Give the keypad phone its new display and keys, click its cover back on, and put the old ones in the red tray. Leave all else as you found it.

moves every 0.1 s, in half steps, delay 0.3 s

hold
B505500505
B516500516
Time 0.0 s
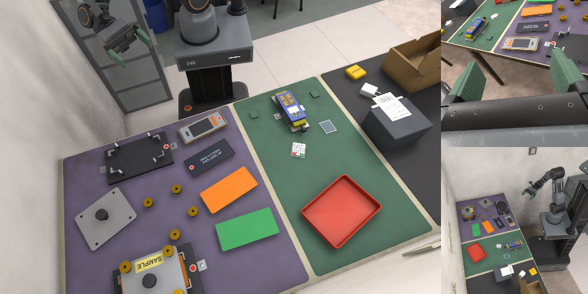C559 R424627406571523434431506428094e437550464

B526501527
B527501529
B516500517
hold
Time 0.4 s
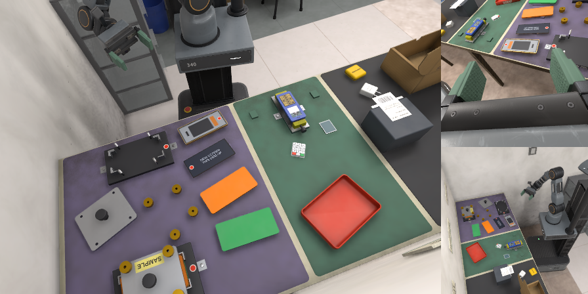C559 R427627402573523436433506426094e437550461

hold
hold
hold
hold
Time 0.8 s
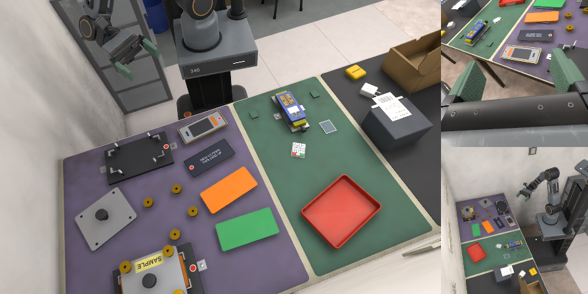C559 R432627394576523439437506423094e440550453

R510500499502500501500
R524502496505498503500
R546502491510498506500
R566502484517498511500
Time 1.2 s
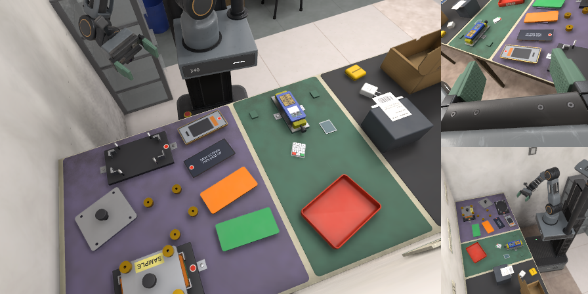C559 R431627394576523439436506423094e440550453

R585504477520498517500
R598504471521498523500
R603504467522500525500
R604504465519502526500
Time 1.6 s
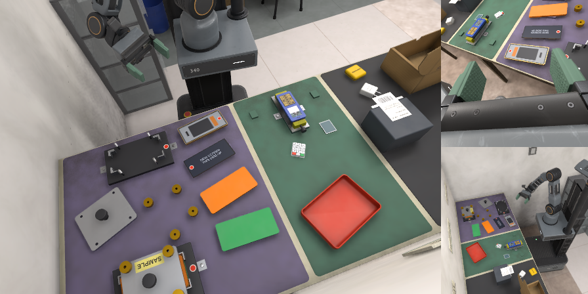C559 R442627392575534443437509423094e447547455

R602504464516506524500
R601504466512512522500
R603504470512516519500
R603504474508520517500
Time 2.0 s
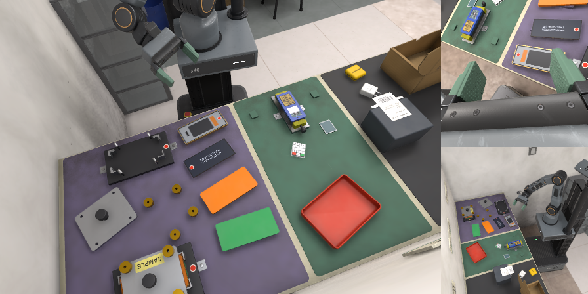C559 R464629384567555449435509424094e461544463

R603504481506524513500
R604504491504528509500
R605502501501530506500
R603502508500530504500
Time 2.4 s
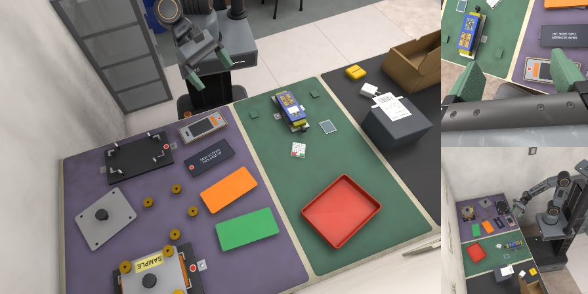C559 R485630378551567447425505434094e465544471

R601502511498526503500
R603502512496524500500
R600502513495520497500
R595500507492518497500
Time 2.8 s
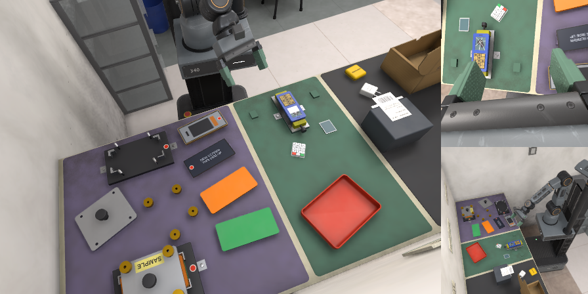C559 R507631378536570438413501451094e463544472

R579500502492512497500
R561500500495508497500
R540500499497504498500
R527500498497502498500
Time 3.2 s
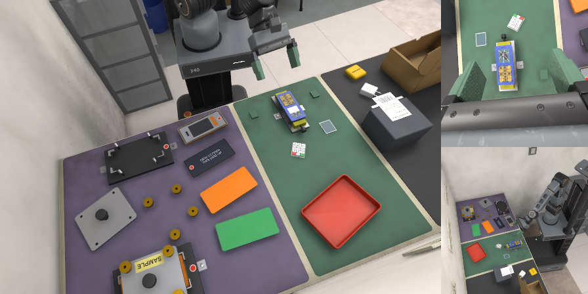C559 R528631380526567430407499465094e468544464

hold
R503500499
hold
hold
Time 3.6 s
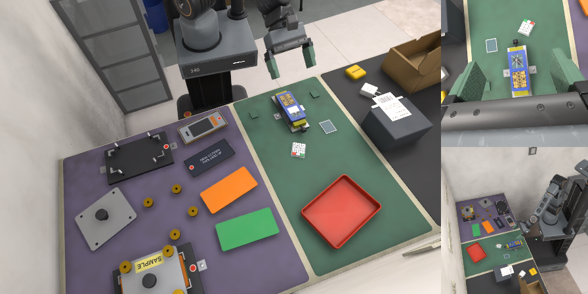C559 R536632380525564427405500467094e474545460

R501508498500500500469
R501518498
R503534495
R505550491
R507570488
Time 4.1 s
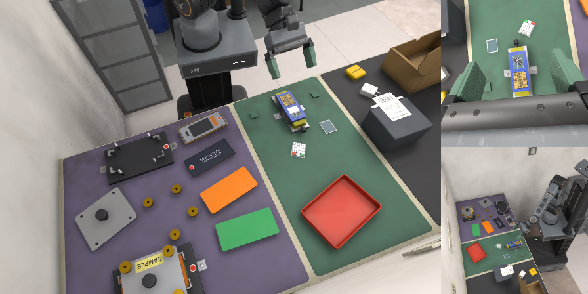C559 R536632380525564427405500467094e475545459

R508580486
R509574489
R507560493
R503540495
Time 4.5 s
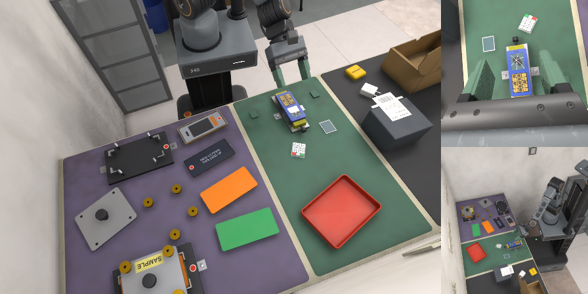C559 R537642378525564427405500467063e482548453

R502524497
R501510498
hold
hold
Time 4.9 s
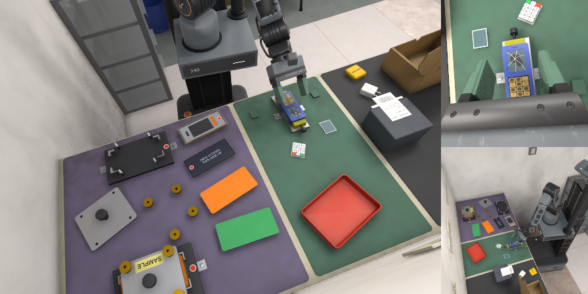C559 R538656376525564427406500467063e491553444

R498510499
R500522500
R500528500
R500526500
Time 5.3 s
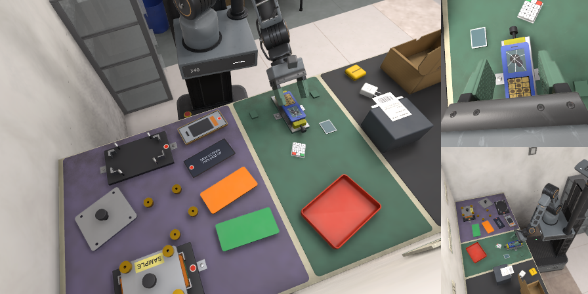C559 R538657376525564427406500467063e492553443

R500518500
R500512500
hold
hold
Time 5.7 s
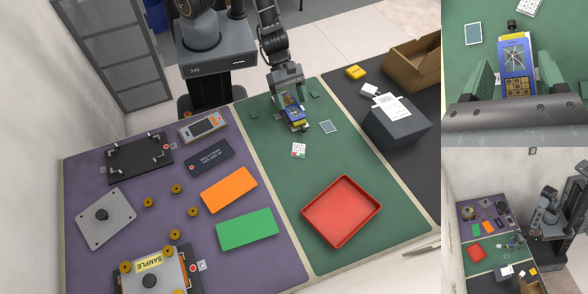C559 R538663376525564427406500467063e495556441

hold
R500500500500502500460
R500500500500502500460
R500500500500500500460
hold
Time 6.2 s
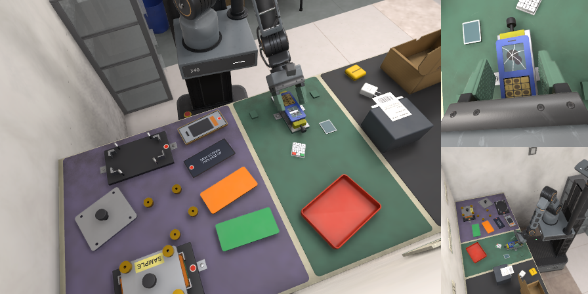C559 R538663376525564427405500467063e496557440

R500500500500500500460
R500500500500500500460
R500500500500500500490
R498500499500500500490
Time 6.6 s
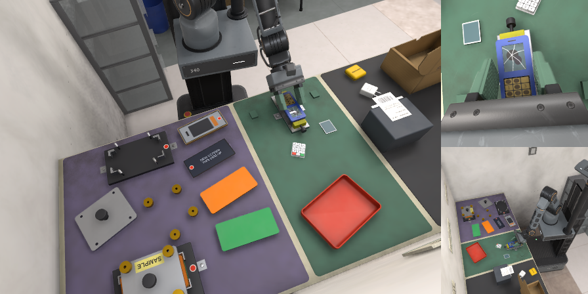C559 R538663376525564427405500468049e496557440

R500500500500500500490
hold
R500500500
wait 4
R500494500
R500488500
R500484500
R501480498
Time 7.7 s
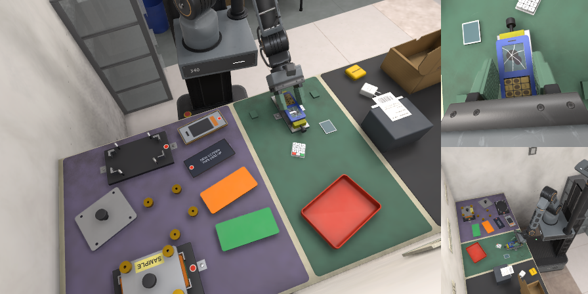C559 R538663376525564427405500468049e496557440

R509476489
R519474474
R538476450
R555482430
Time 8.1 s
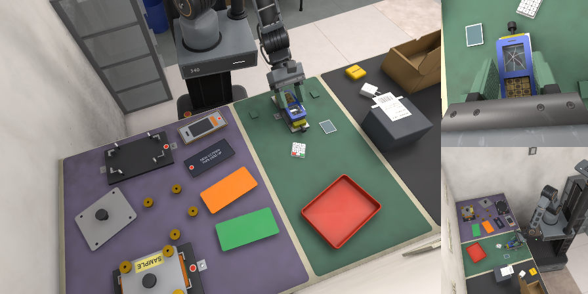C559 R539660376525564427405500468049e495555442

R565492418
R568498413
R569504411
R568510413
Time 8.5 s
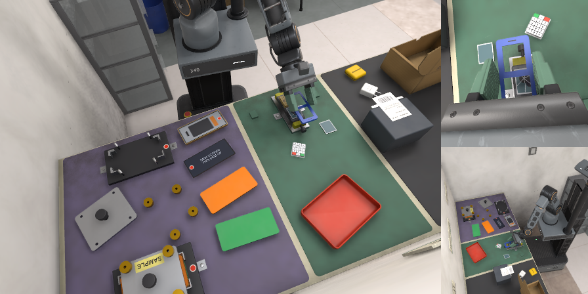C559 R546656366524564427405500468049e496557439

R567520414
R563526421
R552532436
R539534451
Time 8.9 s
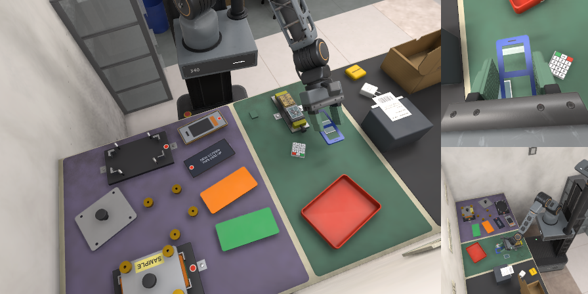C559 R560657348524564427405500468049e504567429

R522532471500500500500
R510524487
R502512497
hold
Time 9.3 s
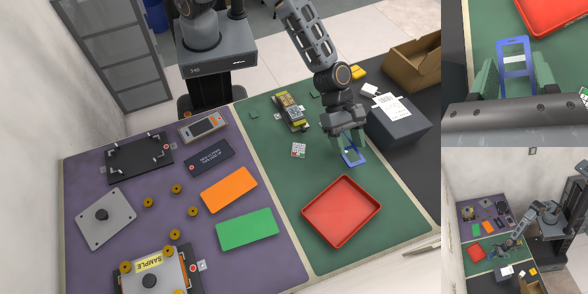C559 R571663334524564427405500468049e511581420

hold
R499510502
R500518500
R500520500
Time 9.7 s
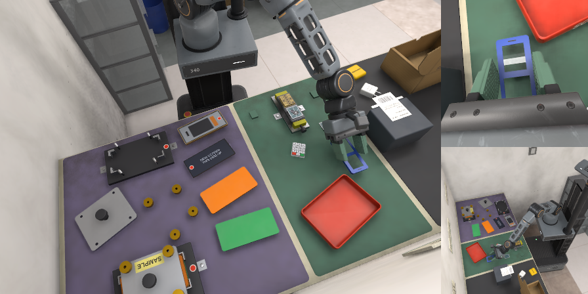C559 R573666332524564427405500468049e513585419

R500516500
R499512502
R500508500500500500513
hold
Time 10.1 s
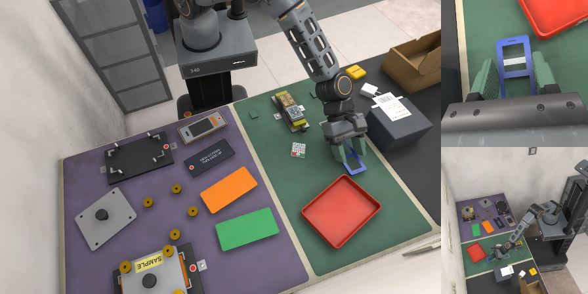C559 R573669332524564427405500468049e513586418

R498502499
R498502499
hold
hold
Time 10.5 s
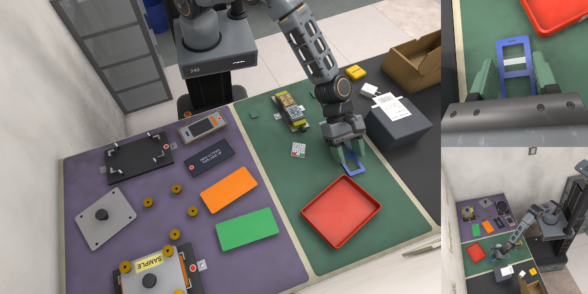C559 R573671332524564427405500468054e514587418

R498494499
R497484501500500500486
R494466506
R488456516
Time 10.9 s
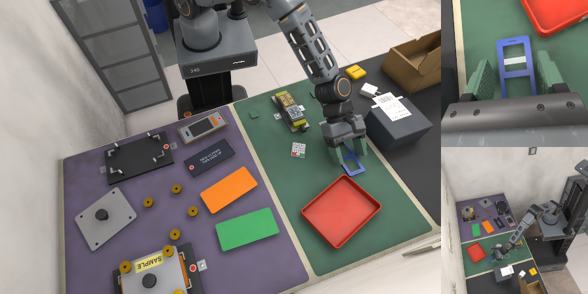C559 R573671332524564427405500468062e514587418

R472450534
R456452553
R442460568
R435470575
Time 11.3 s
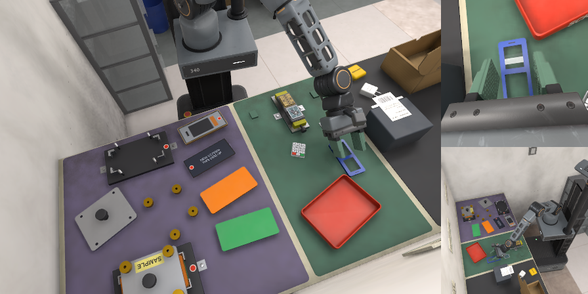C559 R570664334525564427405500468048e512582420

R433480578
R433488578
R435496575
R439502573
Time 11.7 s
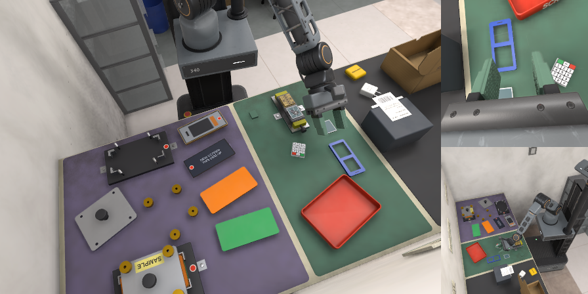C559 R558656349525564427405500468047e504567429

R449510560
R462514547
R475518529
R486516515
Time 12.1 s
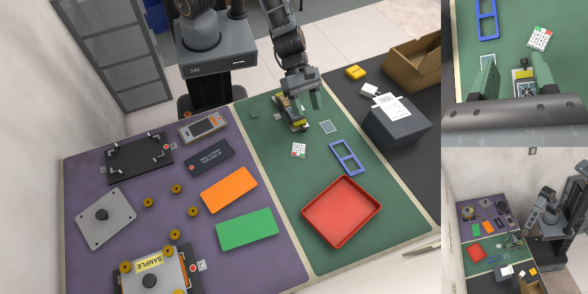C559 R545655364525564427405500468047e496557438

hold
hold
R500500500
hold
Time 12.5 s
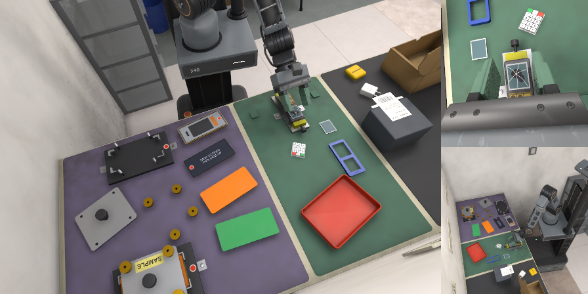C559 R540658370525564427405500468047e494555440

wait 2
R500508500
R500518500
R500520500
R501518498
R500514500
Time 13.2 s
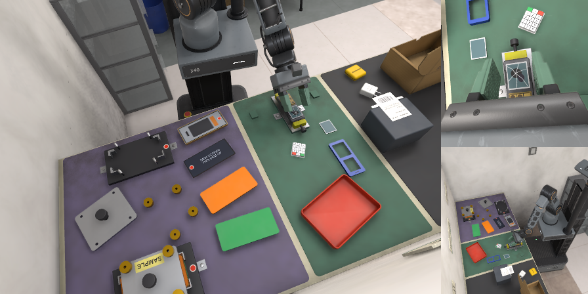C559 R540659370525564427405500468047e494556440

R500510500
hold
hold
R500500500500500500484
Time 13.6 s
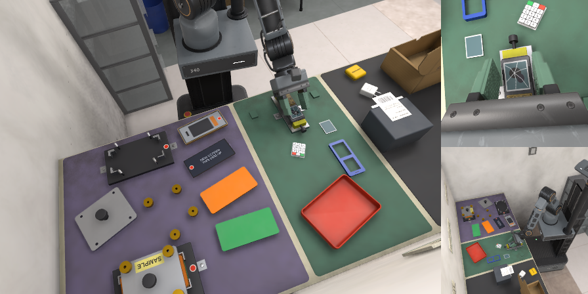C559 R541662370524564427405500468047e497558437

hold
hold
hold
hold
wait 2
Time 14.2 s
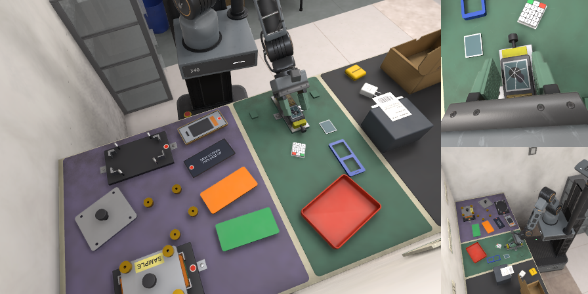C559 R541663370525564427405500468045e497558437

hold
R500500500500500500494
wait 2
R498490499501500498500
R500480493499500497500
R502474473499500494500
R505472449500500493500
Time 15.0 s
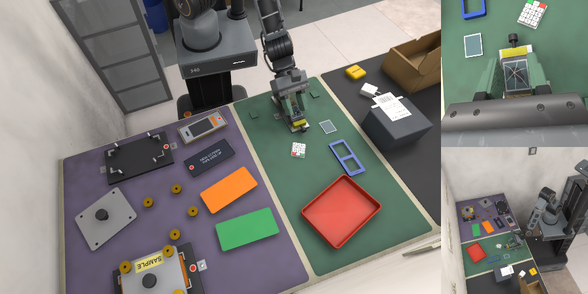C559 R541663370525564427405500468035e497558437

R509476425501500491500
R511480406503498492500
R513486395504496493500
R514490394505492496500
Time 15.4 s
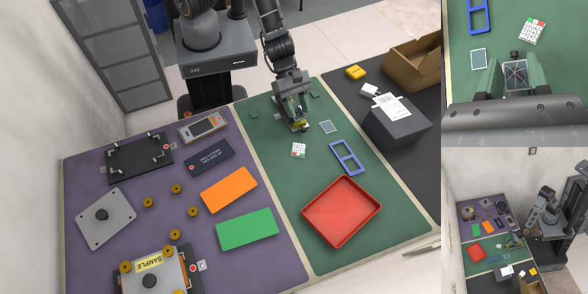C559 R541658363527563427405504468035e495557437

R517494393506488499500
R517498393507488500500
R516500395505486503500
R519500394502486504500
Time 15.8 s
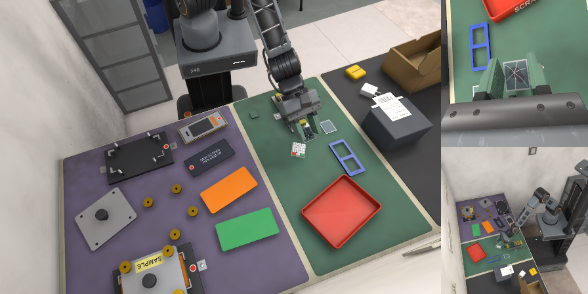C559 R544655341533564431407509464035e494562427

R519502394500486504500
R519506397499488506500
R519510401494490506500
R517514407490492505500
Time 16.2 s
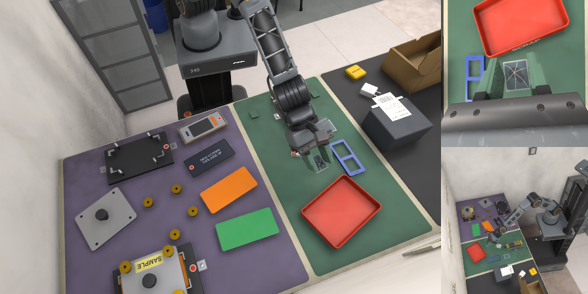C559 R547656318538568437411508456035e495574414

R513516426489494503500
R509516444490498501500
R507516466
R505516484497498501500
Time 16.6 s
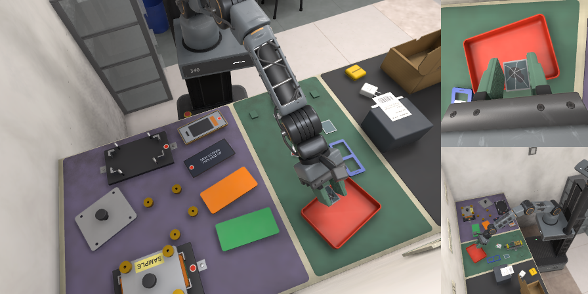C559 R550658298539567436414502450035e497593403

R503510495
hold
hold
hold
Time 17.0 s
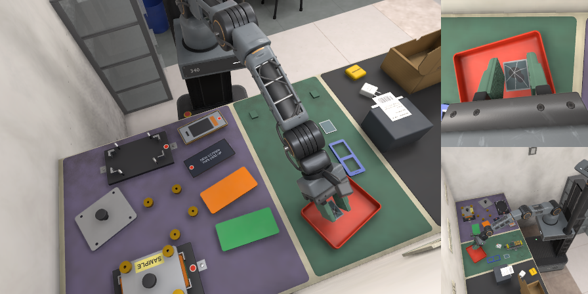C559 R551661291539565435414500448035e498606399

R500506500
R502514501
R503518499
R503518499
R500522500
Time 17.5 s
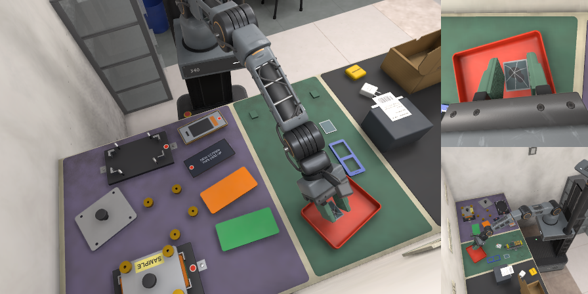C559 R552662291540565435414500448035e498607398

R500526500
R500524500
R500518500
R500510500
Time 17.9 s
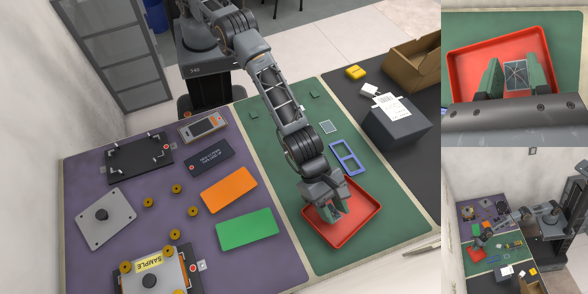C559 R552666291540565435414500448035e498610398

R500506500498500499510
R500504500500500500507
hold
hold
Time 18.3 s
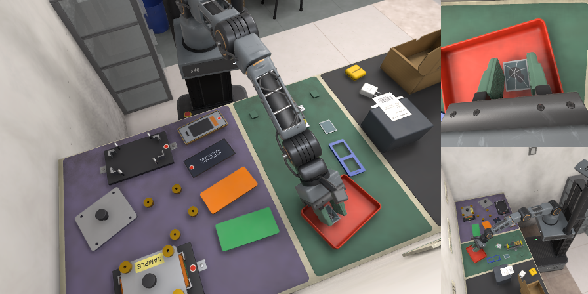C559 R552670291540565435414500448035e498613398

hold
hold
hold
hold
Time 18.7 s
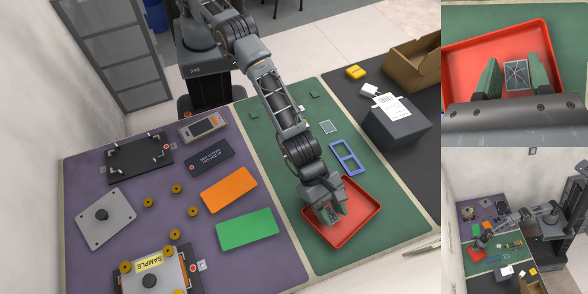C559 R552670291540564435414500448042e498613398

R500494500500500500505
R500484500
R500472500
R499468502
R502468515502500497500
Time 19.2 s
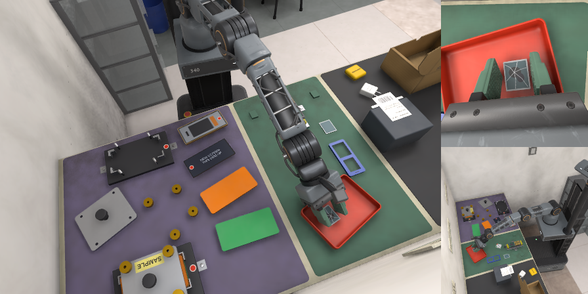C559 R552670291539564435414500448042e498613398

R505470534506498494500
R511472558507498493500
R514478577506498490500
R515486582506502490500
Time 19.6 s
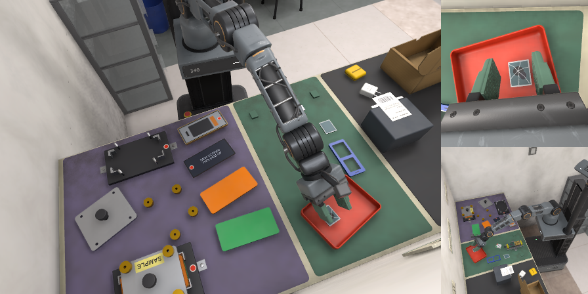C559 R552663293541564435414502448047e498607399

R513492581505506491500
R514496579503510495500
R513496574502512501500
R512500571502512504500
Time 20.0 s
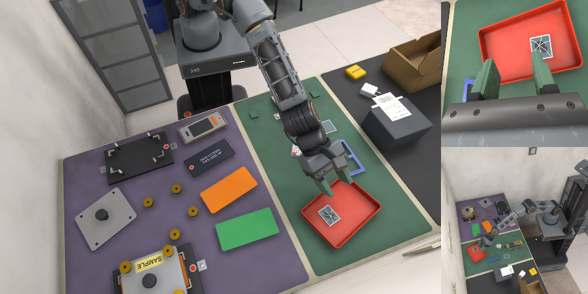C559 R555659309545564438415510449047e498589405

R511502570503514507500
R511504570505514510500
R513506569509512515500
R515510575514512516500
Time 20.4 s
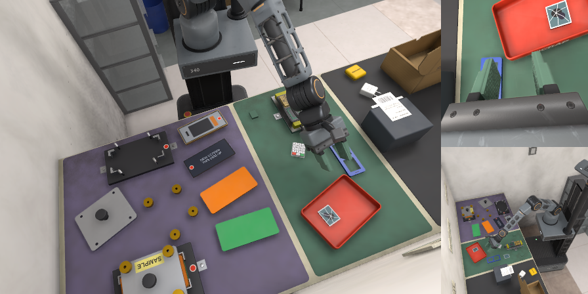C559 R558658325540565435411511456047e500578414

R515510578518510516500
R515514578521506515500
R517518579525504513500
R516522573524502510500
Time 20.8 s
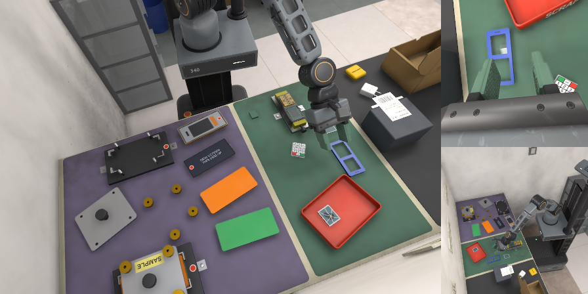C559 R561659340527572436406504465047e503572422

R513522560523498509500
R509524539516498508500
R506520518510500504500
R501512506
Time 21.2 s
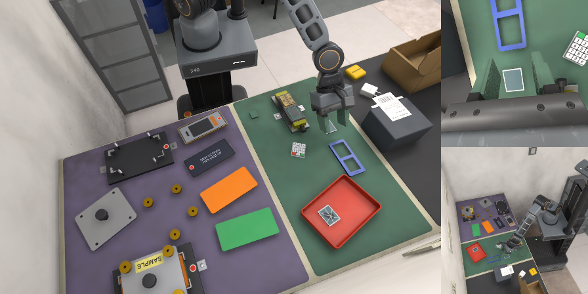C559 R564663355518584449405501468047e506569428

hold
R500500500
hold
hold
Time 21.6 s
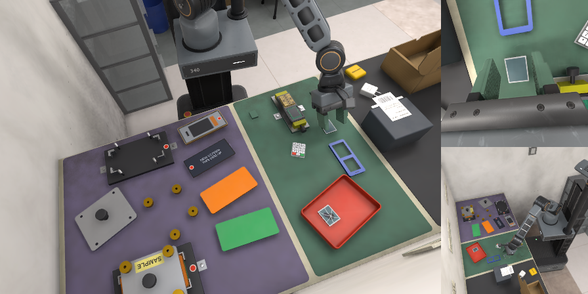C559 R565666359516587454405500467047e508571428

hold
R501510498503500502500
R501520498505500503500
R501526498505500503500
R500524500
R500518500
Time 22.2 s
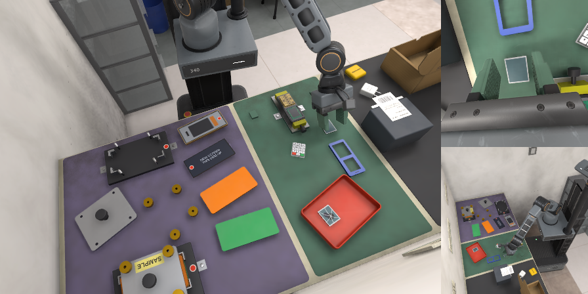C559 R566667359516588455405500467047e508571428

R500510500
R500504500
hold
hold
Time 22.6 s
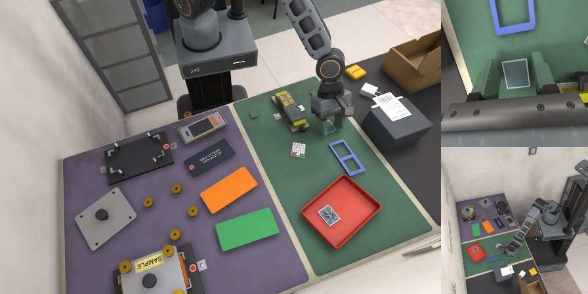C559 R566672359515589457405500467047e510574426

R500502500500500500484
hold
hold
hold
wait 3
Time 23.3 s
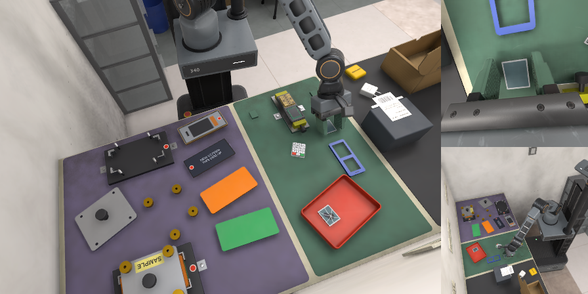C559 R566672359514589457405499467042e510574426

R500502500501502498494
hold
hold
R500492500
R499480502
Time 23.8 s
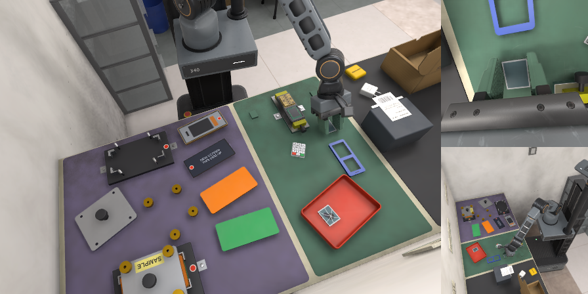C559 R565672359514589457405500468035e510574426

R491458504
R479444508
R456440518
R434446527
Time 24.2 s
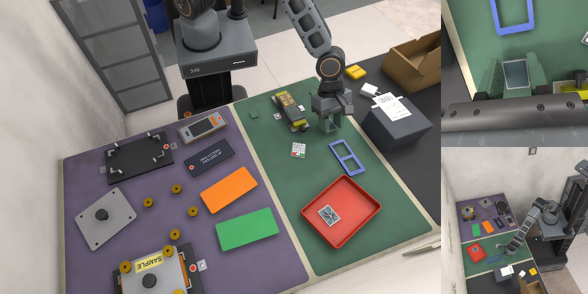C559 R565669359515589457405500468035e510573427

R419464532
R416484533
R431508528
R450522521
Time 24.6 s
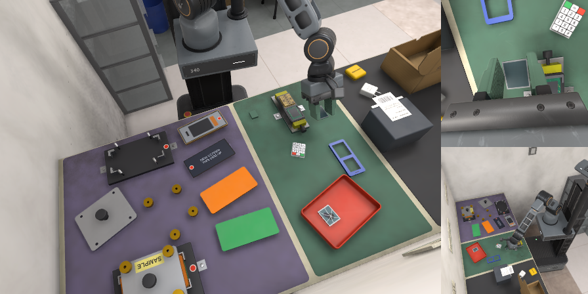C559 R555657363515589457405501468035e501563432

R471524513
R487520506
R497512501
hold
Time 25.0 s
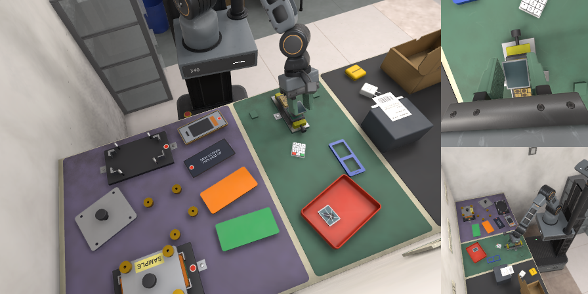C559 R542659369515589457405500468035e493556437

hold
hold
R498504499
R498510499
R498512499
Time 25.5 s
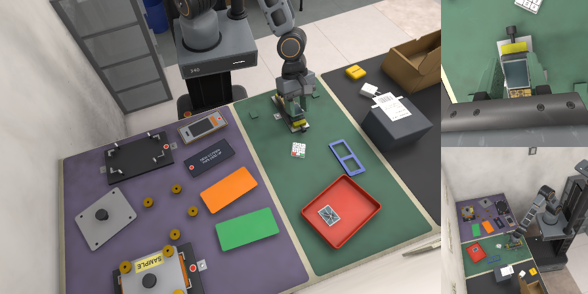C559 R541661369515589457405500468035e494557436

R500508500500498500500
R500506500
hold
R500504500
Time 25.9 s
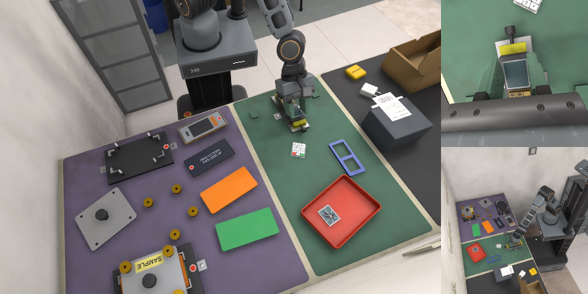C559 R541663369515589457405500468035e494558435

hold
hold
hold
R500500500500500500510
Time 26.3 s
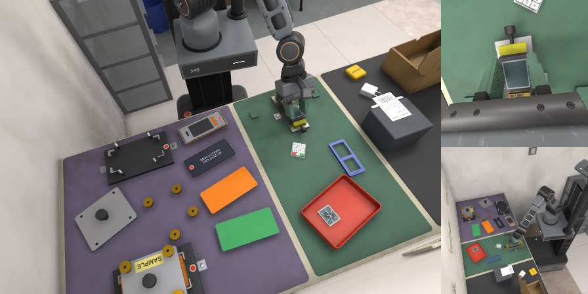C559 R541664369515589457405500467035e494558435

R500500500500500500506
hold
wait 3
R500498500500500500503
hold
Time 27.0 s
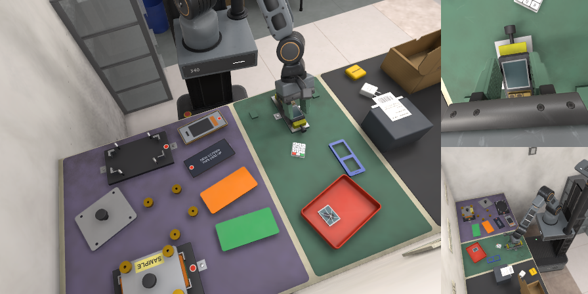C559 R541664369515589457405500467041e495558435

R500496500500500500508
R500490500
R499484502497500501500
R498480503494500499500
R496480507490502496500
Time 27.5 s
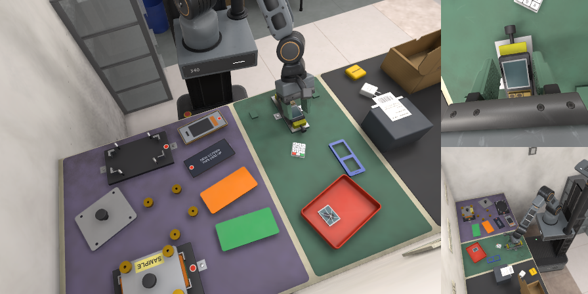C559 R541664369515589457405500467049e494558435

R495484511489502495500
R494488513488500497500
R496490514488500497500
R496492514489500495500
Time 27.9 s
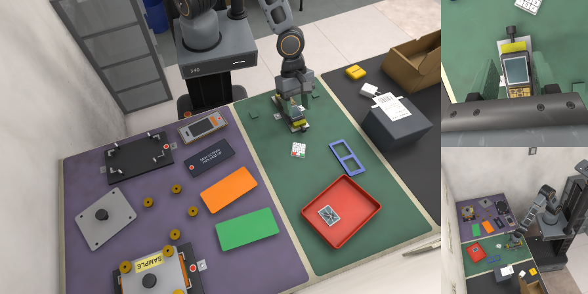C559 R540660370516587454405500468049e493556438

R495494516487500494500
R493494515487500494500
R495494516486500496500
R494496517484500495500
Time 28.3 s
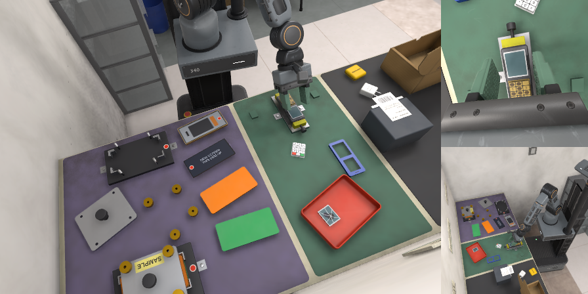C559 R539658373518582446405500468049e491554441

R495496520483500494500
R494496522484500492500
R492500524485500493500
R493504519487500494500
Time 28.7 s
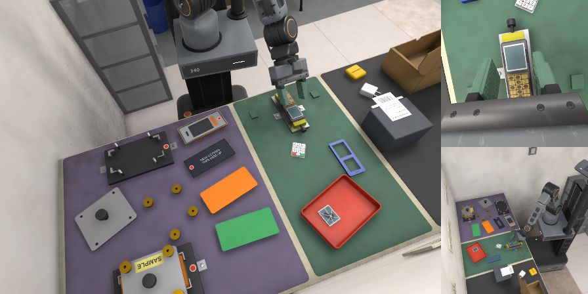C559 R538657376521576438405499468049e490552444

R497504512490500496500
R499504506
hold
hold
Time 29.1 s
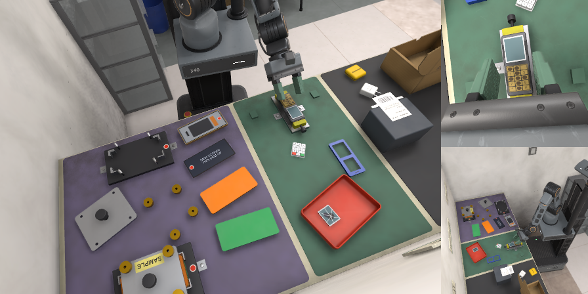C559 R537657381524567430405500467049e490551446

hold
R500510500
R500518500
R500522500
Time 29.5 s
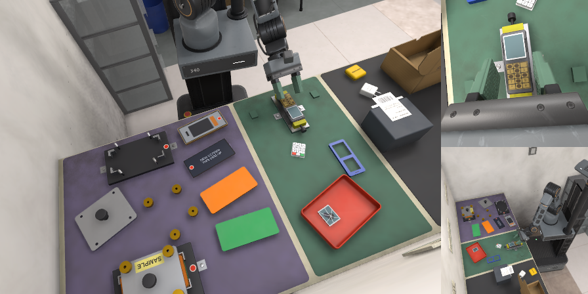C559 R536657382525566429405500468049e490552447

R500518500
R500516500
R500510500
hold
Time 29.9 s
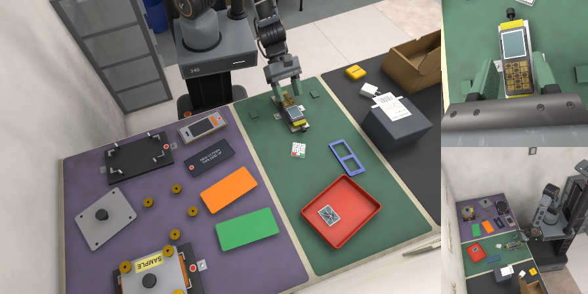C559 R536661382525566429405500468049e493553445

hold
R500500500500500500481
hold
hold
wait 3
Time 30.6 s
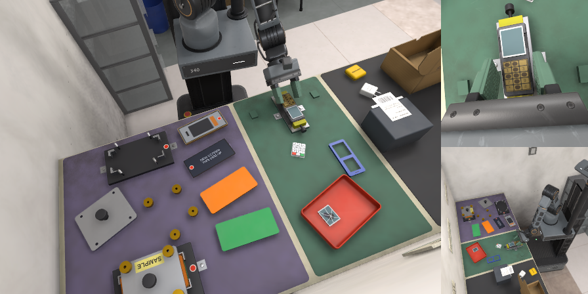C559 R536662382525566429405500467049e494554443

hold
hold
R500500500500500500494
hold
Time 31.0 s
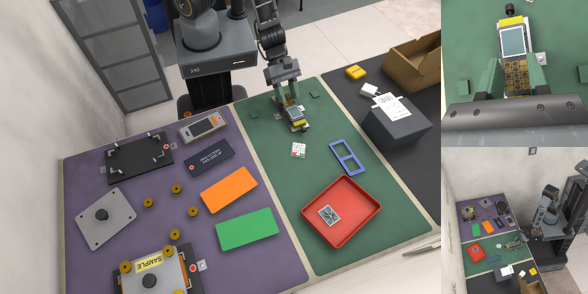C559 R537662382524566429405500467034e494554443

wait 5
R500490500
R501482494498502499500
R506474478496504500500
R514474455493506503500
R523476429494510506500
R528482414495512509500
R533486405497512512500
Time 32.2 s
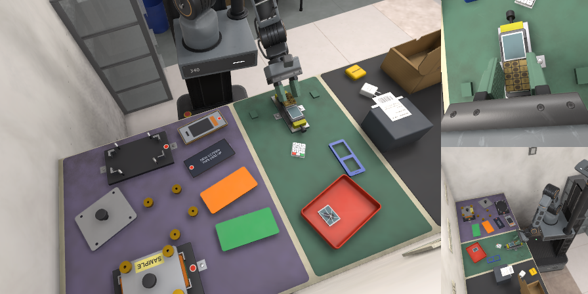C559 R537659380524565428405500469034e493553444

R532490402500510512500
R531494404504508509500
R530496406506506509500
R531496408509504505500
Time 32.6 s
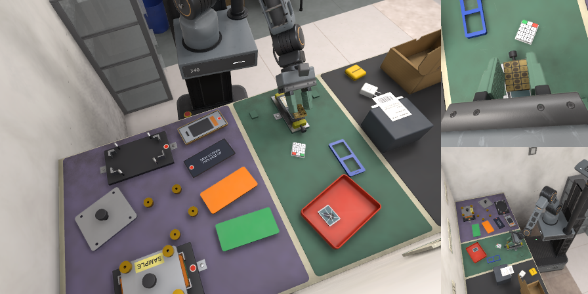C559 R543655363514563424403493477034e497558438

R530498410510500504500
R531502408510498499500
R529504407508494495500
R531504404504490493500
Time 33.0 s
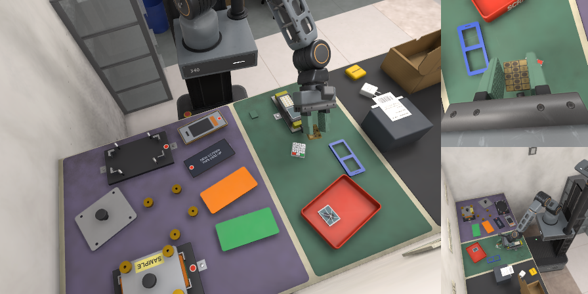C559 R549654343506567426403488481034e502566428

R531504404501488491500
R531508404497488489500
R528512409494490487500
R523516425491492488500
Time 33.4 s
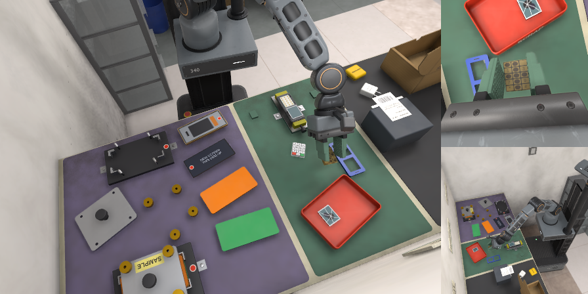C559 R555655323510572431403491477034e505578417

R519518443492492490500
R512518465494494494500
R504516482
R501508494498500499500
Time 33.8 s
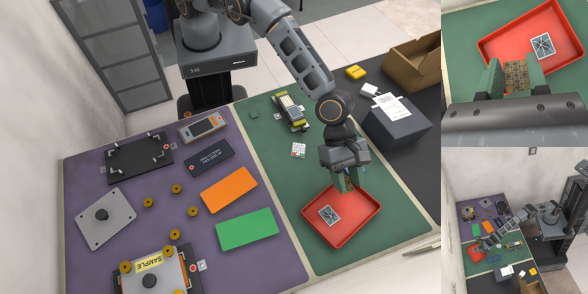C559 R561658305521568430405498470034e506596407

R501502498
R500500500
hold
R500502500
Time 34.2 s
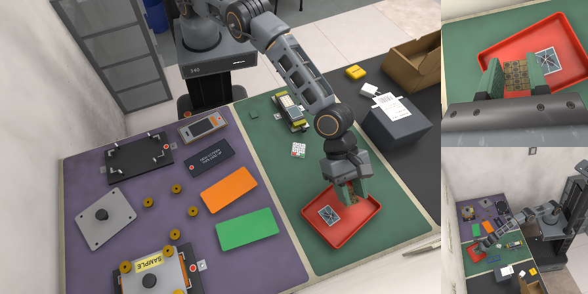C559 R563661300524566429405500468034e507604404

R500506500500496500500
R499514502500492500500
R499516502500490500500
R501518503500492500500
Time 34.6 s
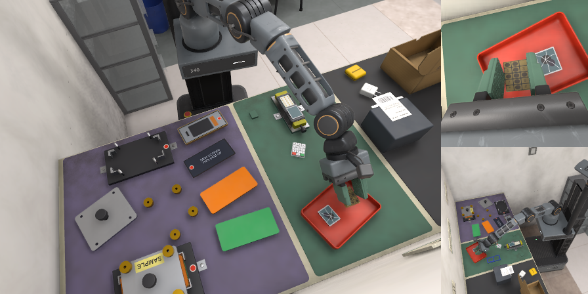C559 R563661300524566429405500468034e507605404

R501522503
R500526500500498500500
R500524500500498500500
R500520500
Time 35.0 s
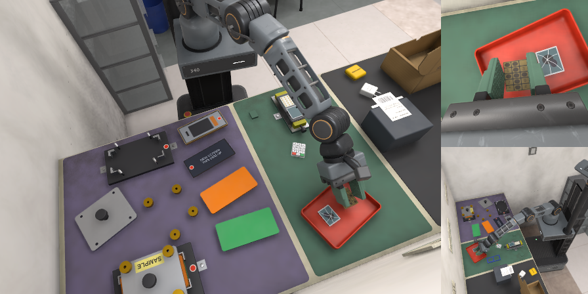C559 R563664300528566430407500462034e506605404

R500512500
R500506500500500500510
R500502500500500500507
hold
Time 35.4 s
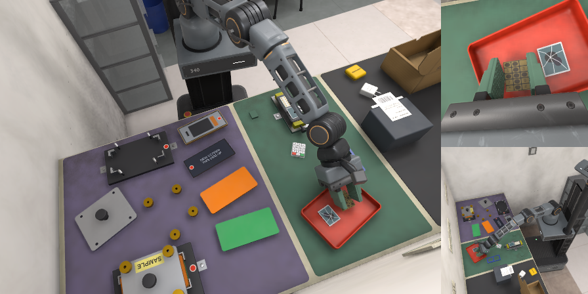C559 R563669300529566431408500461034e506608403

hold
hold
hold
hold
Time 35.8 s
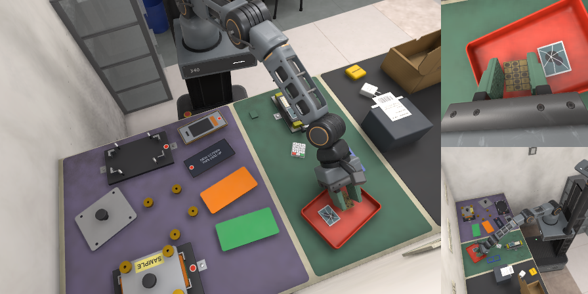C559 R563670300529566430408500461040e506608403

hold
R500492500500500500508
R500482500
R500472500
R498468503501502498500
R491470515506506499500
R481474531511510502500
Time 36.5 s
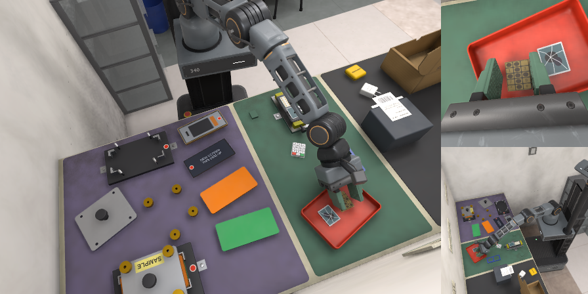C559 R563668300529566431408500461044e506607403

R471478548515518502500
R463486560518526502500
R457492565516532501500
R456498567514534500500
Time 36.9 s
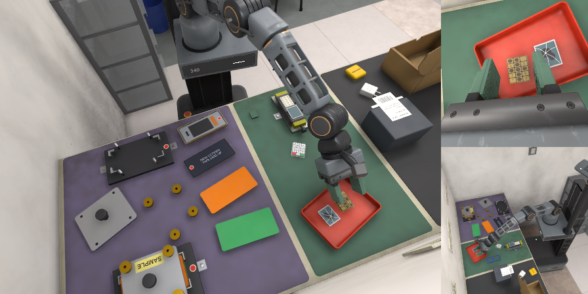C559 R561662303527568432406501465049e505599405

R456500567512536500500
R458504568508538503500
R455506573505538503500
R455510576502536504500
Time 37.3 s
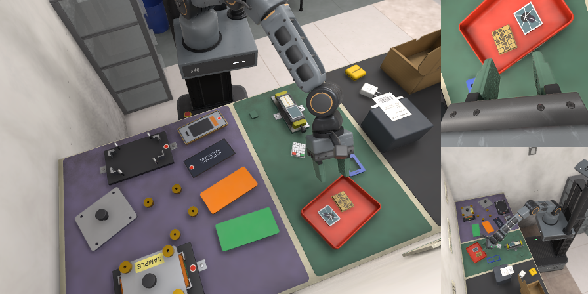C559 R553660317512576436401504486049e504584412

R458514568500528504500
R465518556500520504500
R478520536501512503500
R488518519501506503500
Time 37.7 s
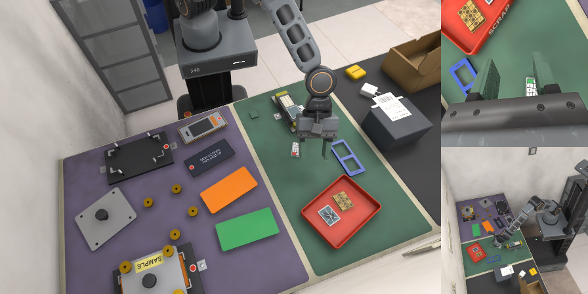C559 R543661332495578438401503512049e503575419

R496512507
R499504502502502501500
hold
hold
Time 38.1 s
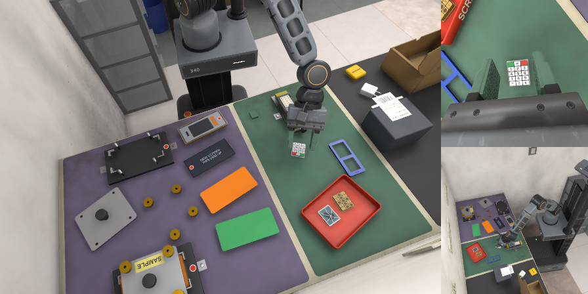C559 R538664340487577438402501522049e503572422

R500500500
hold
R500502500
R500510500501502498500
R501520498503504499500
R499524497503504499500
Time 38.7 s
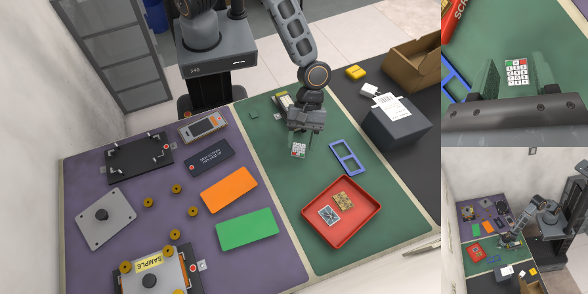C559 R538665340486578439403500522049e504572422

R499524497
R500518500500502500500
R500512500
hold
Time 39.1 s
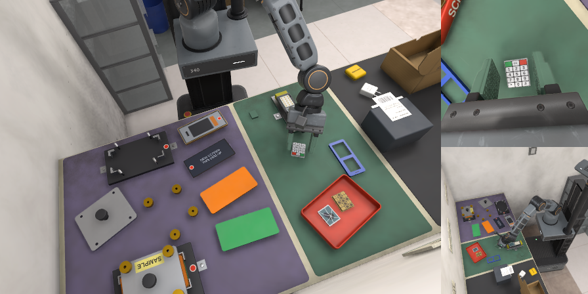C559 R538668340485579440403500524049e505574421

hold
R500500500500500500481
hold
hold
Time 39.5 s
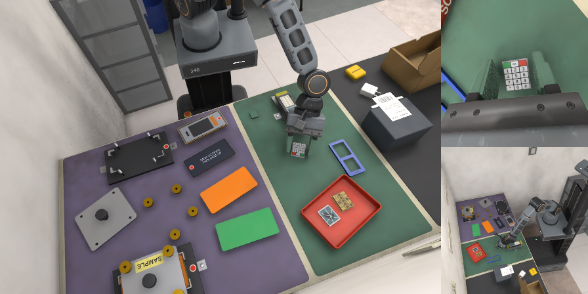C559 R538671340484579440403500525049e505576420

hold
hold
hold
hold
hold
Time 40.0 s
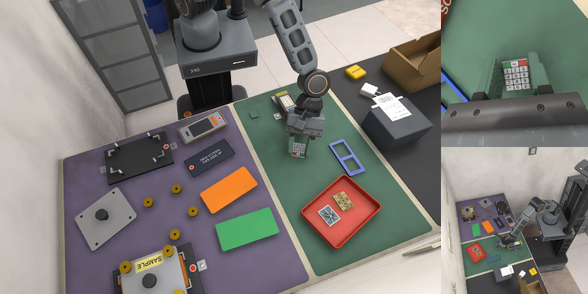C559 R538671340484579440403500525036e505576420

R500500500500500500494
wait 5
R500490500
R499478502500498500500
R500462512500492500500
R499450525500486500500
R498442548500478500500
R496446571500470500500
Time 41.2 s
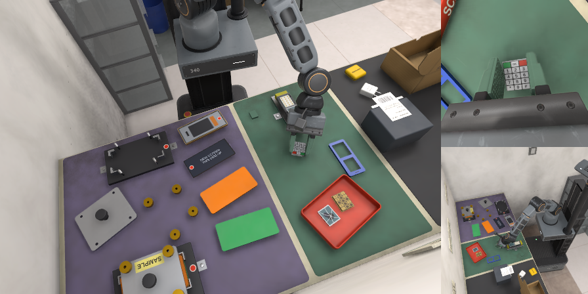C559 R538669340485579440403500525034e505575420

R496460582500466500500
R497474585502464501500
R496488587502464501500
R495496591500464500500
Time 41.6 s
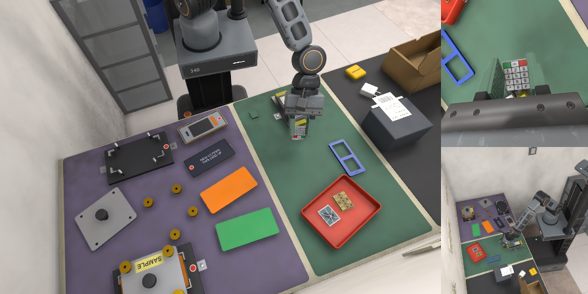C559 R538658350494579438400500510034e499563430

R496508589500468500500
R496520580502474501500
R496528556503482499500
R499528532501488498500
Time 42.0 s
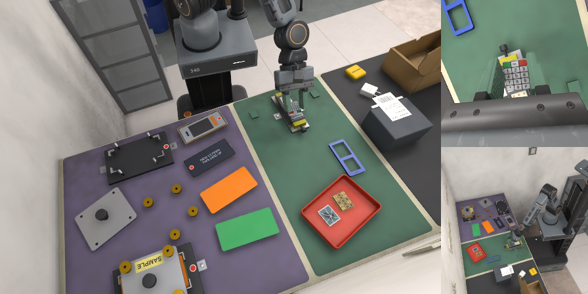C559 R537654368510578439401500483034e491554442

R500522514500494500500
R500514504
hold
hold
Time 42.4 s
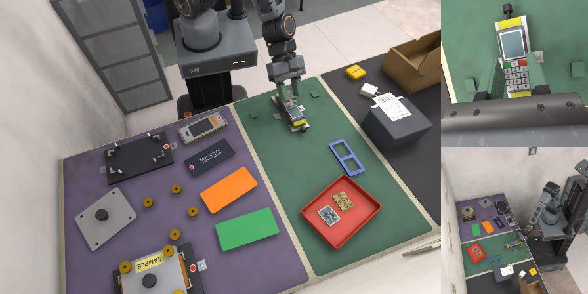C559 R537658381519579442405500469034e489552446

R500500500
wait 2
R500506500
R500510500
R501510498
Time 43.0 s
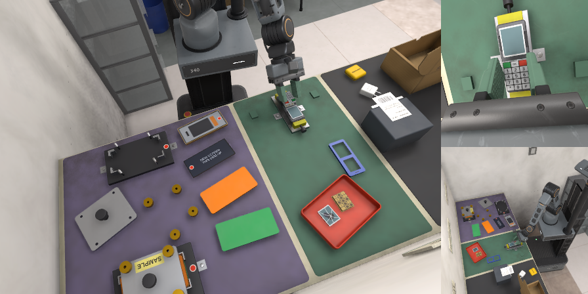C559 R537660382520579442405500468034e490552445

R500508500500498500500
R498508499
R498506499
R500504500
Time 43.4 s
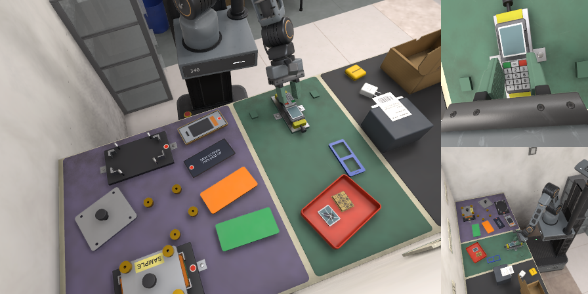C559 R537662381519579442405500468034e491553444

hold
hold
R500502500500500500510
R500502500500500500509
R500500500
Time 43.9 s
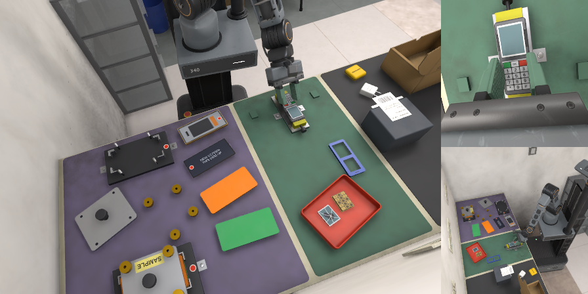C559 R537663381520579442405500467034e492553443

hold
R500500500501500498504
hold
R500498500500500500518
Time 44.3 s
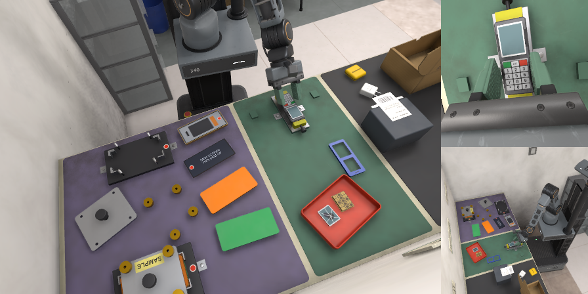C559 R537663381520579442405499467043e492553443

R500492500
R501484498
R508472491498500499500
R515462479
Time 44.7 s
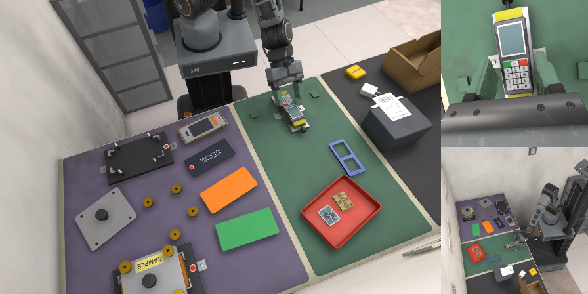C559 R537663381520579442405500467060e492553443

R532460456496500500500
R548466433492500497500
R558476421490500496500
R561484416490502496500
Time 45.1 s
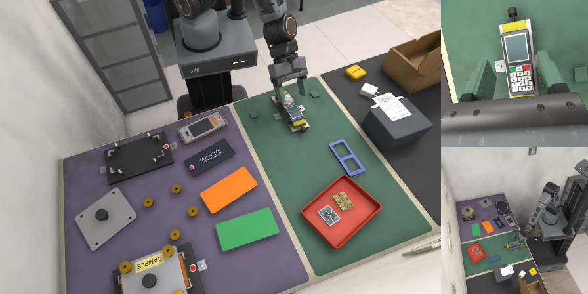C559 R539656378520578441405500467061e490552445

R563492414490502496500
R564500412489500495500
R563508414489500495500
R561514416489500495500
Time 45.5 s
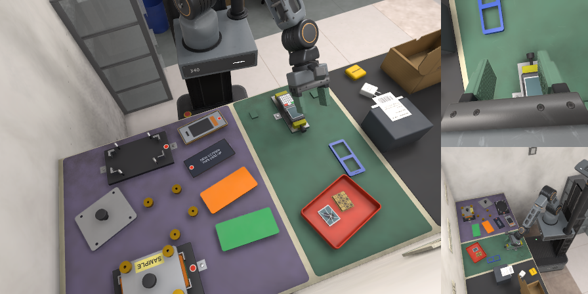C559 R551652362521574436405500468061e495556439

R559524419489500495500
R555532426490500496500
R543540442492500497500
R530542460
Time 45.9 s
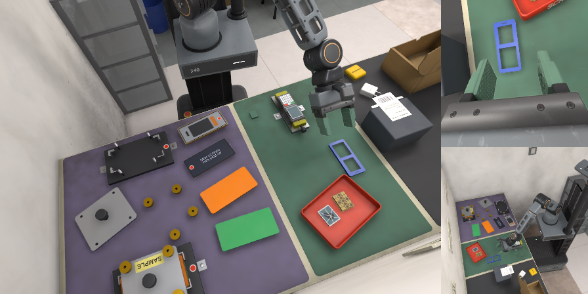C559 R564654344523568431405500468061e504567428

R515534479497500498500
R505524491
R501512498
hold
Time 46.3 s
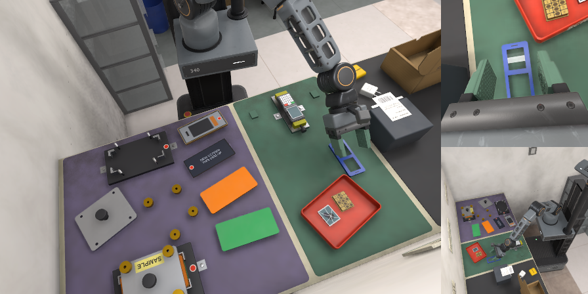C559 R572663333524565428405500468061e511581420

hold
hold
R500510500
R498520499
R498526499
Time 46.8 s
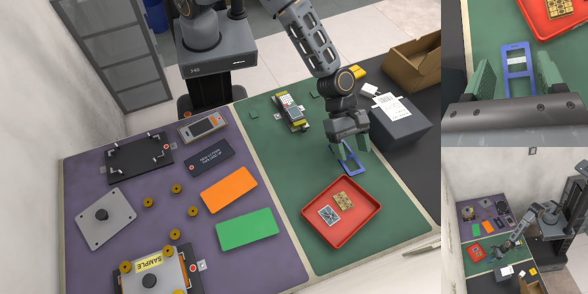C559 R573665332525565428405500468061e512584419

R500522500
R500518500
R500510500
hold
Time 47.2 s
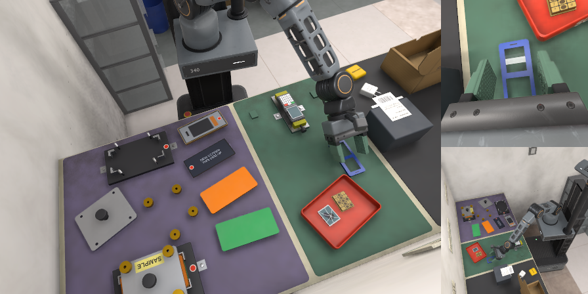C559 R572668332525565428405500468061e513586418

R500502500
R500502500499500502460
R500502500499500502460
R500502500500500500460
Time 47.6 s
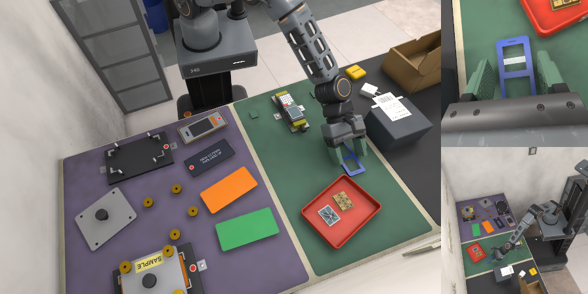C559 R573671332525564428405500468061e514587418

hold
hold
R502502501501498498460
R502502501501498498490
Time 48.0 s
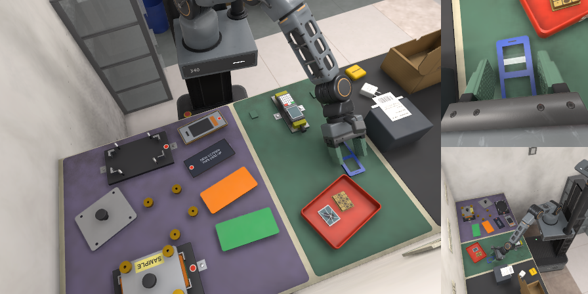C559 R572671332524564427405500468059e514587418

R500502500500500500490
R500502500500500500490
hold
hold
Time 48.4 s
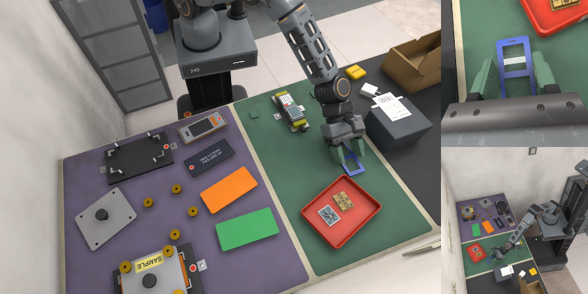C559 R572671332525564427405500468049e514587418

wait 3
R500492500
R498478503
R488460516
R476450532
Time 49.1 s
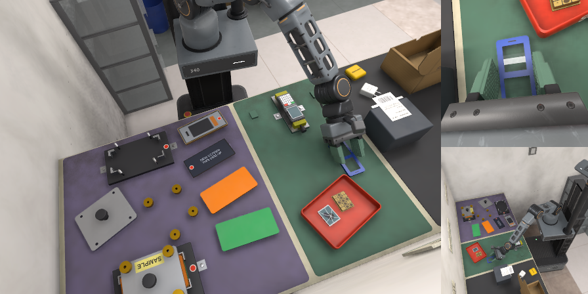C559 R572671332525564427405500468049e514587418

R459452555
R444458571
R436468580
R435478582
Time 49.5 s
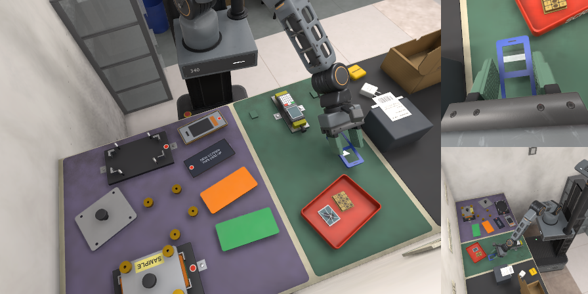C559 R569663337525564427405500467049e511580421

R435488587
R433492586
R434498584
R438506577
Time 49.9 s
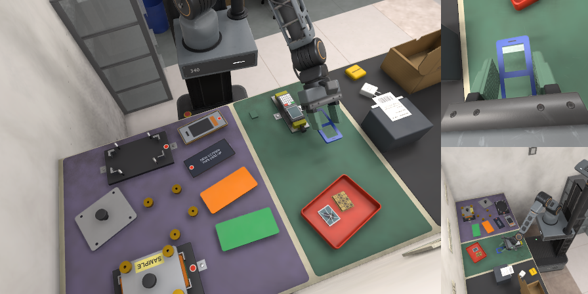C559 R556656354525564427405500467049e503565431

R449512567
R460516553
R476518532
R486518515
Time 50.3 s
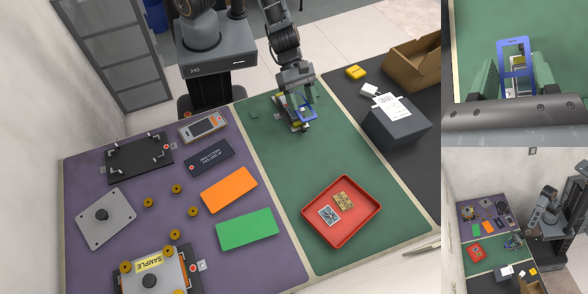C559 R543656371525564427405500467049e495555440

R494512506
hold
hold
hold
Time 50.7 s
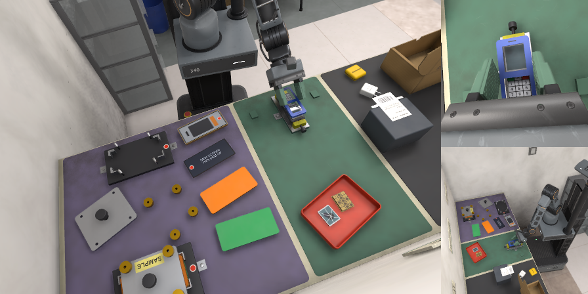C559 R538659377525564427405500468049e493554443

R502506497
R503510492
R503512492
R502508497
R501508498
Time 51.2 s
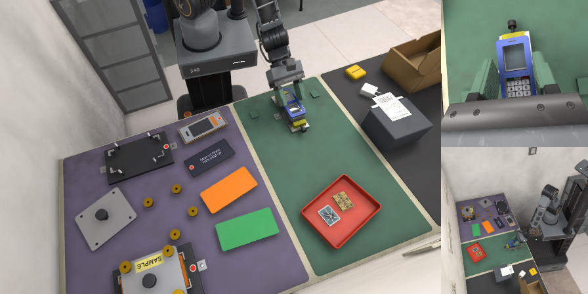C559 R538660377525564427405500468049e494554442

R500506500
R498504499
R500504500
R500506500
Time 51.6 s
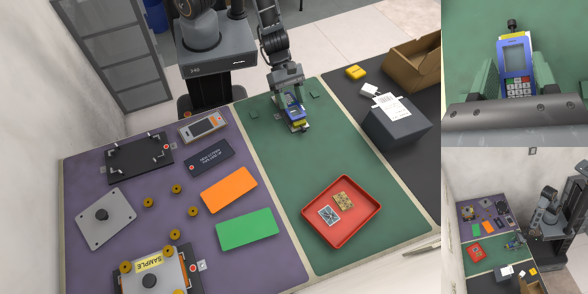C559 R539662376525564428405500468049e496556441

R500508500
R500512500
R500516500
R500520500
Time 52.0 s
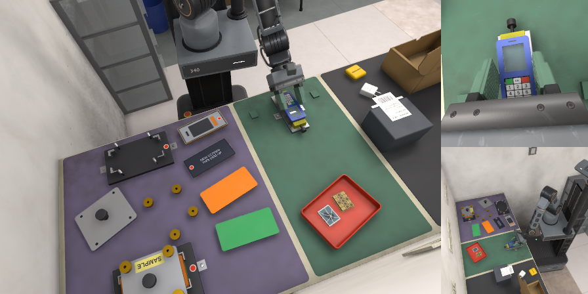C559 R539663376525564427405500468049e496556440

R500524500
R500526500
hold
hold
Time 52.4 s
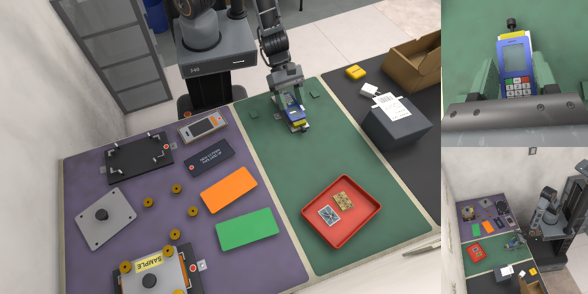C559 R539663376525563426405499468049e497557440

R500516500
R500506500
R500500500
R500498500
hold
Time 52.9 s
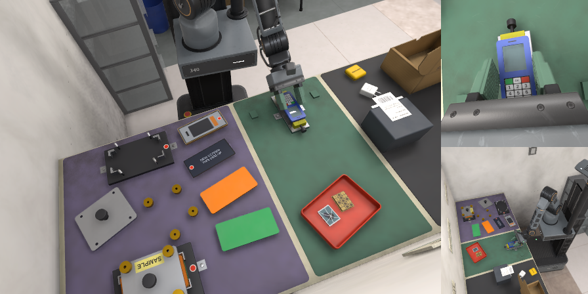C559 R539663376525563426405500468049e497557440

hold
R500498500503500499515
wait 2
R500498500500500500500
hold
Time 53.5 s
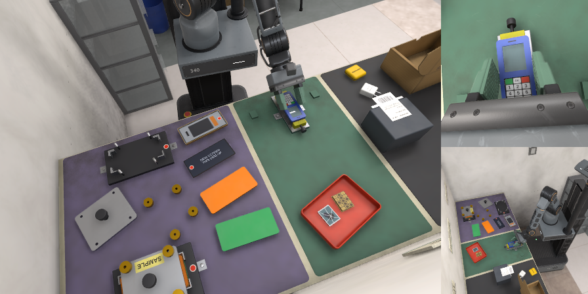C559 R539663376525564427405500468049e496556440

R499502502
R499502502500500500504
hold
R500496500
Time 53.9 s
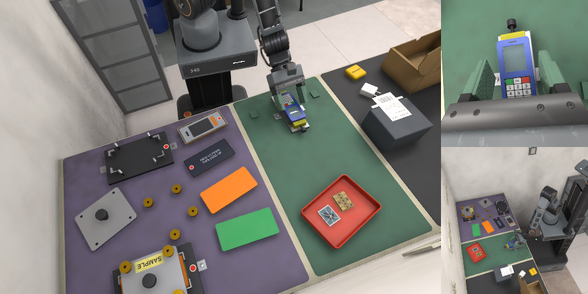C559 R539663376525564427405500468064e496556440

R500486500
R500472500
R499462502
R498448503
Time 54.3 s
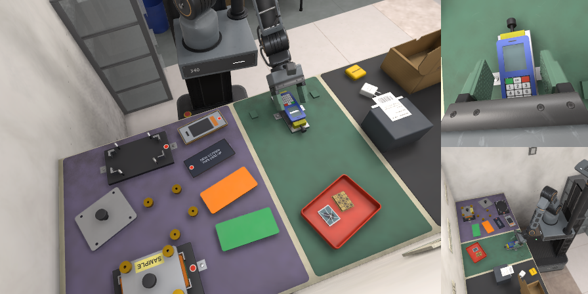C559 R539663376525564427405500468068e496556440

R496430510
R495426516
R492434521
R493452519
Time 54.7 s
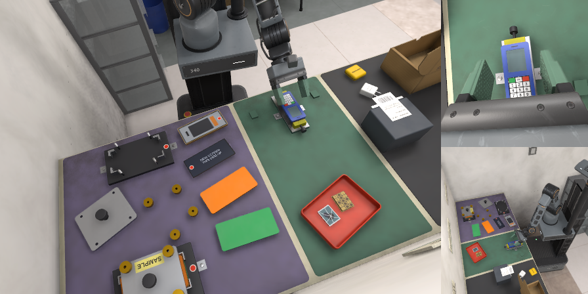C559 R538655376525564427405500468068e491552445

R496468514
R499484506
R500494500
hold
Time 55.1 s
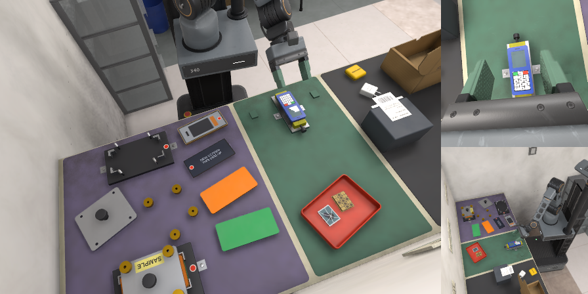C559 R537641380525564427405500467068e481547455

hold
hold
hold
hold
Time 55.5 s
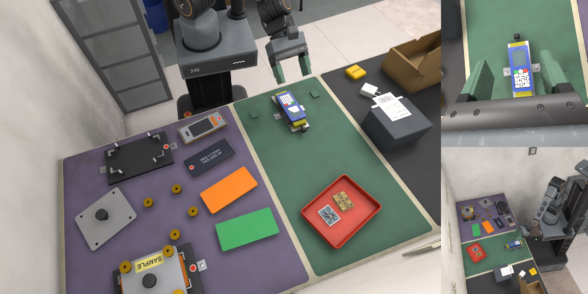C559 R537639381525564427405500468068e479546456

hold
hold
hold
hold
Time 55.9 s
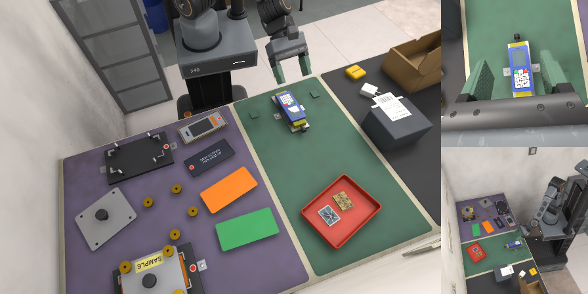C559 R537639381525564427405500468068e479546456

hold
hold
hold
hold
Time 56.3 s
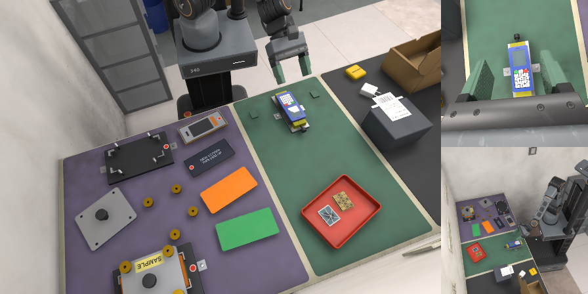C559 R537639381525564427405500468068e479546456

done
